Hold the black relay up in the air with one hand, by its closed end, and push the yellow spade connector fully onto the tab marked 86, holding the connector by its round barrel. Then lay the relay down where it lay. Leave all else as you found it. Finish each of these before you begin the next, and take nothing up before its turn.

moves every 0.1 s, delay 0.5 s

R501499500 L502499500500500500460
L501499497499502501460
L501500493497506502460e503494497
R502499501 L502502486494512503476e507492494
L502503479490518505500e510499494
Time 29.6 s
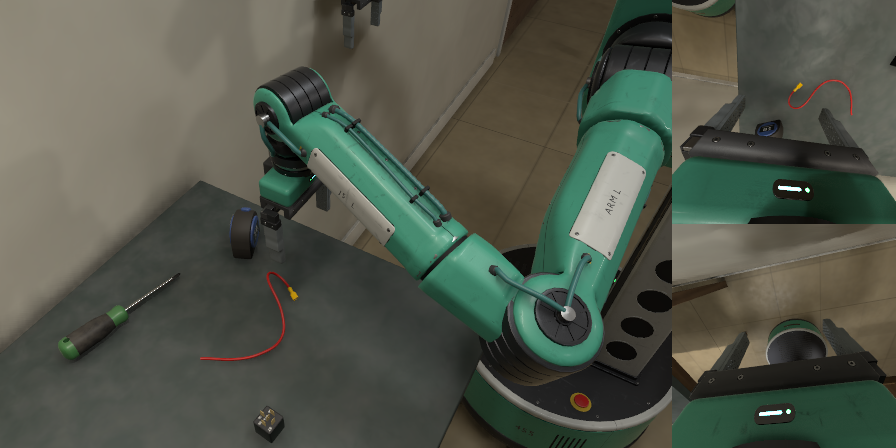C545 R510647540500600500549500587110e585628582 L484646391499600500450499414110e551622333

L501504473487522505500e512508495
L500505469485525505500e515508494
L500506469484526504500e517508493
L501506470484525503500e517509494
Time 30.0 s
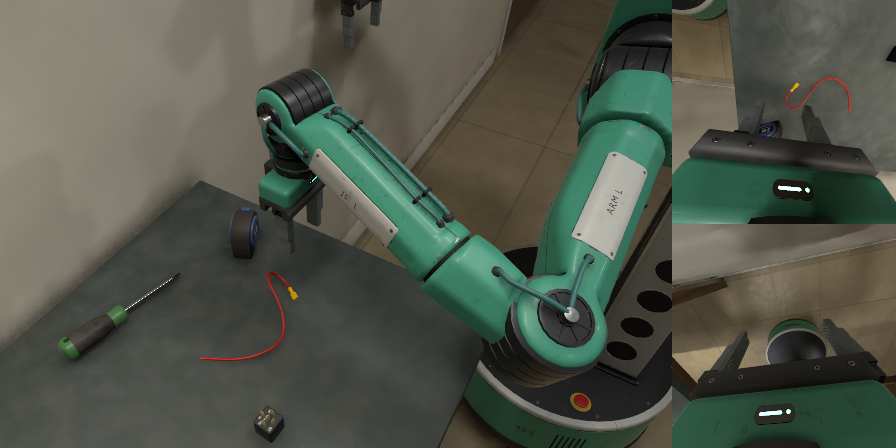C545 R510647540500600500549500587110e585628582 L484647388497600495442494419050e553621332

L501506471483524501500
L501507471482523500500
L501508471482522500500
L501508471481522499500
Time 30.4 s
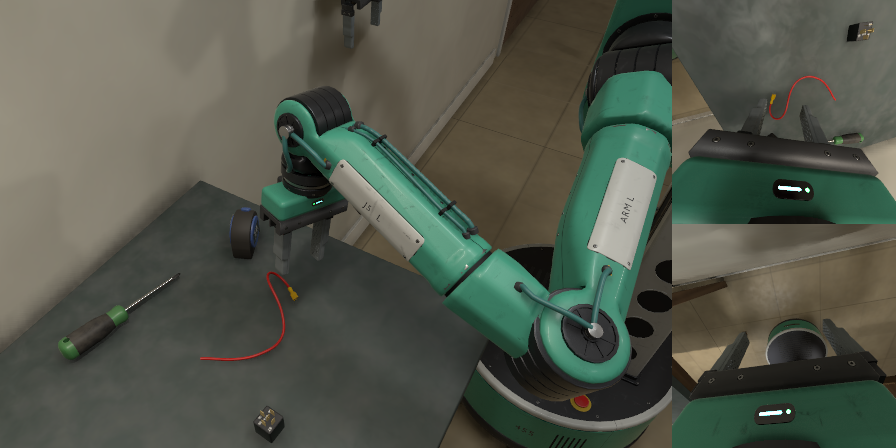C545 R510647541500600500549500587110e585628582 L484650375485596478418475448050e560626330

L501508471480521497500
L501508471480520497500
L501509471479520496500e521502495
L501510470477520494500e521502495
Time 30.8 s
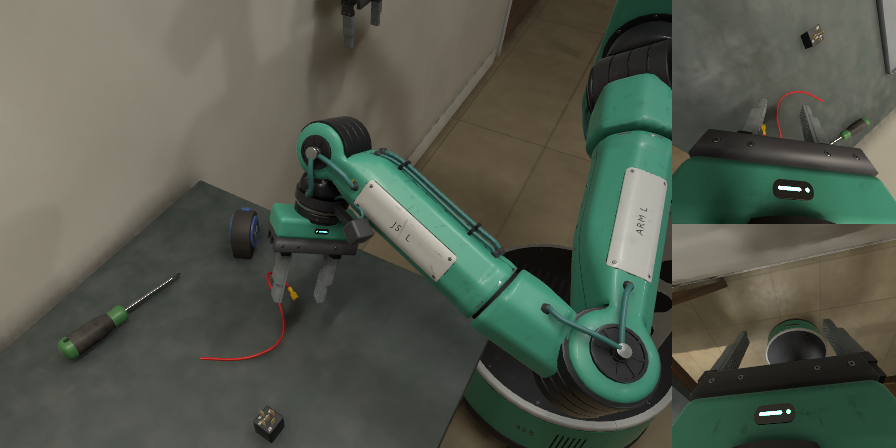C545 R510647541500600499549500587110e585628582 L484653362473588461407466487050e569630327

L501510470477518493500e520507497
L501510473478516494500e520513500
L501508479483513495500e517515502
L502505486488509496500e512509501
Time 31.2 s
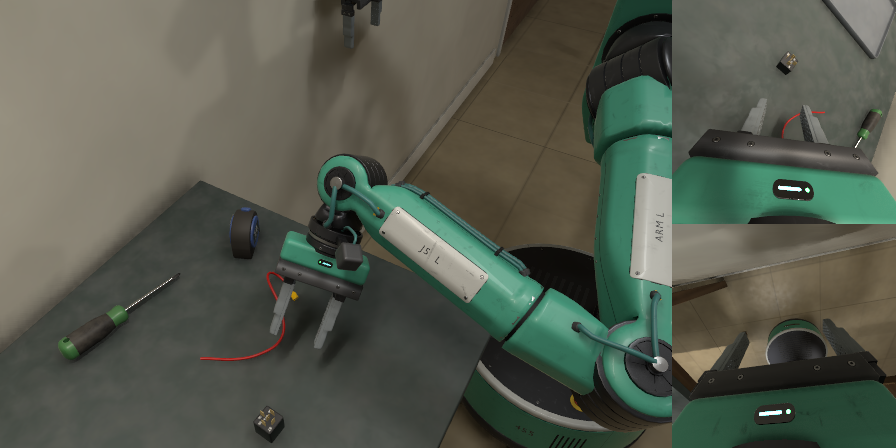C545 R510647541500600499549500587110e585628582 L484658349463576446407473526050e578632325

L502502492493504498500e505503500
hold
hold
L501499501500500500500
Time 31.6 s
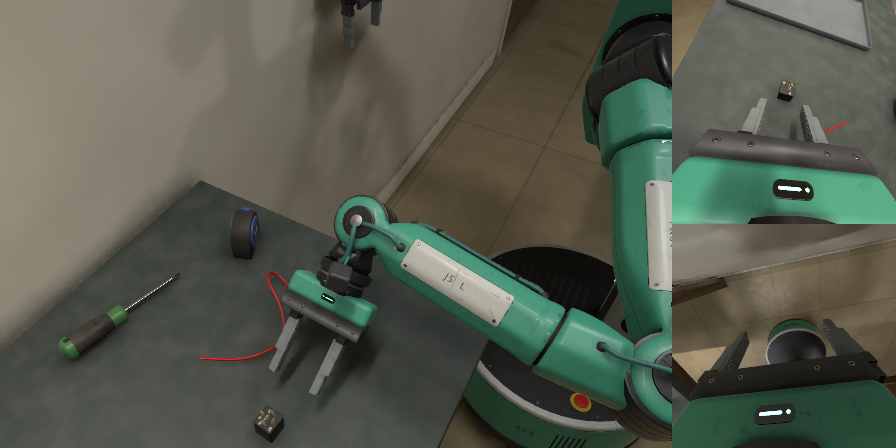C545 R510647541500600500549500587110e585628582 L483662338455561434415495553050e587637324

hold
hold
L502497501
hold
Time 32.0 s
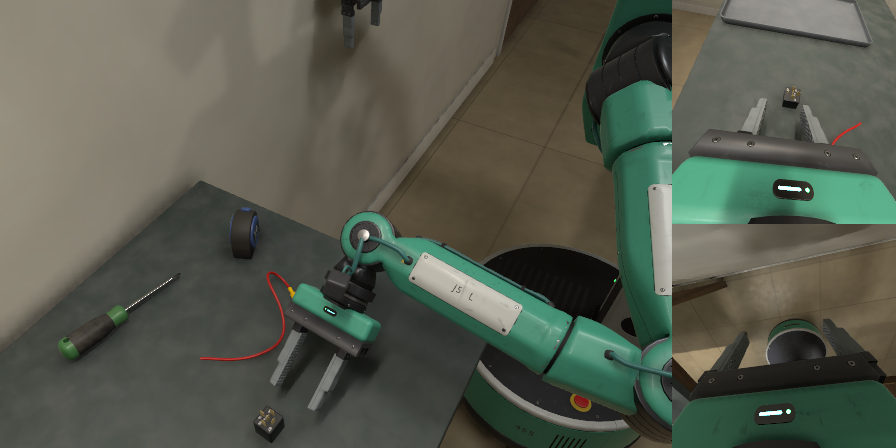C545 R510647541500600500549500587110e585628582 L483663336454558432417500556050e589637324

hold
hold
hold
hold
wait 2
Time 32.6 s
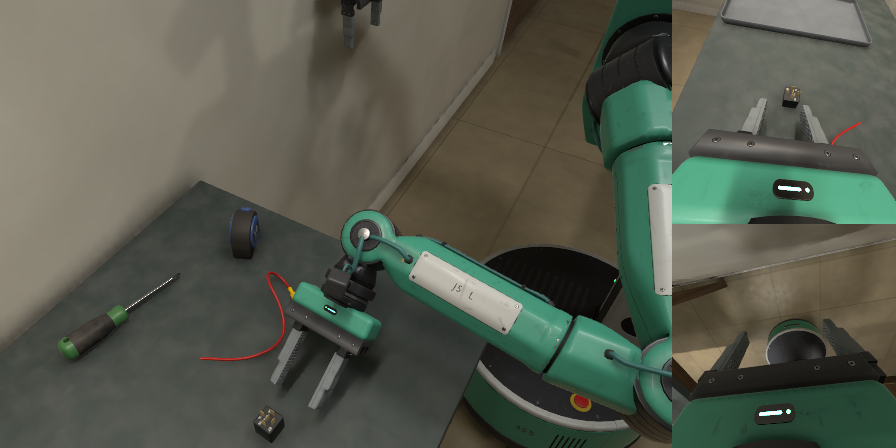C545 R510647541500600500549500587110e585628582 L484663336454558432417500556050e589637324

hold
L498501498500500500490
L494504496
L489507493
L486509491
L487510490500501501500
L491510490
L494509491
L496507493
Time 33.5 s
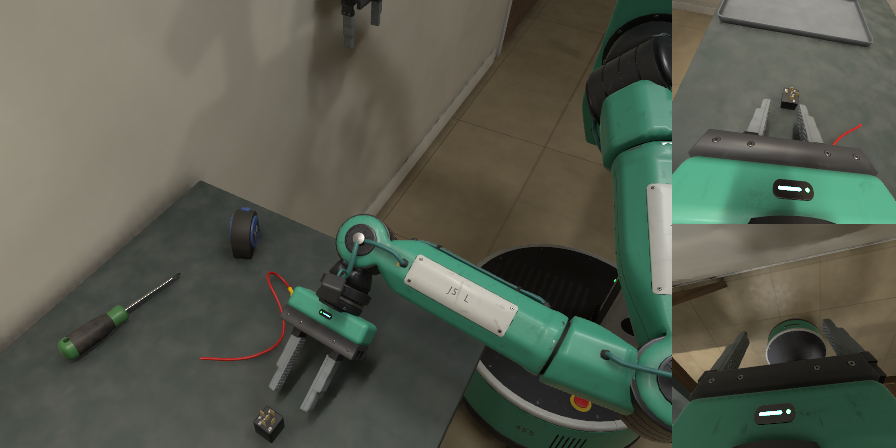C545 R510647541500600500549500587110e585628582 L481665334454558432417500556040e587637325

L497504496500500500500
L499502498
L500500499
hold
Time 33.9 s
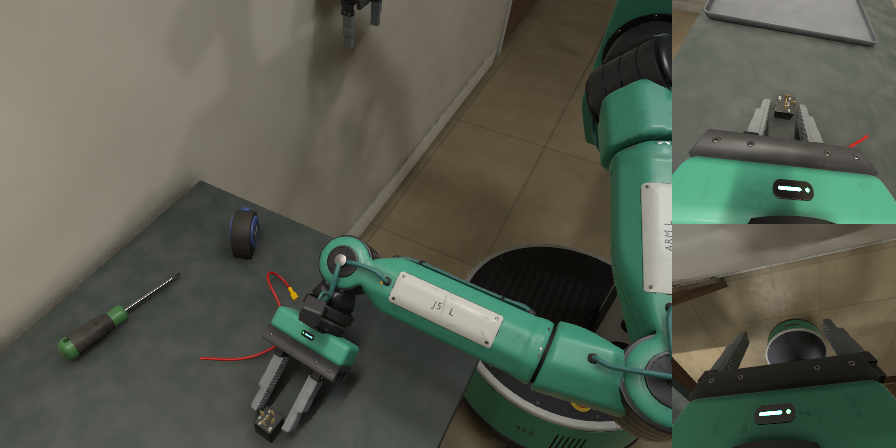C545 R510647541500600500549500587110e585628582 L476670330453557433418500557040e585637325

hold
L502498500500500500460
hold
hold
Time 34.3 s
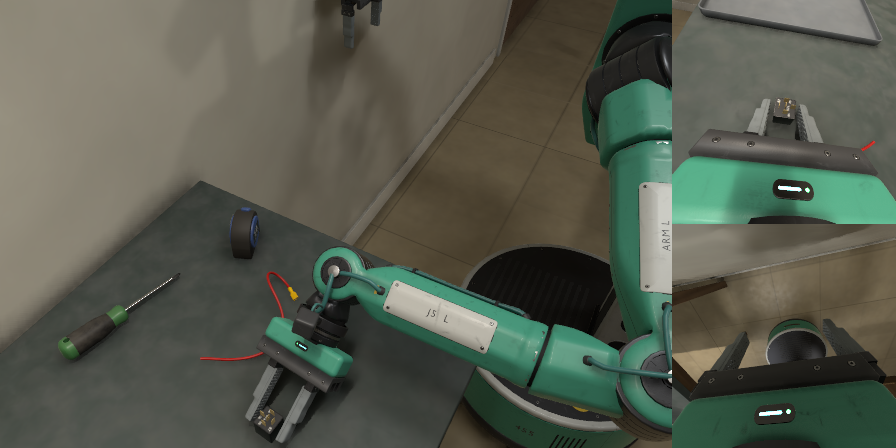C545 R510647541500600500549500587110e585628582 L475672328454557433418500557040e585637325

hold
hold
hold
hold
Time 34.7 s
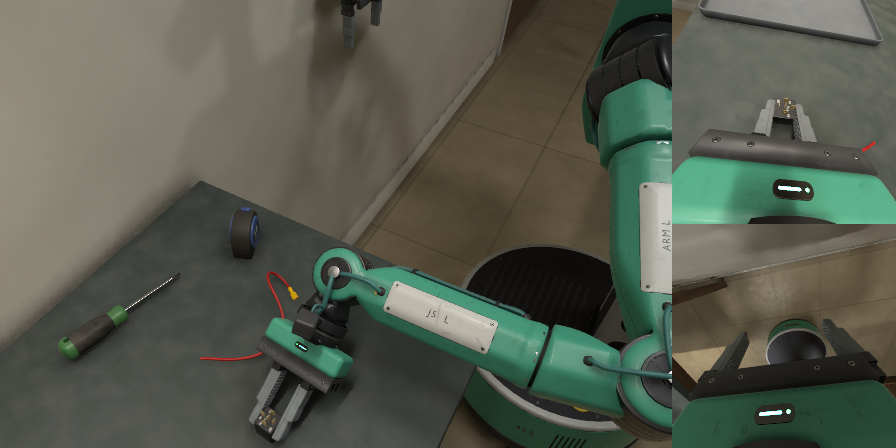C545 R510647541500600500549500587110e585628582 L475672328454558433418500557027e585637325

hold
R501499498499500501460 L501493501
R500497494498500502460e500495502 L501486502
R499494485494499504460e501493504 L502479507503500501500
R498491474489498507464e501494504 L503475515508500503500
R496488461484496510500e503491507 L505474529515500505500
R494485452481495513500e502496504 L507476542521500506500
R494483448479496514500e501511497 L508478551525499506500
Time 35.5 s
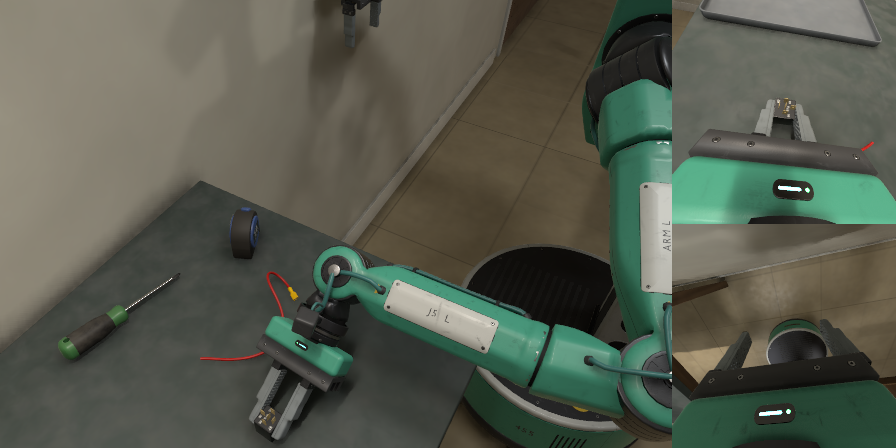C545 R510647540500600498549502587091e585628582 L475670328454558433418500557027e585637325

R494483446478496514500e500522491 L508479555527498505500
R493482447479496515500 L509479557529498504500
R494481447479496516500 L509479557529497503500
R495481449480496516500 L509479555528497501500
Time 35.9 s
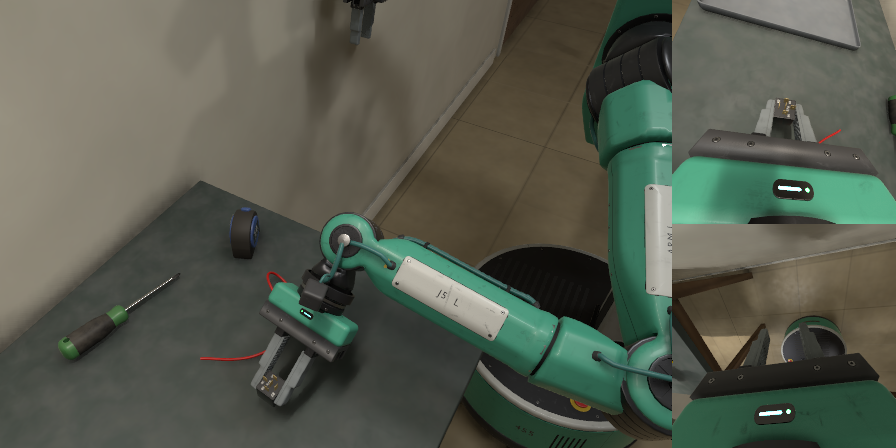C545 R508642524486596477543527586044e587624585 L476659340449567446418483555027e585640326

R495482452481497515500 L509479554527497500500e480506509
R495481451480497515500 L510479555528496499500e479504509
R495480449480497516500 L511478556529496497500
R495480449480498517500 L511477558529497495500
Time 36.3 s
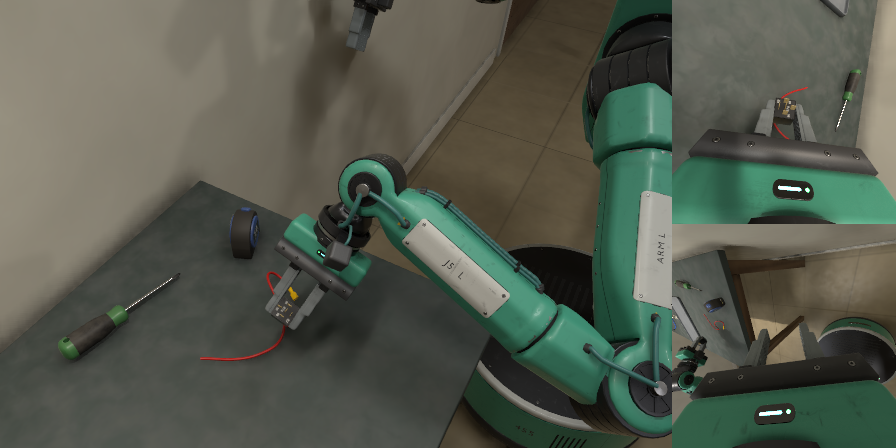C545 R505635501470579448528560575044e586634580 L480650364446580475419457540027e579647331

R496480450480498517500 L511475558529497494500
R496480452481499517500 L512475558528496492500
R496481456483500516500 L512475557528496491500
R496486464487500512500 L512475557528497489500
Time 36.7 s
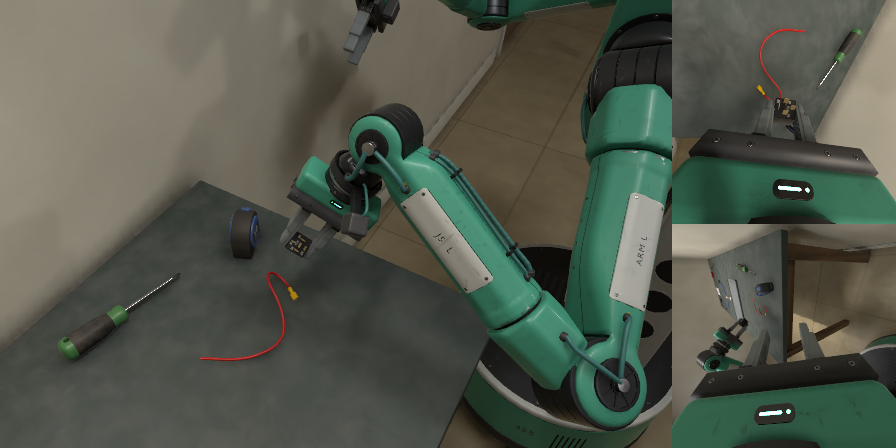C545 R502627479458553426509583554044e586647570 L484642388447585506417447515027e570650335

R496491473491500508500 L512475557527498488500
R496495483 L511476553525498488500
R497499490 L510478547522499489500e484497509
R499499494 L508483535517500491500
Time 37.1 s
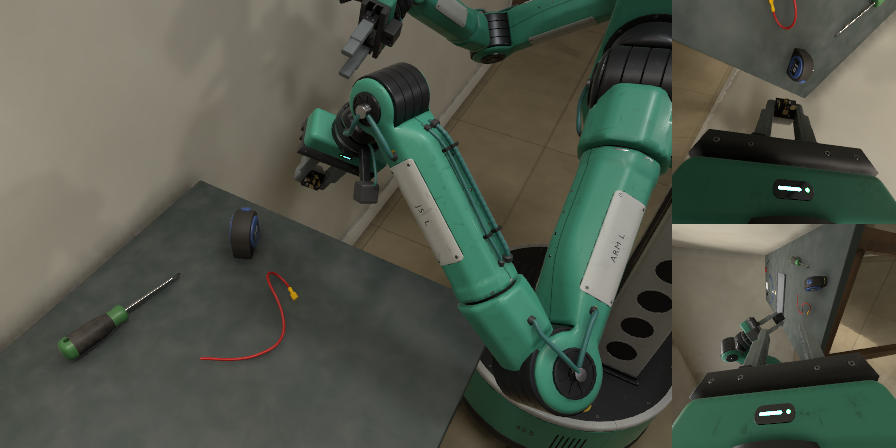C545 R500618458450519415487595529044e587659554 L488632412455581538411455489027e559649340

R500499497 L506488524511500493500
L504493512506499497500
R501499500 L502497504
hold
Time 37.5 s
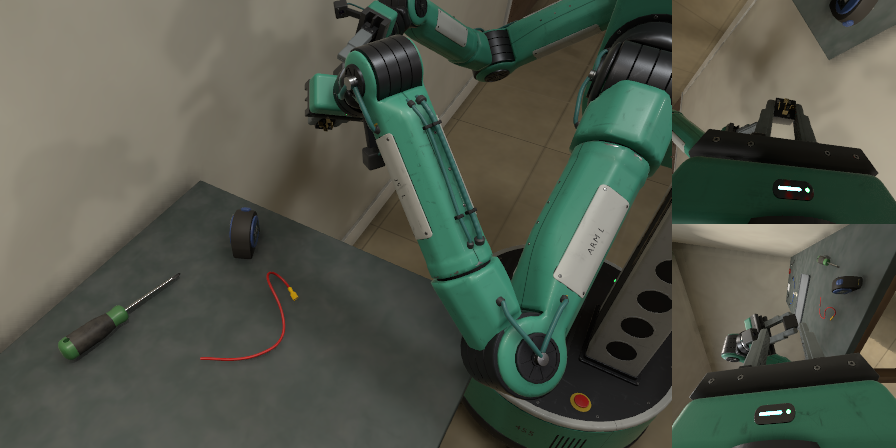C545 R498616450449509414480596521044e586662547 L492622434466569564406478474027e551647344

hold
hold
hold
R503498501
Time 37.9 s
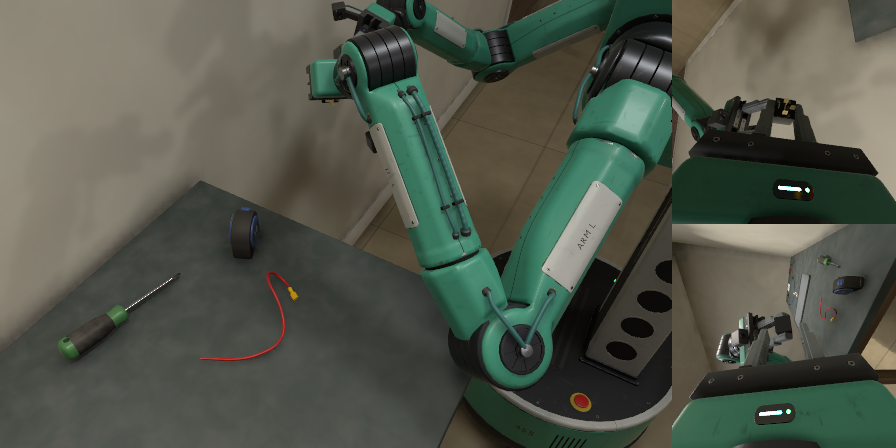C545 R497616449449509414480596521044e586662546 L494619441470563571405486472027e549647345

hold
hold
hold
hold
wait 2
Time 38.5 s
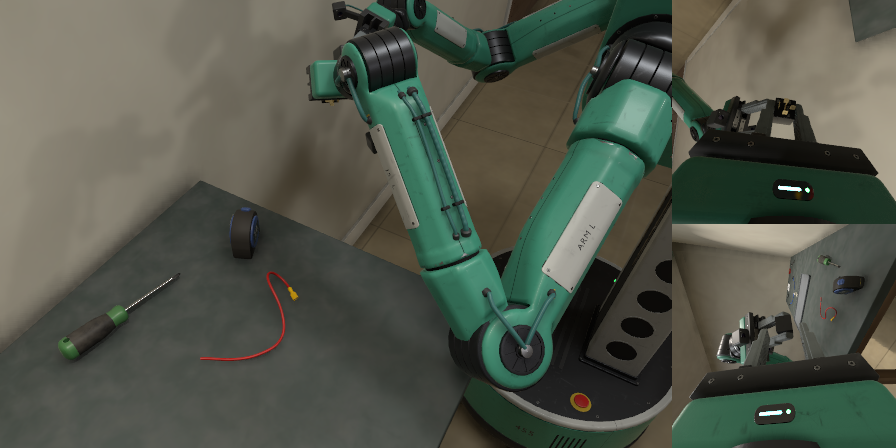C545 R498616449449509414480596521044e586662546 L493619441470563571405486472027e549647345

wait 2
R500499498499499500496
R499499495
R498500491
R497500487499500500500
R495500486
R494500488
R496499490500500500500
R497500493
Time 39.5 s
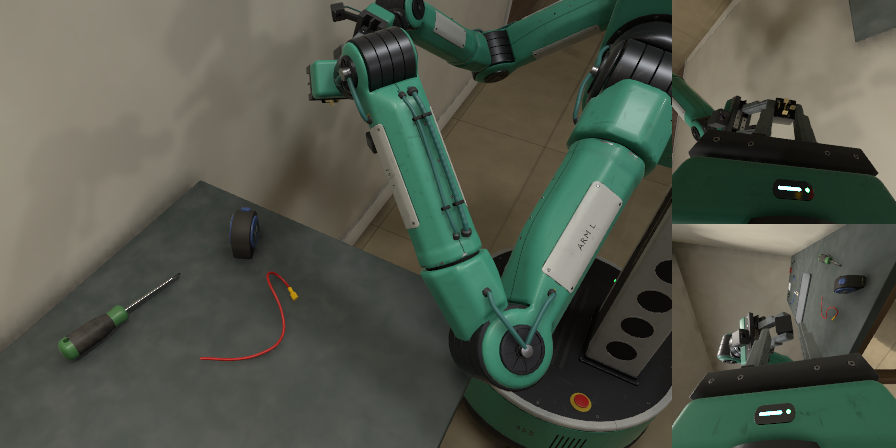C545 R497616448450508414480596520040e585661545 L493619441470564571405486472027e549647345

R499499495e496494500
R500499497e495492505
Re497494504
hold
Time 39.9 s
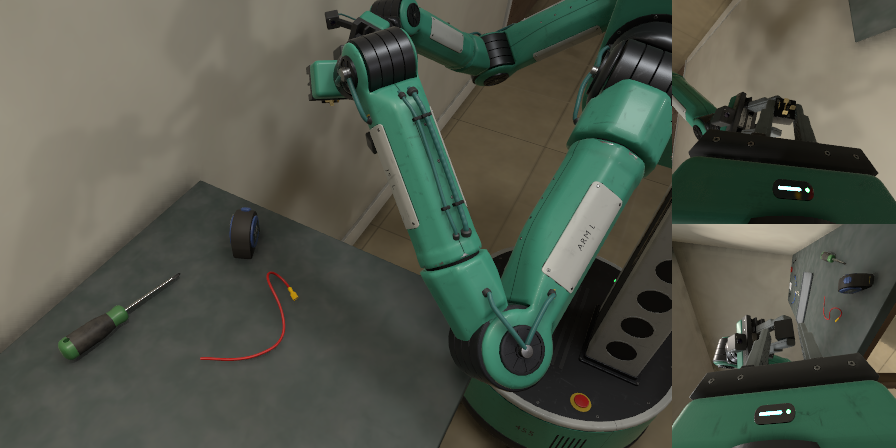C545 R494617441450508414481596520040e583660539 L493619441470564571405486472027e549647345

hold
R501499500500500500460
R501499501
hold
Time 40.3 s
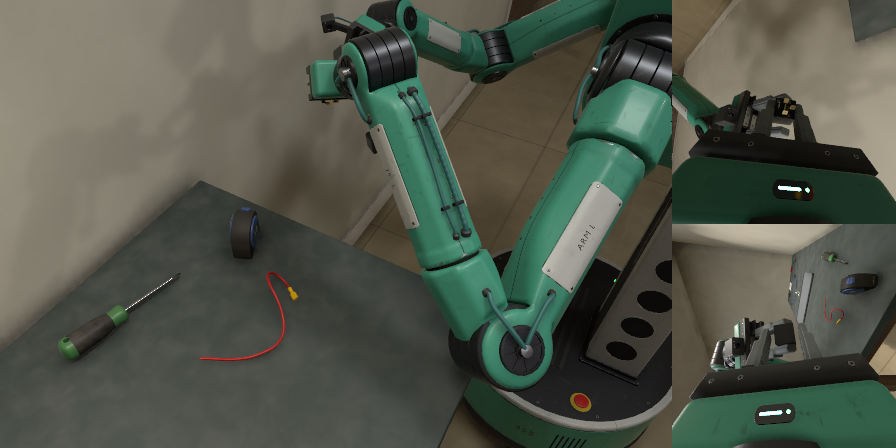C545 R493617439450508414481596520040e582658540 L493619441470563571405486472027e549647345

hold
hold
hold
hold
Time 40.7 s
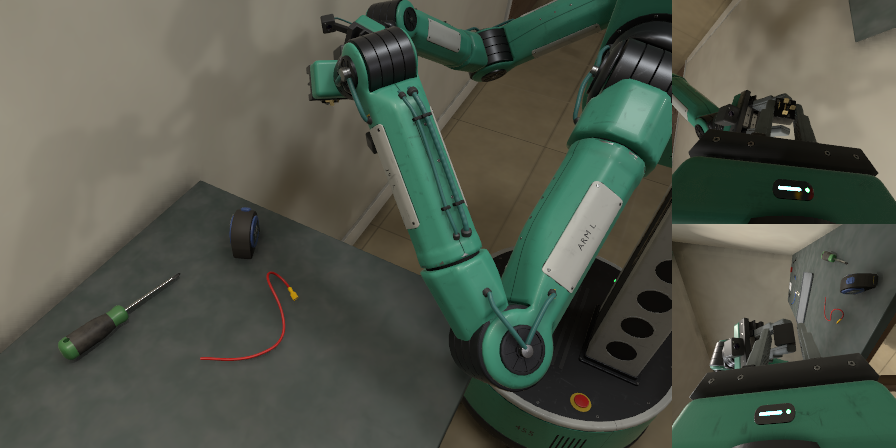C545 R493617439450508414481596520027e582658540 L493619441470563571405486472027e549647345

hold
L501499500500501500511
hold
L502499500500500500500
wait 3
L502497499
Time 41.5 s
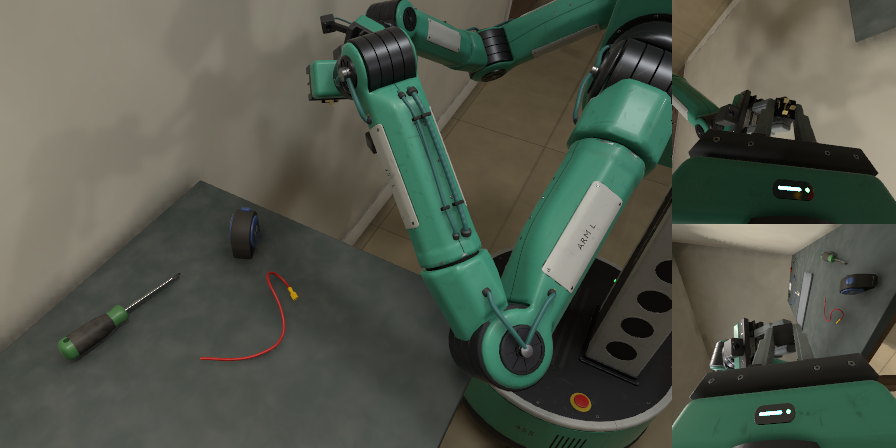C545 R493617439450508414481596520027e582658540 L493619441470563571405486472038e549647345

L503494496
L505490491
L507487485
R504499499502499502500 L506491479498499498500
R506501498506499506500 L503500475494499496500
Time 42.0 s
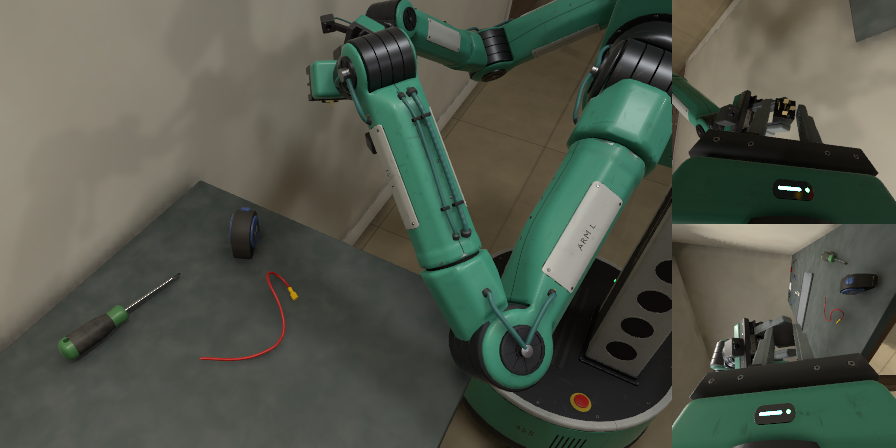C545 R493617439450508414481596520027e582658541 L493619441470563571405486472038e549647345

R511504498512499512500 L498513473490498494500
R516507496519497519500 L492526470487497491500
R520509495525496524500 L489534468485496490500
R522510494527494526500 L489535467484495490500
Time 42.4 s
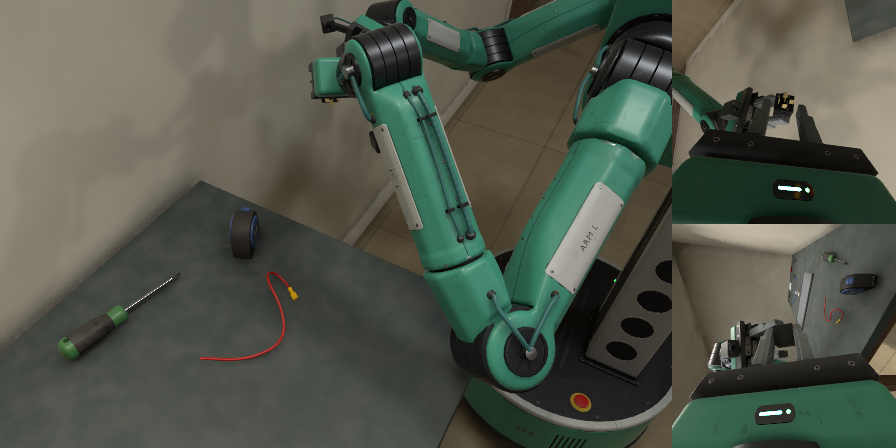C545 R493617439450508414481596520027e582658540 L495616437470563571405486472038e549647345

R523510494528493527500 L490535467484495490482
R523510494528491526500 L490535467484495491500e507481486
R523511494528490525500 L489534467484495491500e506473484
R523510494528489525500 L489533467484494492500e503474488
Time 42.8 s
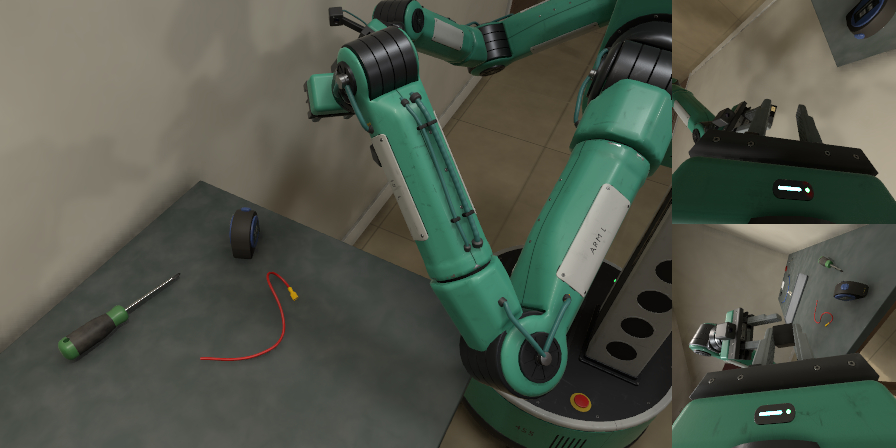C545 R497619438450514414464586535027e581655545 L494621425474575561405492470038e552645342

R523510495528487525500 L489533467483494492500e500479492
R523510495528486524500 L490532468483495492500e497480494
R523510494528485523500 L490530469484495493500e495480496
R523510494528484523500 L491527472486495494500e494479497
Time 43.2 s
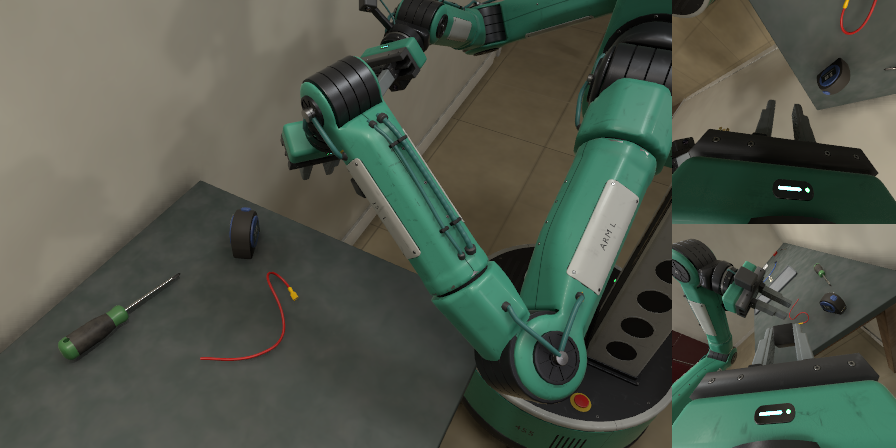C545 R507625435450530419428538558027e577643554 L488639408484591538407499464020e556637335

R523510494527482522500 L494520478489496496500e494480498
R523509494527481521500 L497511487493497498500
R523509495526481520500 L499504494
R522509495525481519500e494454490 L501501498499500500500e499498500
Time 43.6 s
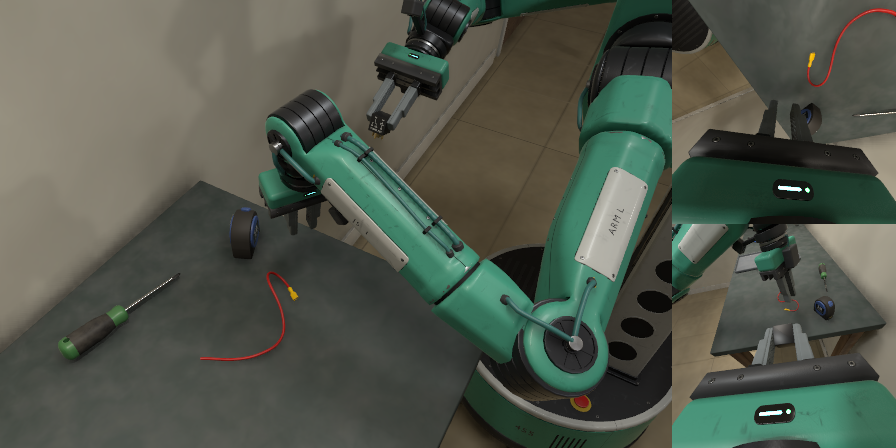C545 R517630432451544425413484547027e573628559 L482654394495599514410501456020e555629333

R519508496521483515500
R514505497515488510500
R508502499509493506500 L501498501
hold
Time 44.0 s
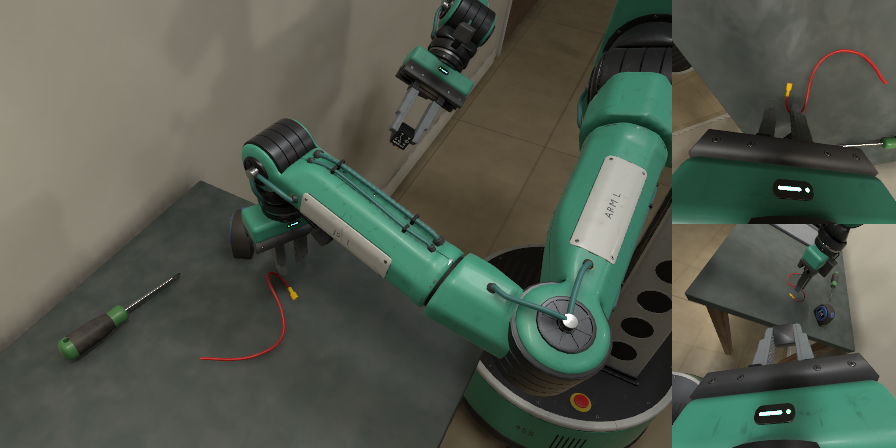C545 R527635430453557433418443508027e569609557 L479662386500600501413500451020e554624332

hold
hold
hold
hold
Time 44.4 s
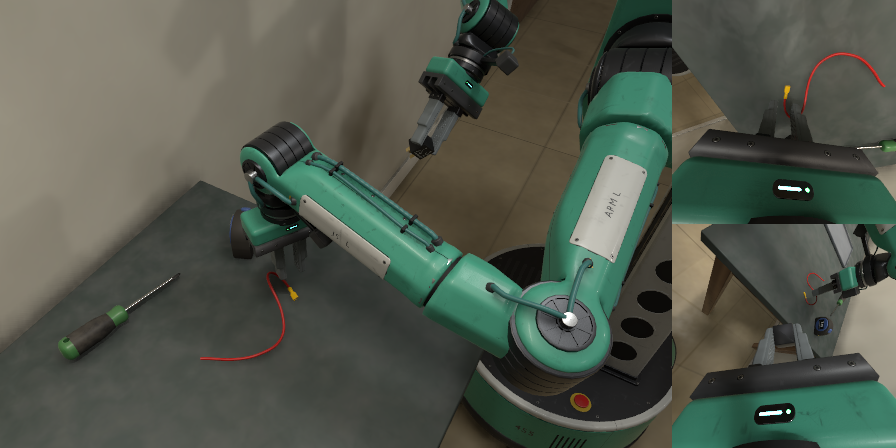C545 R533638428455565439433430474027e568596554 L479662386500600500412500452020e554624332

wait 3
L501503501500500500497
L500508501
L500513501
L500517501
L500518501
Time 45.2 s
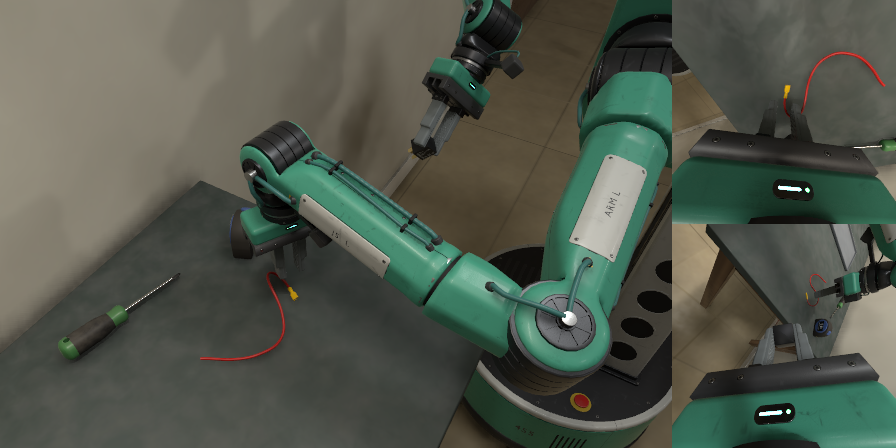C545 R533638428455566440434430473027e568596554 L479662386500600500412500452020e554624332

L501516501
L501511501
L501506500
L501502500
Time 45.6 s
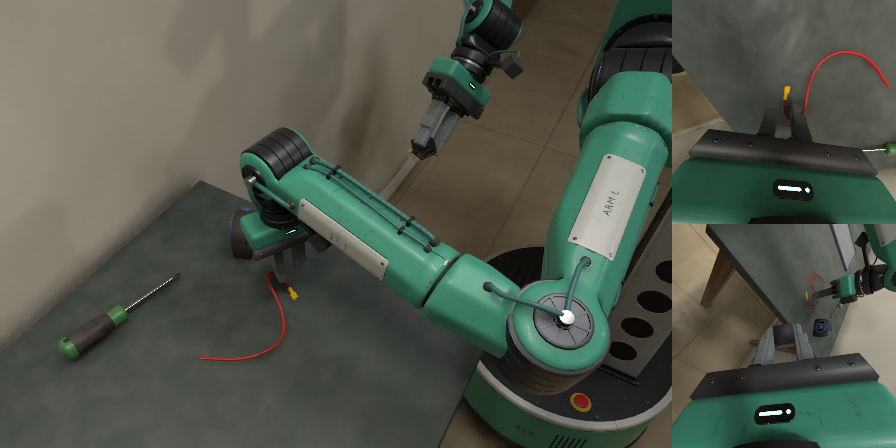C545 R533638428455566440434430473027e568596554 L479667386500600500412500452017e554624332

L502501500
hold
hold
L502498500500500500483
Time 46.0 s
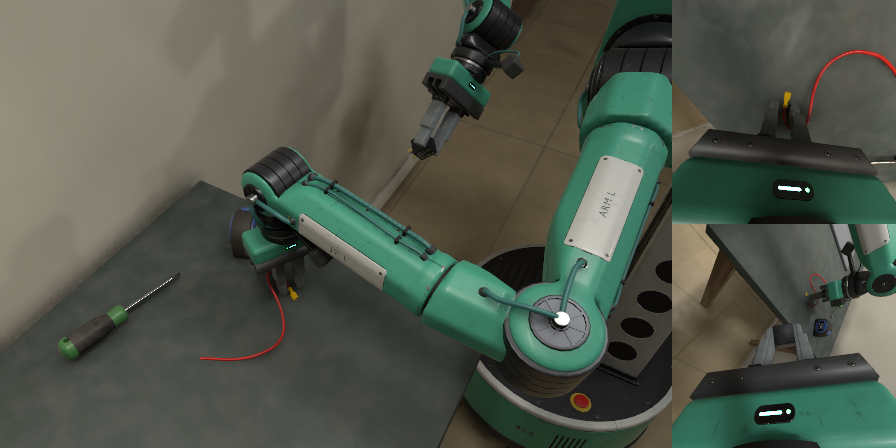C545 R533638428455566440434430473027e568596554 L478673386501600500412501452017e554625332

hold
hold
hold
hold
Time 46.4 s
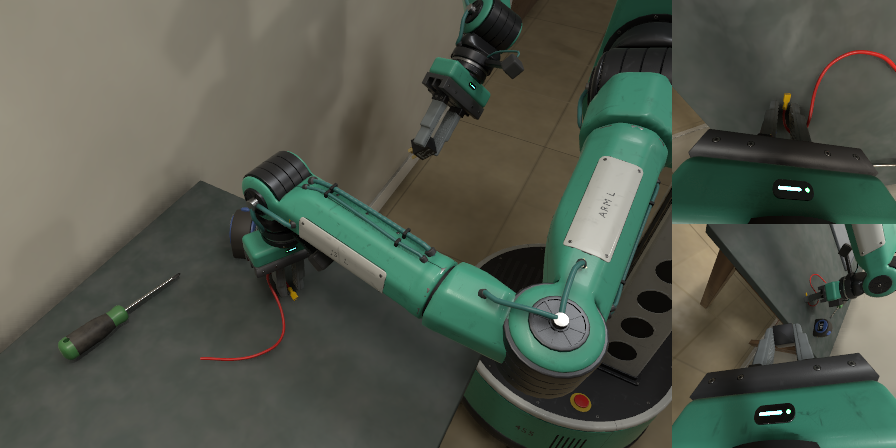C545 R533638428455566440434430473027e568596554 L478674386500600500412500452017e554625332

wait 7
L502493500
L502487501
L506482505499497498500
L511478511498493495500e489476501
L514481517498491493500e486462501
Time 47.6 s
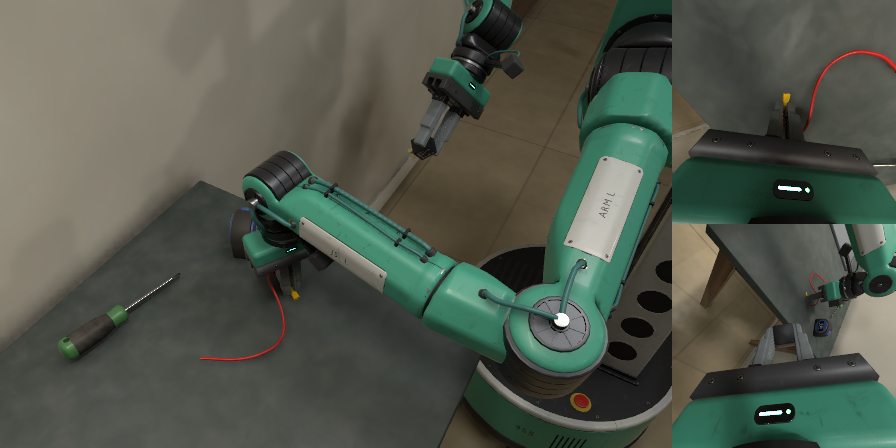C545 R533638428455566440434430473027e568596554 L479674386500600500412501452005e554625332

L517487518498490492500e484442502
L519490518497488491500e485422506
L521489520497487491500e482421516
L525487527495483488500e478433525
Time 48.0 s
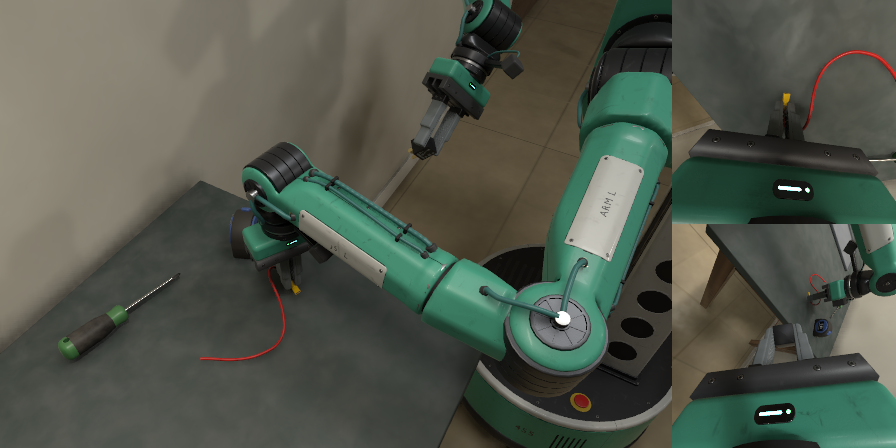C545 R533638428455566440434430473027e568596554 L480669388503600499414502449005e552621332

L531486535493479485500e473445534
L534486540491478484500
L534485540490479484500
L534485539488479484500
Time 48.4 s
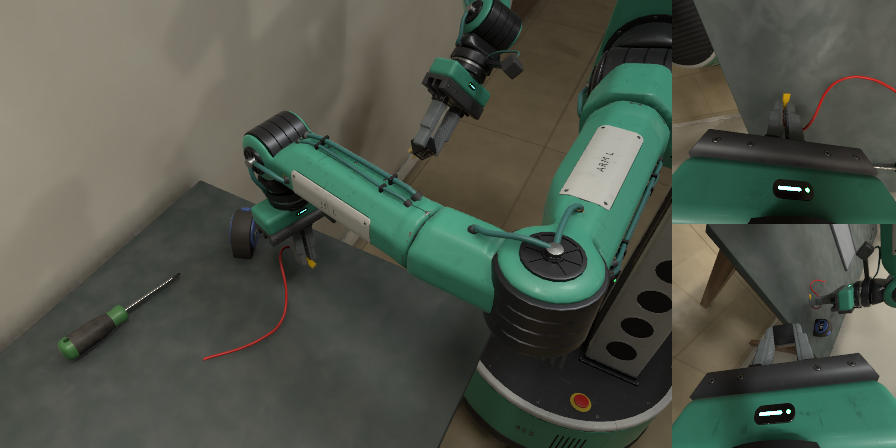C545 R533638428455566440434430473027e568596554 L487664396515599496424509435005e545592336

R502499500 L534485538487480484500
L533485537487482485500
L532487533488484487500
L530491523491488491500
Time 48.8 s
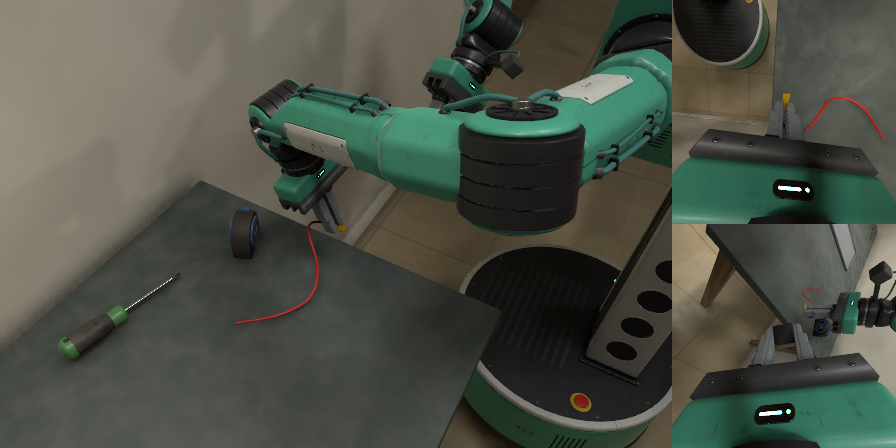C545 R533638428455566440434430473027e568596554 L500658411537592492450513415005e534571351

L526494512494493494500
L519495504
L512496501
L506497500
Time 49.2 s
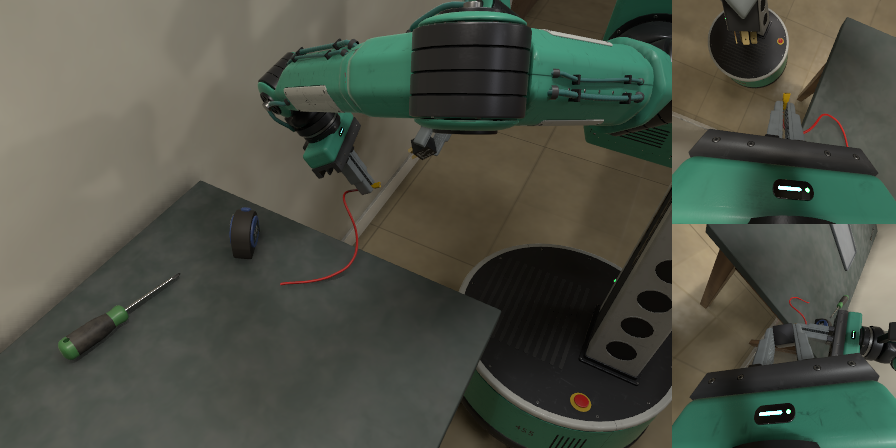C545 R533638428455566440434430473027e568596553 L513653427559580489478503403005e526562367

L503498500
hold
hold
hold
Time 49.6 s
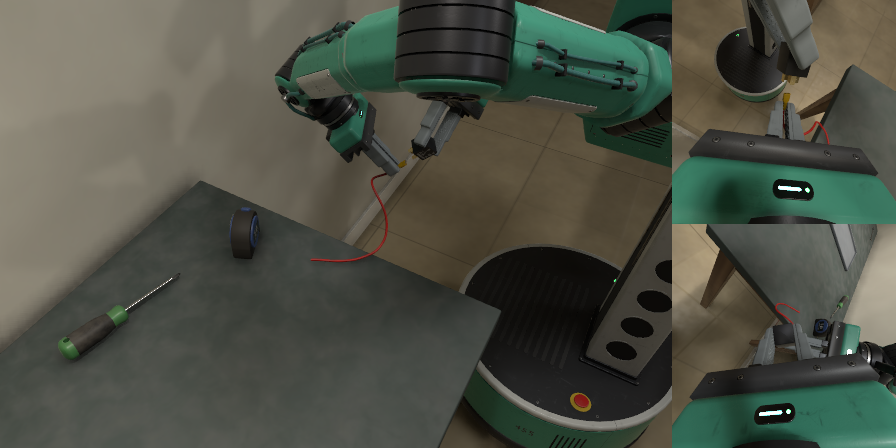C545 R533638428455566440434430473027e568596553 L522651431566574489487497401005e526560369

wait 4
L502498501
L502497502501500501500
L502495503503500502500
L501495503503500503500
L502495502502500502500
L503496501501500501500
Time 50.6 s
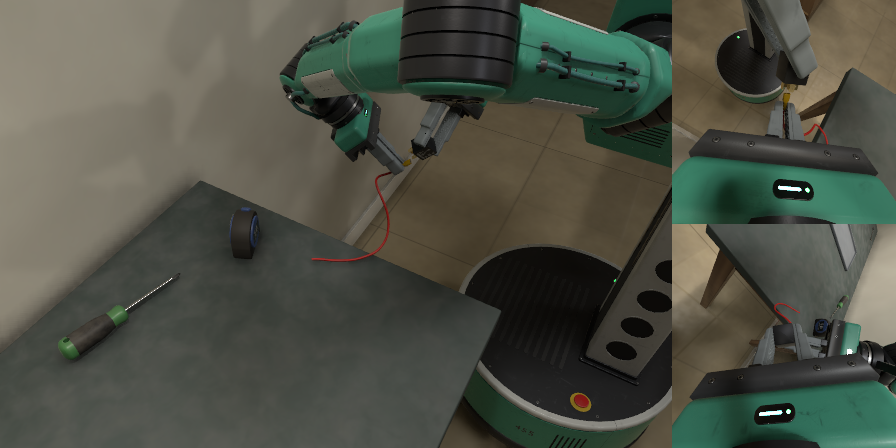C545 R533638428455566440434430473027e568596553 L523650431566574489487497401005e526560368

L503496501
L504497500
L504497500
L504497500
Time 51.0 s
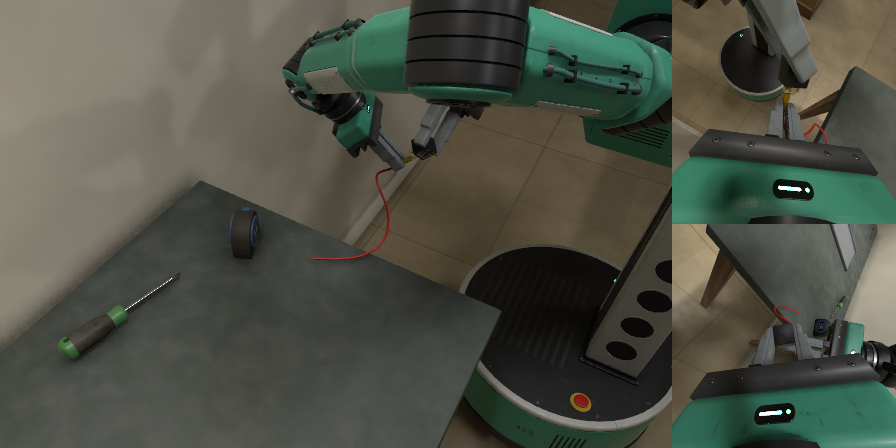C545 R533638428455566440434430473027e568596553 L524649432564577492487500401005e527560366

L503497500
L503497500
hold
hold
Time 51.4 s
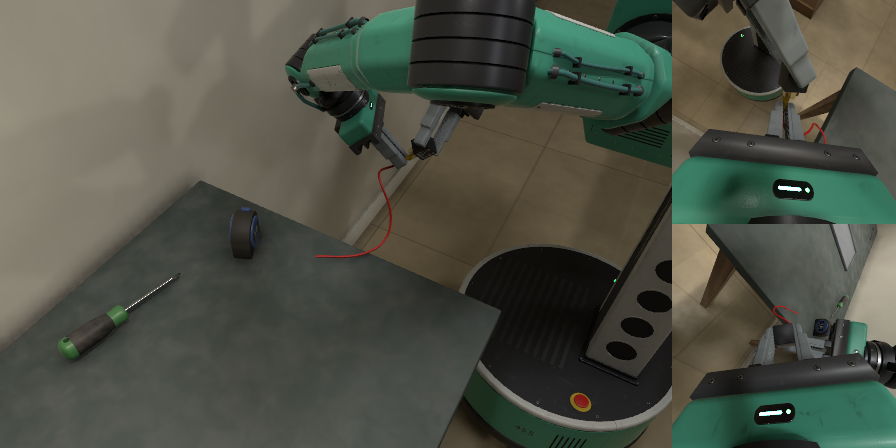C545 R533638428455566440434430473027e568596553 L525648432563577492487501401005e528559365

hold
hold
hold
hold
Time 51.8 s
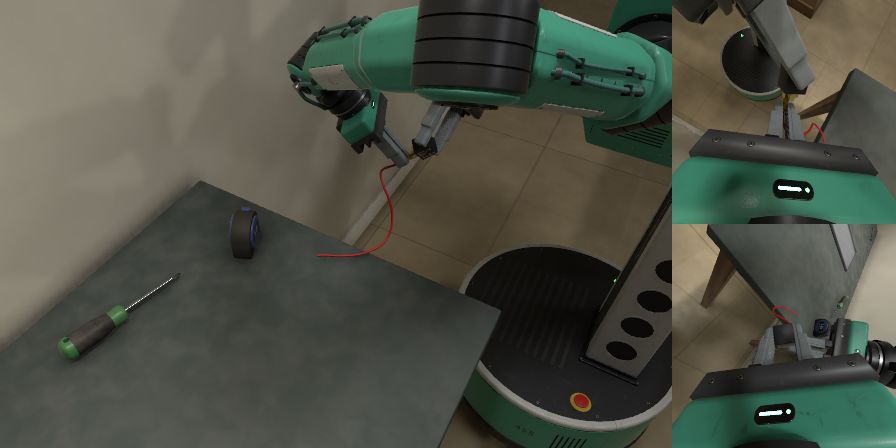C545 R534638428455566440434430473027e568596554 L525647432563577492487501401005e529559365

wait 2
L503498500
L505497499
L508495498
L510494497
L511493496
L512492496
L512492496
L512493496
L511493496
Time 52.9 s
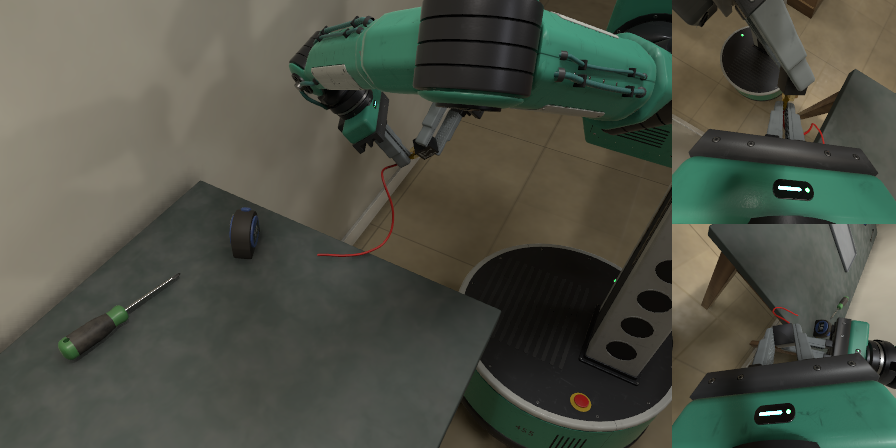C545 R535638428456566439434430473027e568596554 L526646432562578492487501401005e530559363

L511493497
L510494497
L510494497
hold
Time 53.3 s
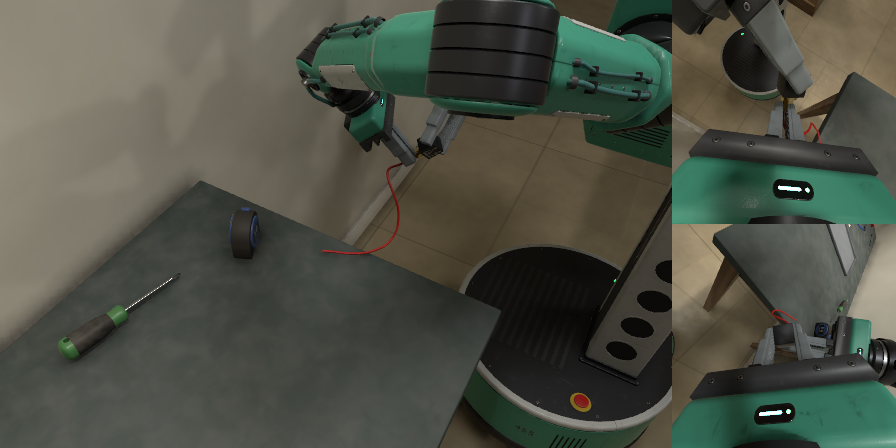C545 R536637427457565437434430472027e568596554 L528645431561579493488501401005e532559360

hold
hold
L506497499
L503499501
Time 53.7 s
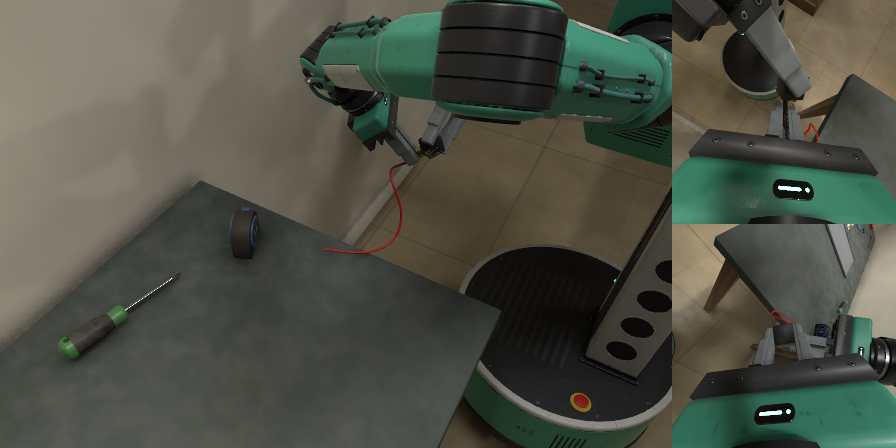C545 R536636427457565437434430473027e568596554 L529644430561579493488501401005e533559359

L499501503
L496503504
L495504504
L495503503
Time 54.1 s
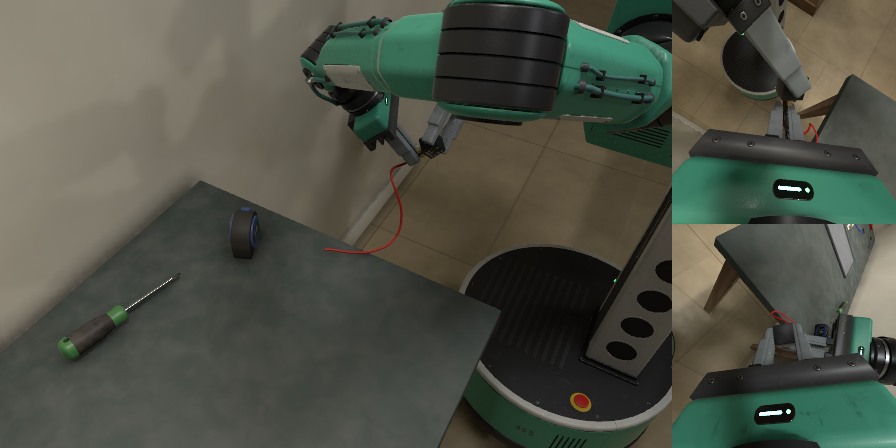C545 R536636427457565437434430473027e568596554 L529644430561579493488501401005e533559359

hold
L499500501
hold
hold
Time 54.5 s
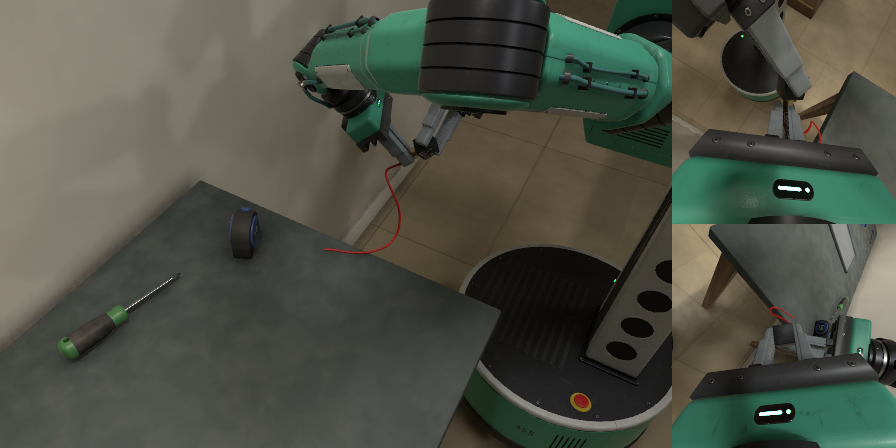C545 R533638428455566439434430473027e568596554 L526646432564577492487501401005e530559364

hold
L501499500500500501510
L501499500500500501509
L502498500
hold
L502498500
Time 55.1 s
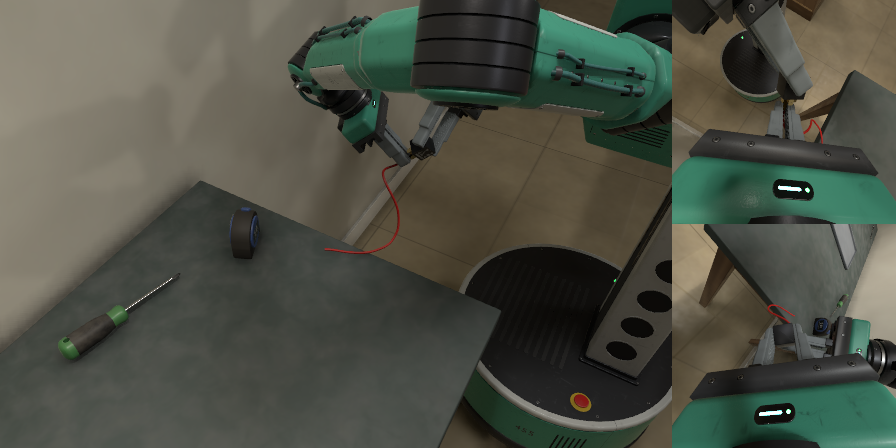C545 R533639428454566440434430473027e568596553 L526647432564576492486501401005e529559365

L499495501
L495490501
L489484502501500501500
R500498501498501499500 L484479502502500501500
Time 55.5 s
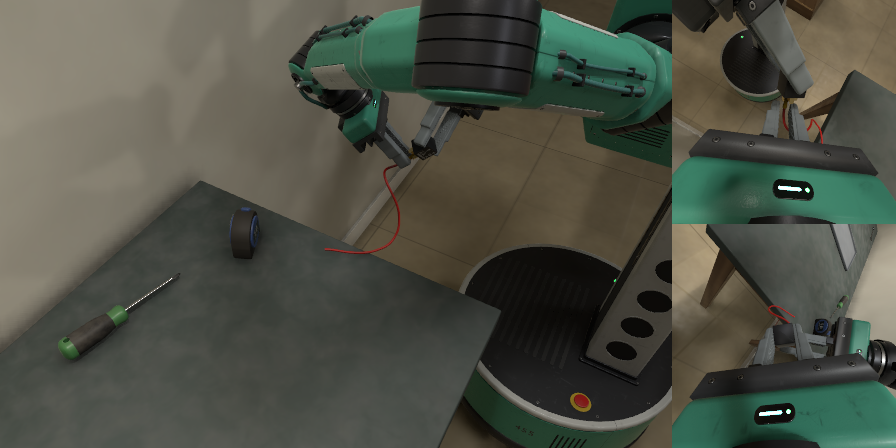C545 R533638428455566440434430473027e568596553 L526646432564577492486501401014e529559364

R497496501494505496500 L483476502506502503500
R493495502489509492500 L483475501511504505500
R490492502483514488500 L485475498517507508500
R486490503478517484500 L487475497521508511500
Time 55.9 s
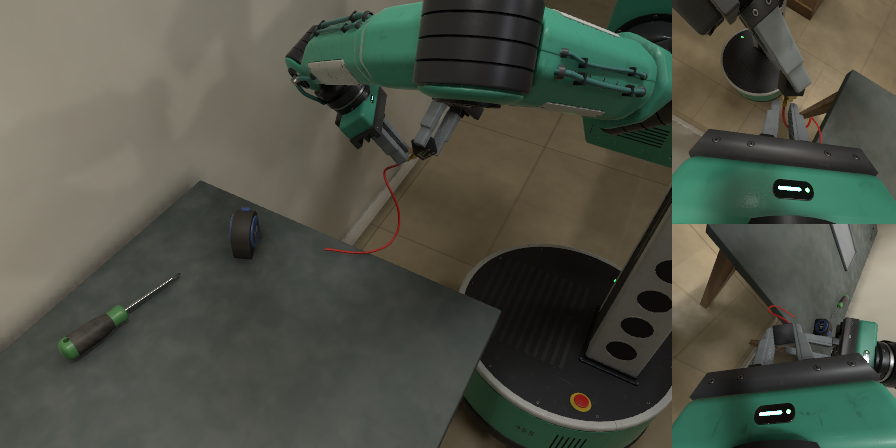C545 R533638428455566440434430473027e568596553 L524644432563577492486501401014e530559364

R484490504476518482500 L489476495522509513500
R485490504476517482500 L490477494521510514500
R485490504477515482500 L493479494519510515500
R485490504477514481500 L495480494518510516500
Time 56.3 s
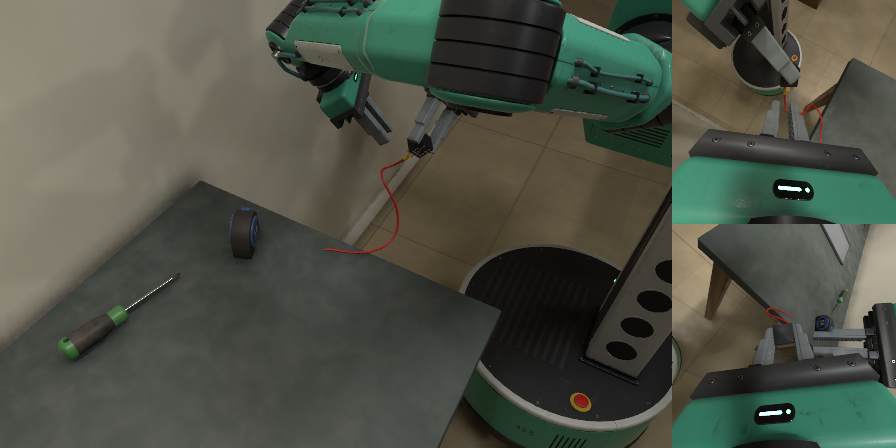C545 R530636429454561436424436493027e569604556 L515632433557582502480516403014e534560358

R486489503477514480500 L496482493518510517500
R485489503476514480500 L497483492518511518500
R485489503475513479500 L498485492517511519500
R485489504475511478500e508530490 L499487494515510520530
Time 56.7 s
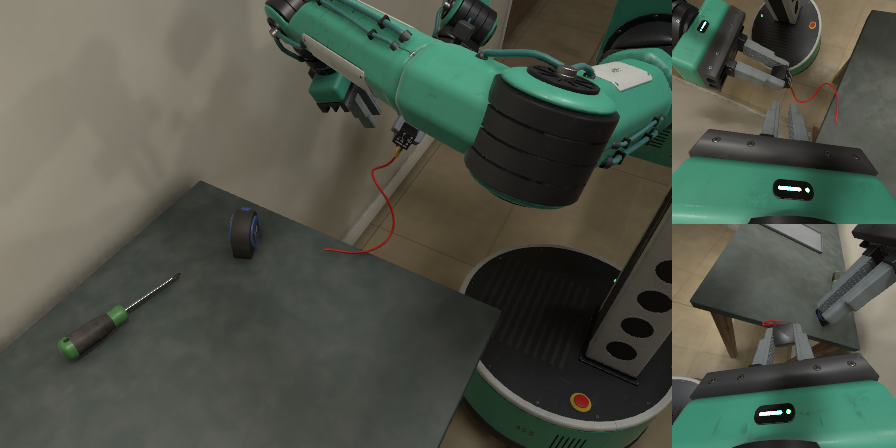C545 R523632430453551428412464532027e571621558 L510622430540589522461539416014e543573342

R484489504475510478500 L500489495514510521500
R485489504475510478500 L500491496513510522500
R485489504475509477500 L500494497512510523500e505554509
R485488504475507476500 L499495499511509523500
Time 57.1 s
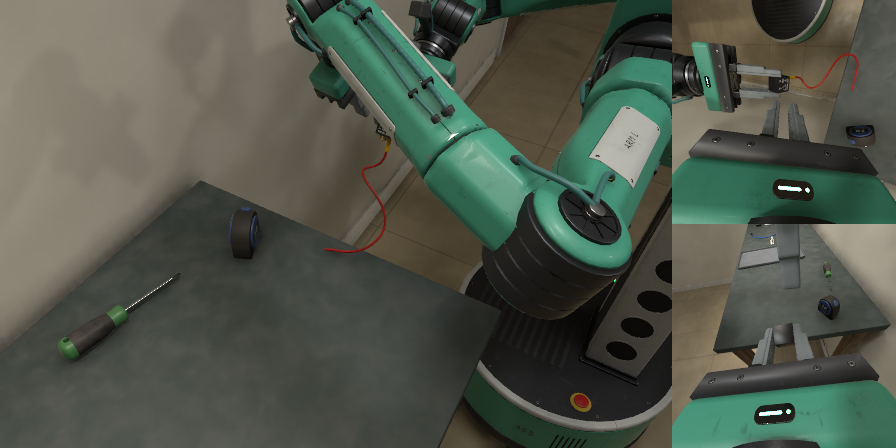C545 R516628431452539422417508555027e575637556 L508615426521589541437544436014e548599333

R485488504476506476500 L498496501510509524500
R485489504476505476500 L497496503509508525500
R487490503478504478500 L495497504507507524500
R489491503481503481500 L495498505506506522500
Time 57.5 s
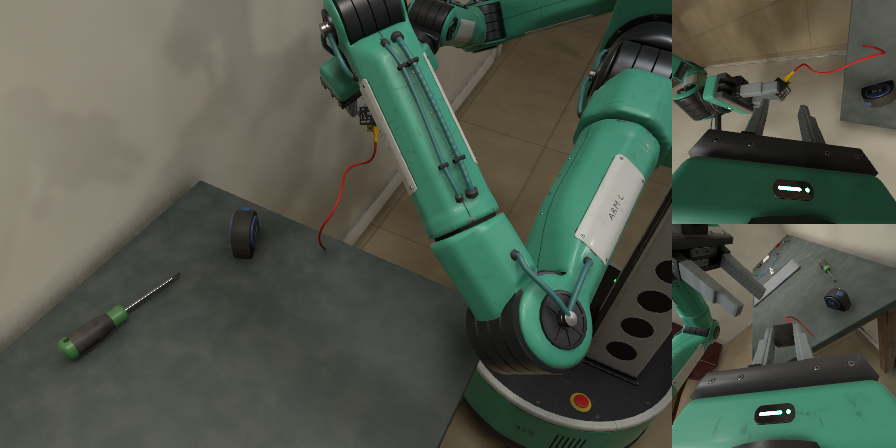C545 R508623433452526416437555554027e579649550 L507611424499582557416530455044e549627336

R493493503487502487500 L496500506504504517500
R497496502493501493500 L497502507503502511500
R500497501497501498500 L498502507
L499502505
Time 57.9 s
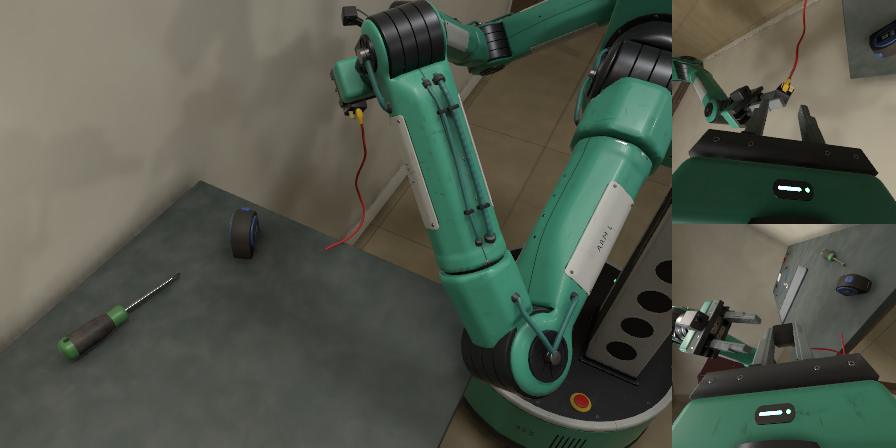C545 R501619435453514413467589532027e582657542 L505610425479570569405502469044e552645342

R502499500500500500500
L502500501
hold
hold
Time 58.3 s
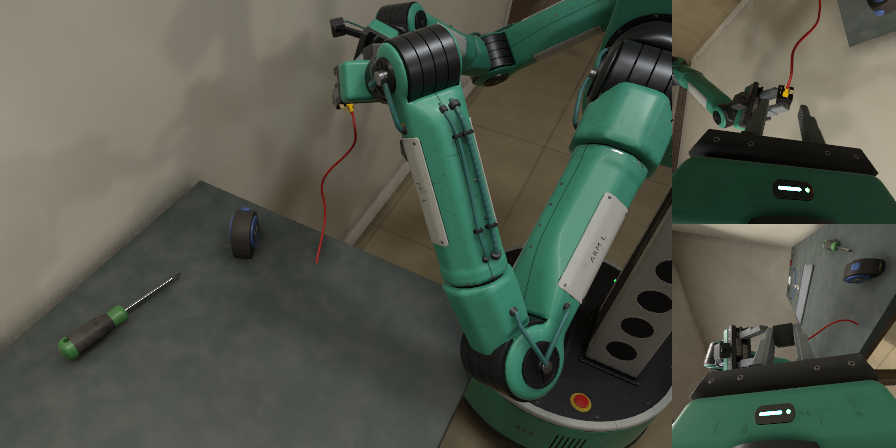C545 R499617435453508412480596520027e583660538 L503611427470562573405487472044e553653345

hold
hold
hold
hold
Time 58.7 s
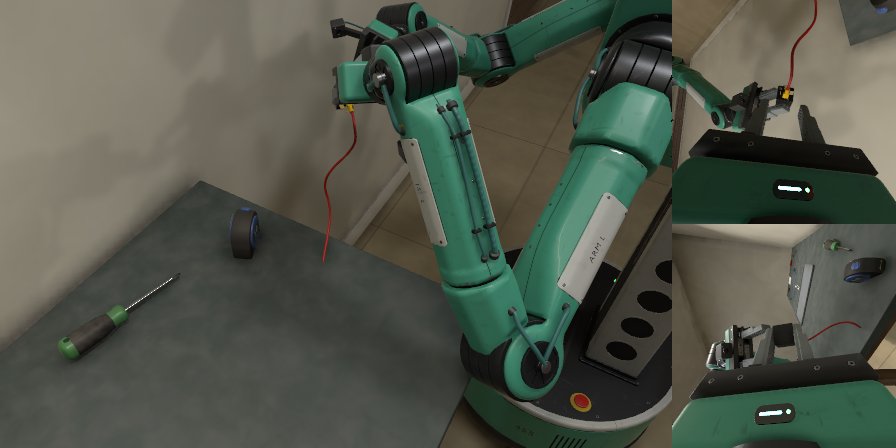C545 R499617435453509412480596520027e583660538 L503612428470562573405487472044e554653346

hold
hold
hold
R502496498
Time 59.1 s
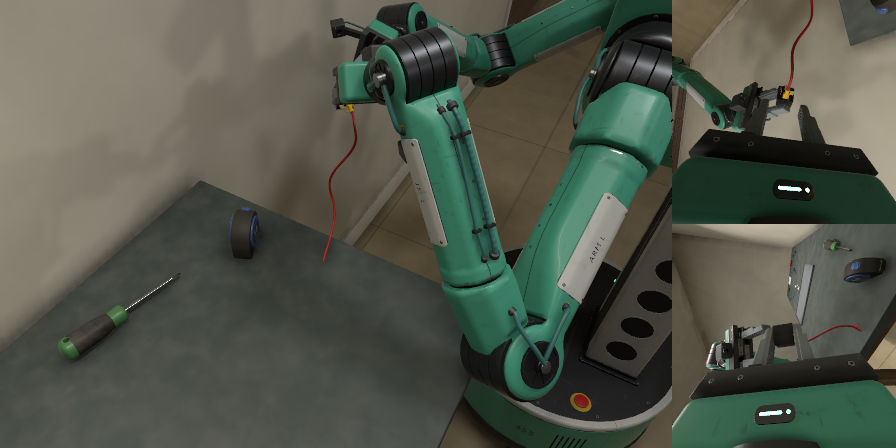C545 R499617435453509412480596520027e583660538 L503612428470562573405487472044e554653346

R504494496501500500500e495494500
R506491493502501500500e491487504
R507488490502501499500e489481506
R507486488e490482502
R507487488e491484501
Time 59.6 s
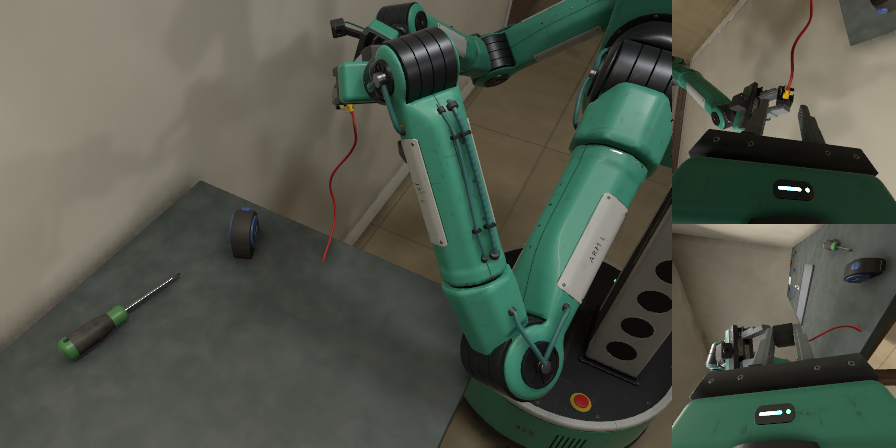C545 R499617435453509412480596520027e583660538 L503612428470562573405487472044e554653346

R506489490e492486501
R505491492e493488501
R504494495
R503496497
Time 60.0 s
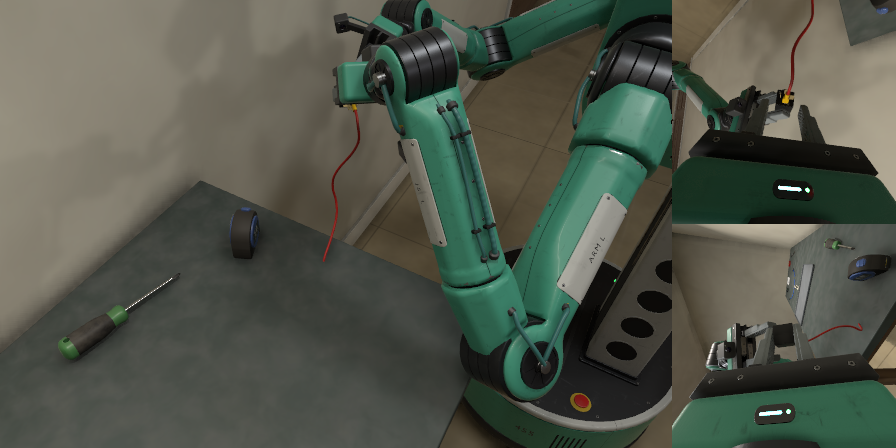C545 R501613431452511413481596523027e579653540 L503612428470562573405487472044e553653346

hold
hold
L501499500500500500460
L501499500500500500460
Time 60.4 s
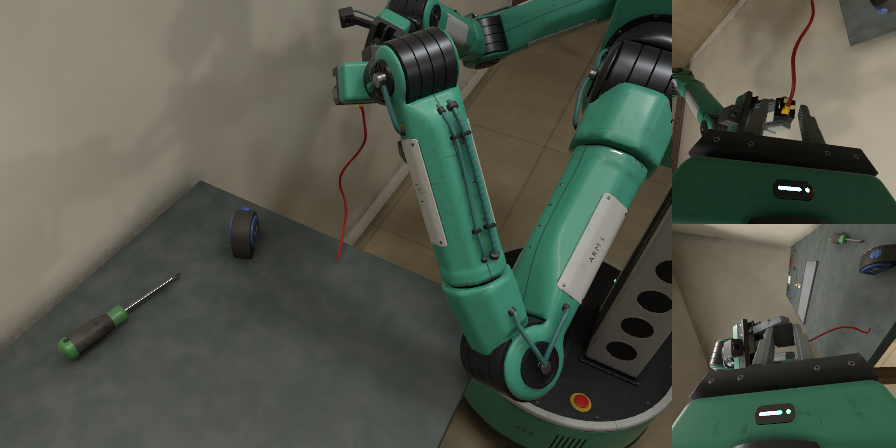C545 R502610427452511413481596523027e576649540 L503612428470562573405487472044e553653345

L501499501500500500464
L502498501
hold
hold
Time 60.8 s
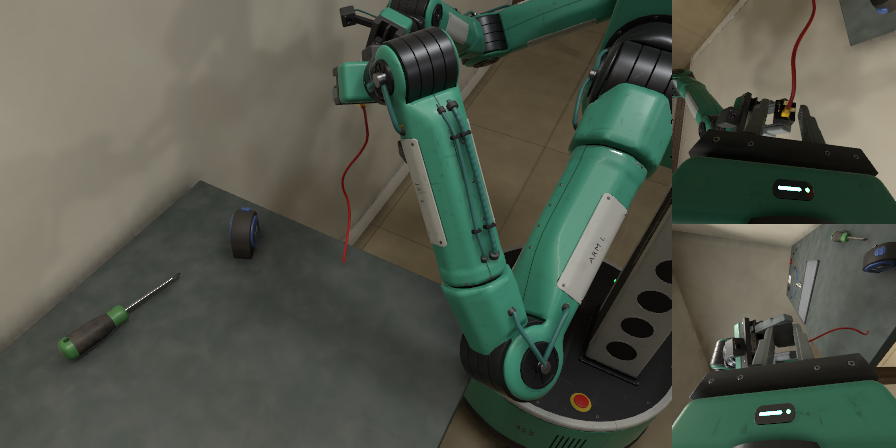C545 R503609427452511413481596523027e576649540 L503612428470562573405487472044e553653345

hold
hold
R501500500501500500513
hold
hold
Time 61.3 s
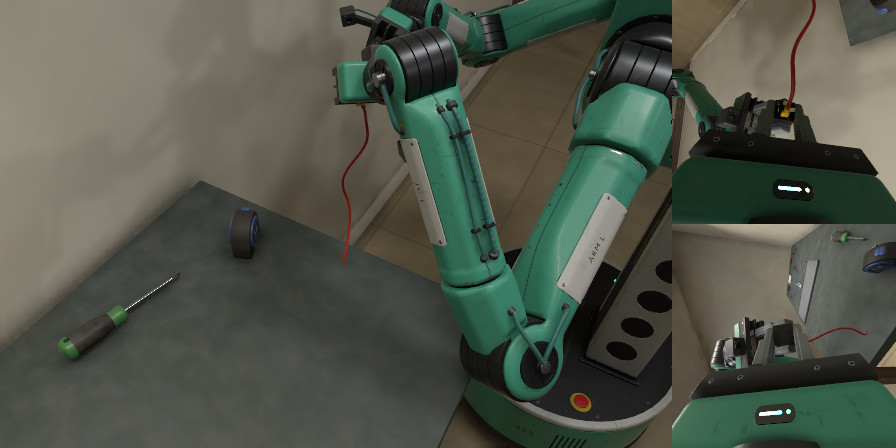C545 R503609427452511413481596523027e576649540 L503612428470562573405487472027e553653345

R502498500
hold
L501499500
R503499503
R505498506
R508497512
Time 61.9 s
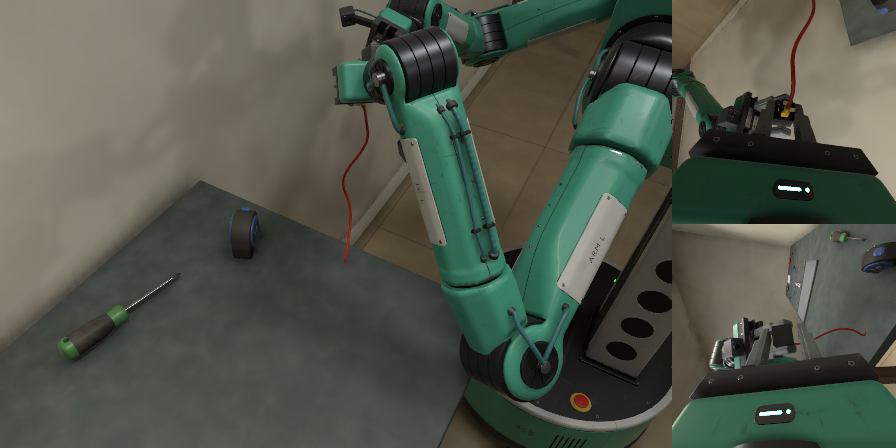C545 R503609426452512413481595523040e576648540 L503612428470562573405487472027e553653345

R512496519 L502498500499500501500
R515495525 L499496495497500502500
R517495528 L495491486494500504500
R516495527 L490487474489500507500
R515496522 L485485462483501510500
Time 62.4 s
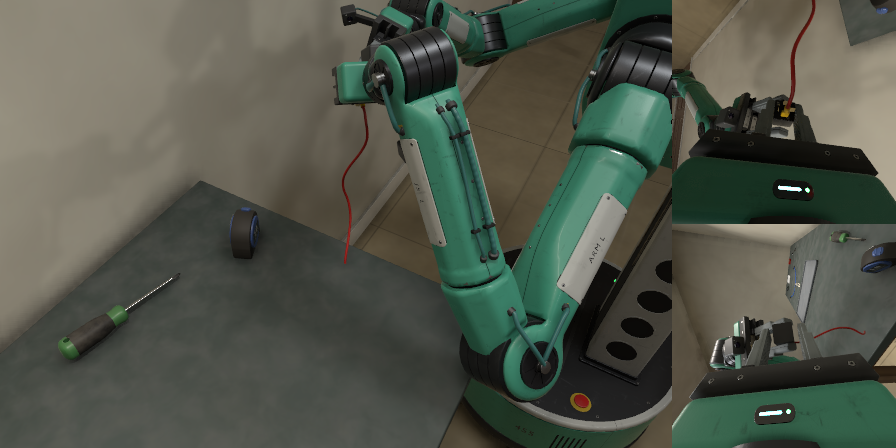C545 R504609428452512413481595524040e577649542 L503612428470562573405487472027e553653345

R511497516 L482491454478502512500
R506497509 L480501449475502512500e511476481
R503498503 L478509446474502511500e520477478
L478512444473502510500e518484483
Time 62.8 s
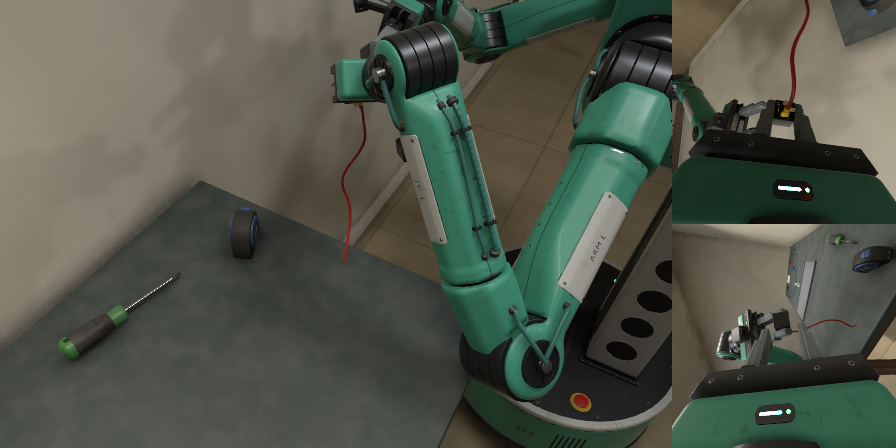C545 R509608438452512413481595524040e580651550 L502610425469564570405483473027e553650344

L479514444472503509500e517488486
L479514445471504508500e515491489
L479514445471504506500e512495492
L479515444471504505500e511499494
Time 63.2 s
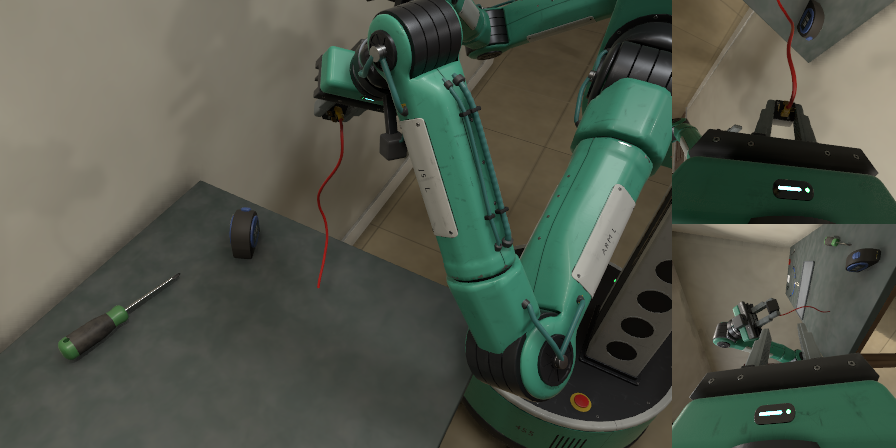C545 R513607445452512413481595524040e583652556 L492608403457578546410459486027e556638336

R501499501 L480517443471504503500e513501494
L480518443471503502500
L480520444470503500500
L481521445470503499500
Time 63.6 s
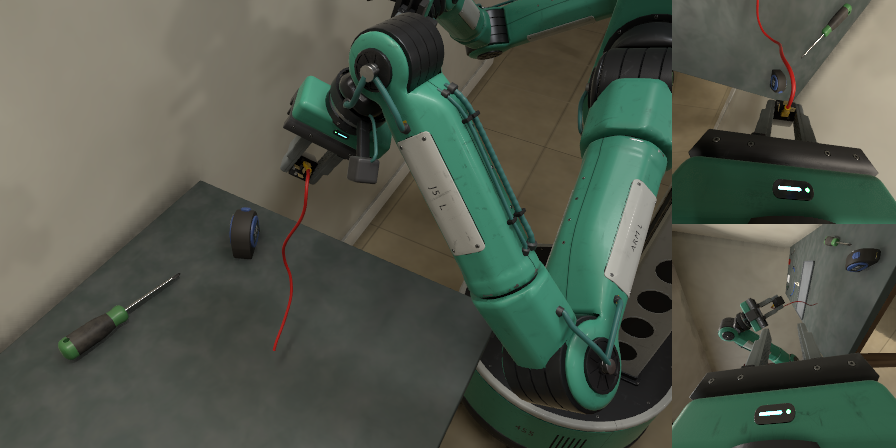C545 R513607445452512413481595524040e583653556 L483614380449585515416447511027e562634331

L481521444471503498500
R502499500 L481520444471503496500
L483521447472502494500
L486522453474501494500
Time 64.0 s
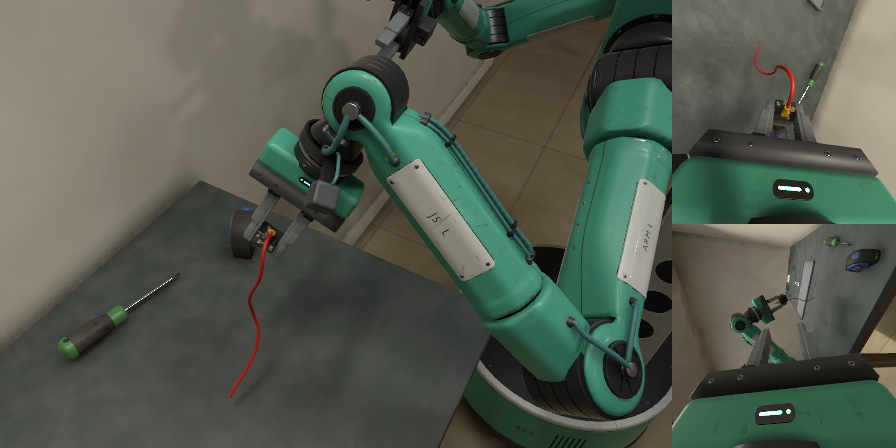C545 R513607445452512413481595524040e583653556 L473622355447583482419455537027e567634329

L494525467479501495500
L506530485487501497500
L515536500493500499500
L520539510
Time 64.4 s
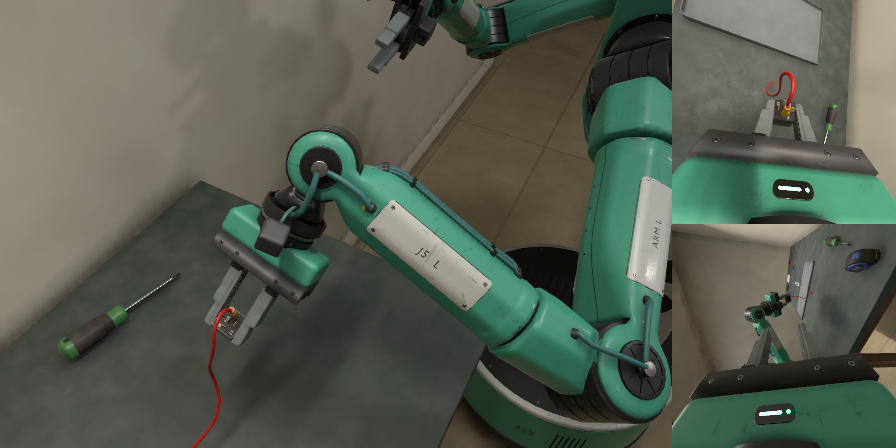C545 R513607445452512413481595524040e583653556 L464631331450571451419480555027e571631327

L522539515
L521538515
L518533513
L513526509
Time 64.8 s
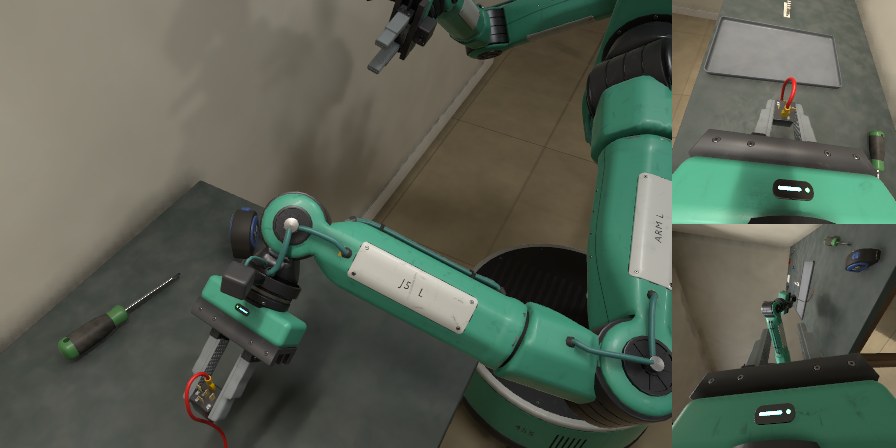C545 R513607445452512413481595524040e583653556 L463643320454560435419500558027e576633326

L508518506
L505511503
L503505502
hold
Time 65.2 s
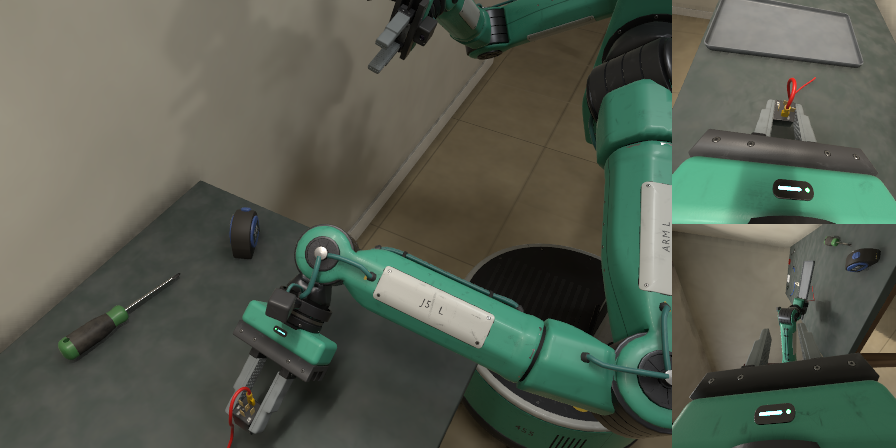C545 R513607445452512413481595524040e583653556 L471661325454559434418501558027e583638326

L502499500
hold
hold
hold
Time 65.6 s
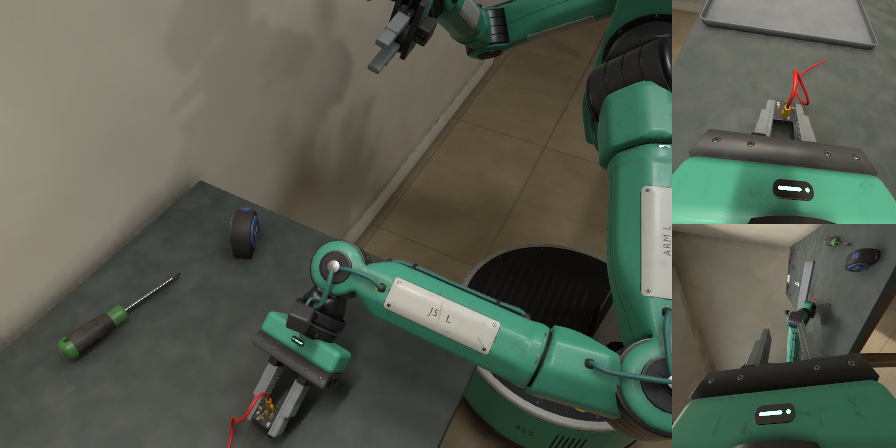C545 R513607445452512413481595524040e583653556 L474668328454559434418501558027e585640326

L501500501
L500502501
L500504500500499501500
L501505500
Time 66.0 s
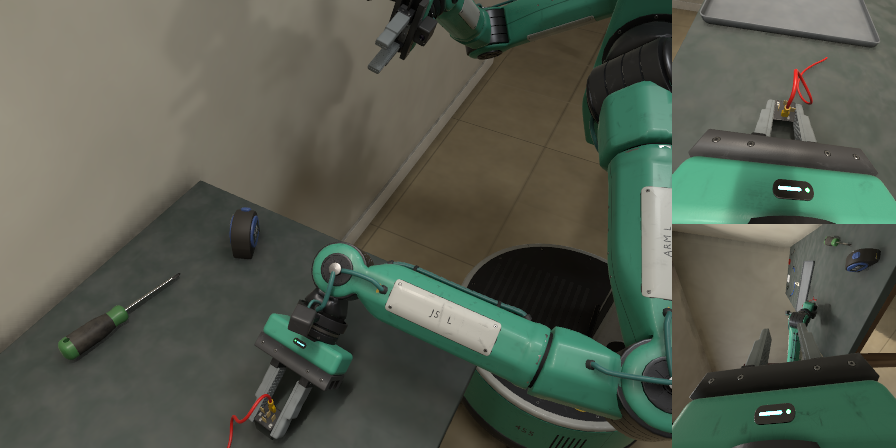C545 R513607445452512413481595524040e583653556 L475669328454559434418501558027e585640326

L502504500500500501500
hold
L501499500
hold
hold
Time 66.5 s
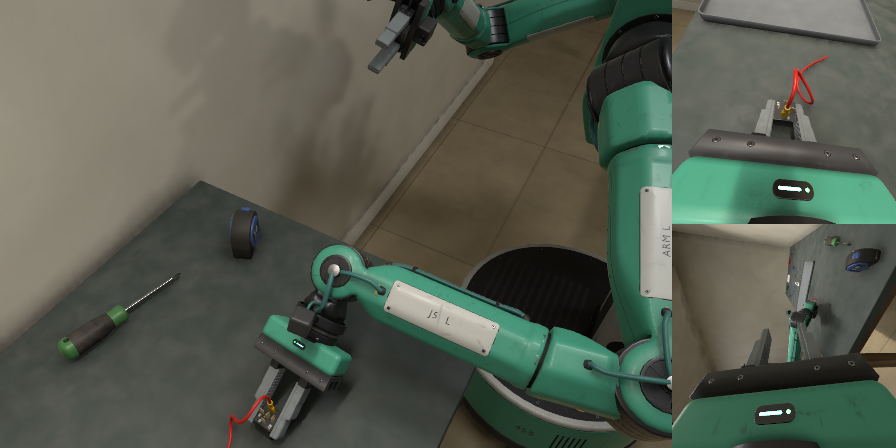C545 R513607445452512413481595524040e583653556 L474670328454559433418501557027e585640326

L501500500500500500510
L501499500500500500509
hold
hold
hold
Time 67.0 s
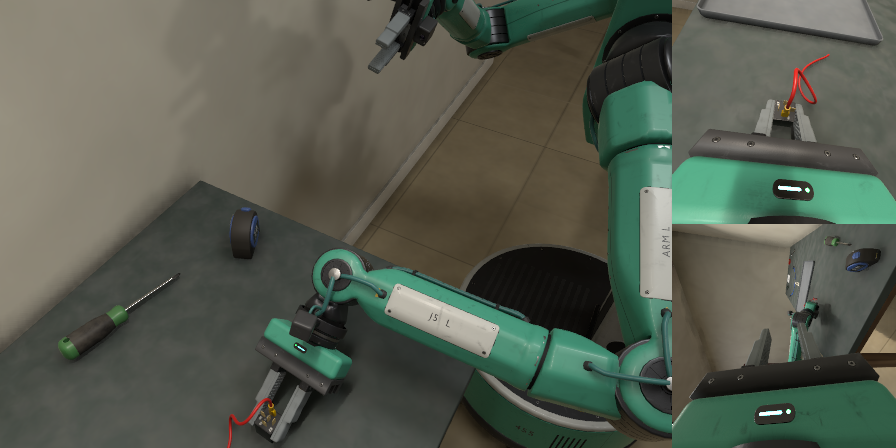C545 R513607445452512413481595524040e583653556 L474671328454559433418500557027e585641326

hold
hold
L502498501
L503497503
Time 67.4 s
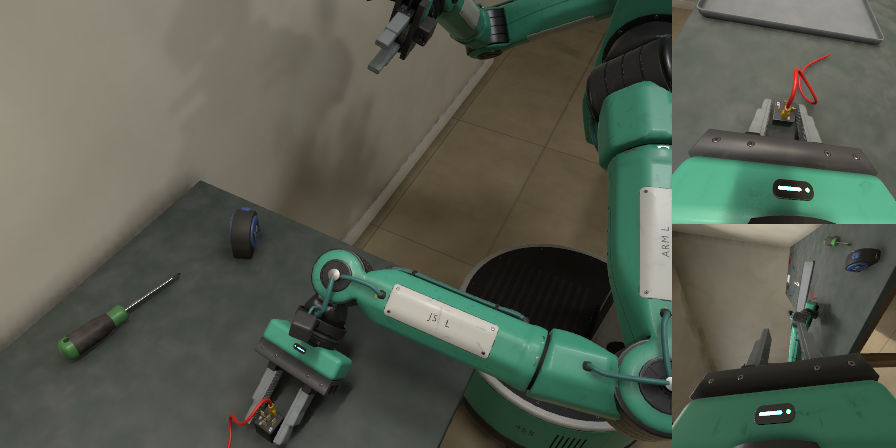C545 R513607445452512413481595524040e583653556 L474671328454559433418500557036e585641326

L505493506
L508488510
L510483513
L511479514
L511472515
L512465516
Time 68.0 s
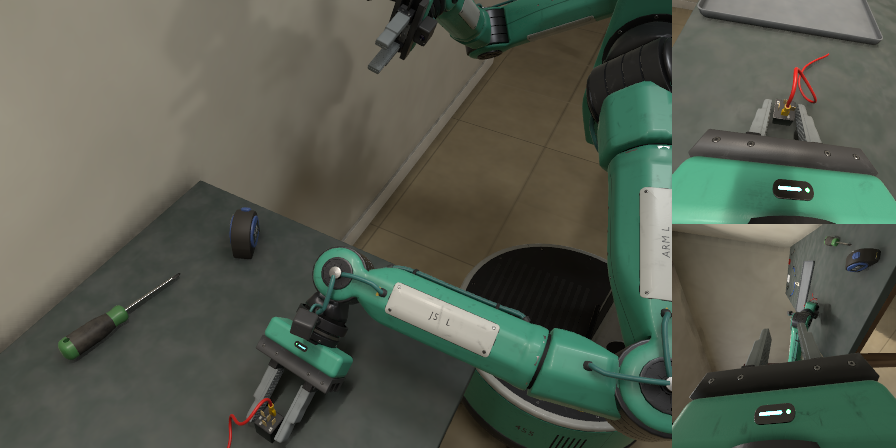C545 R513607445452512413481595524040e583653556 L475670329454559433418500557036e586641326

L512460516
L511460515
L509468511
L506480507
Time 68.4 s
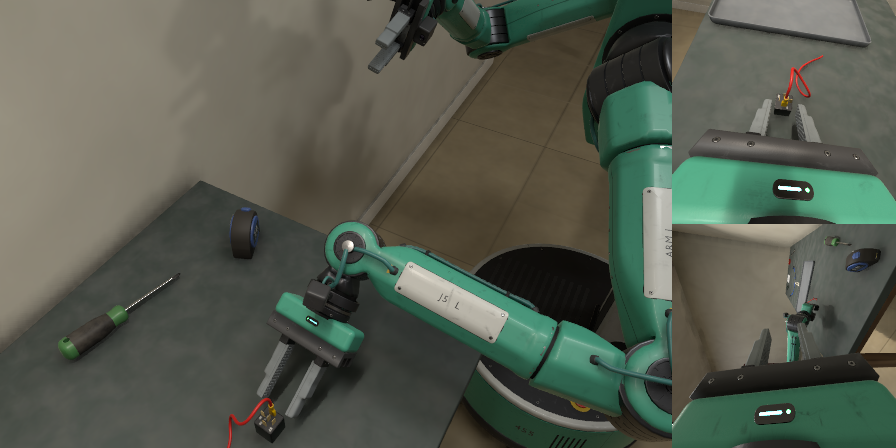C545 R513607445452512413481595524040e583653556 L479662335454559434418500557036e586640326

L503490503
hold
hold
hold
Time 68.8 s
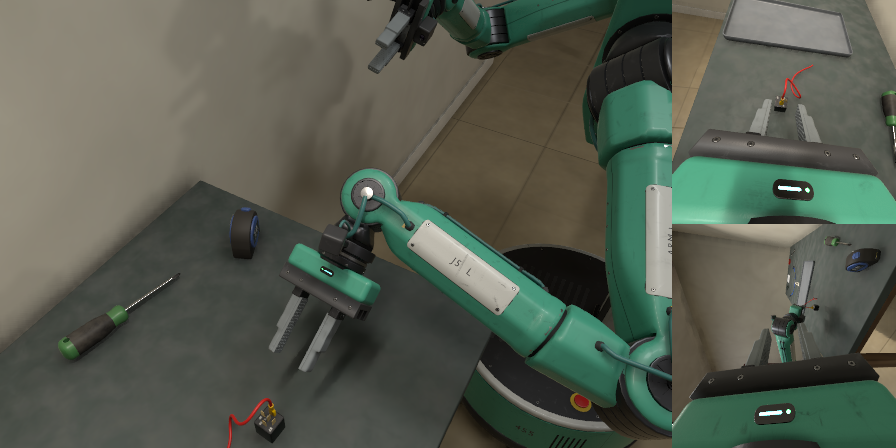C545 R513607445452512413481595523040e583653556 L484646341454559434418500558036e583639326

hold
hold
hold
hold
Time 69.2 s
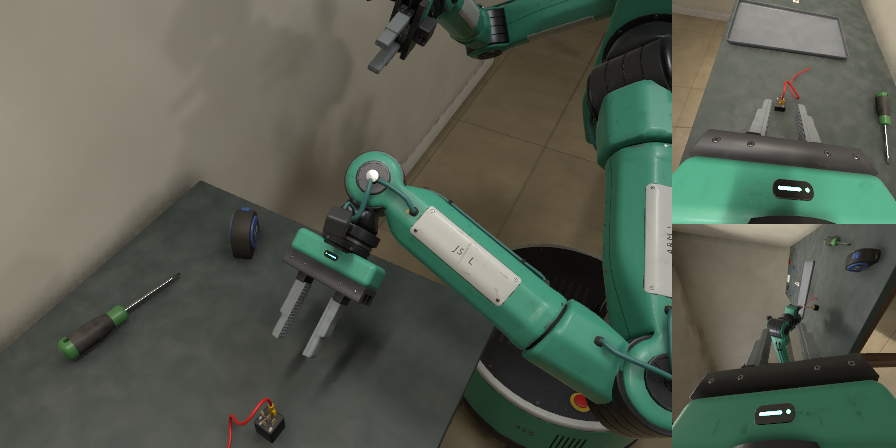C545 R513607445452512413481595524040e583653556 L484644342454559433418500557036e582638326

hold
hold
hold
hold
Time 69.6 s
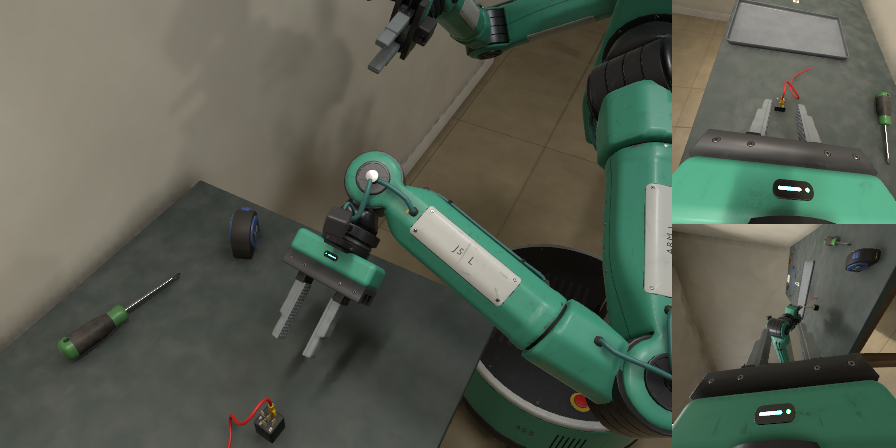C545 R513607445452512413481595524040e583653556 L484644342454559433418500557036e582638326

hold
hold
hold
hold
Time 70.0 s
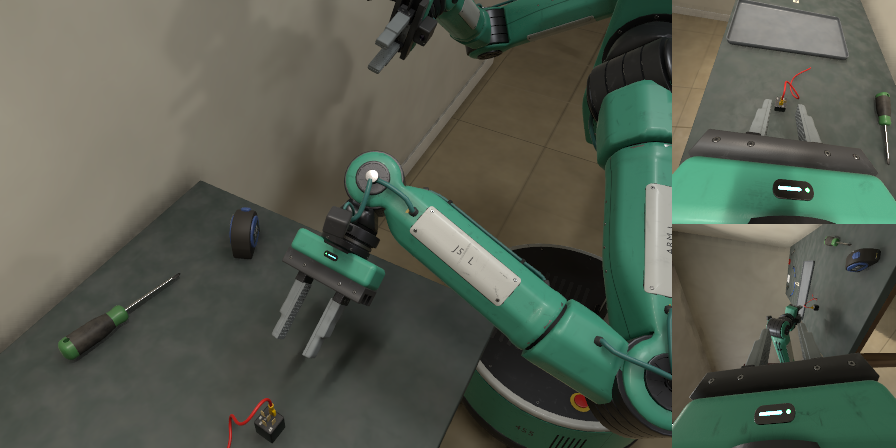C545 R513607445452512413481595524040e583653556 L484644342454559433418500557036e582638326

done
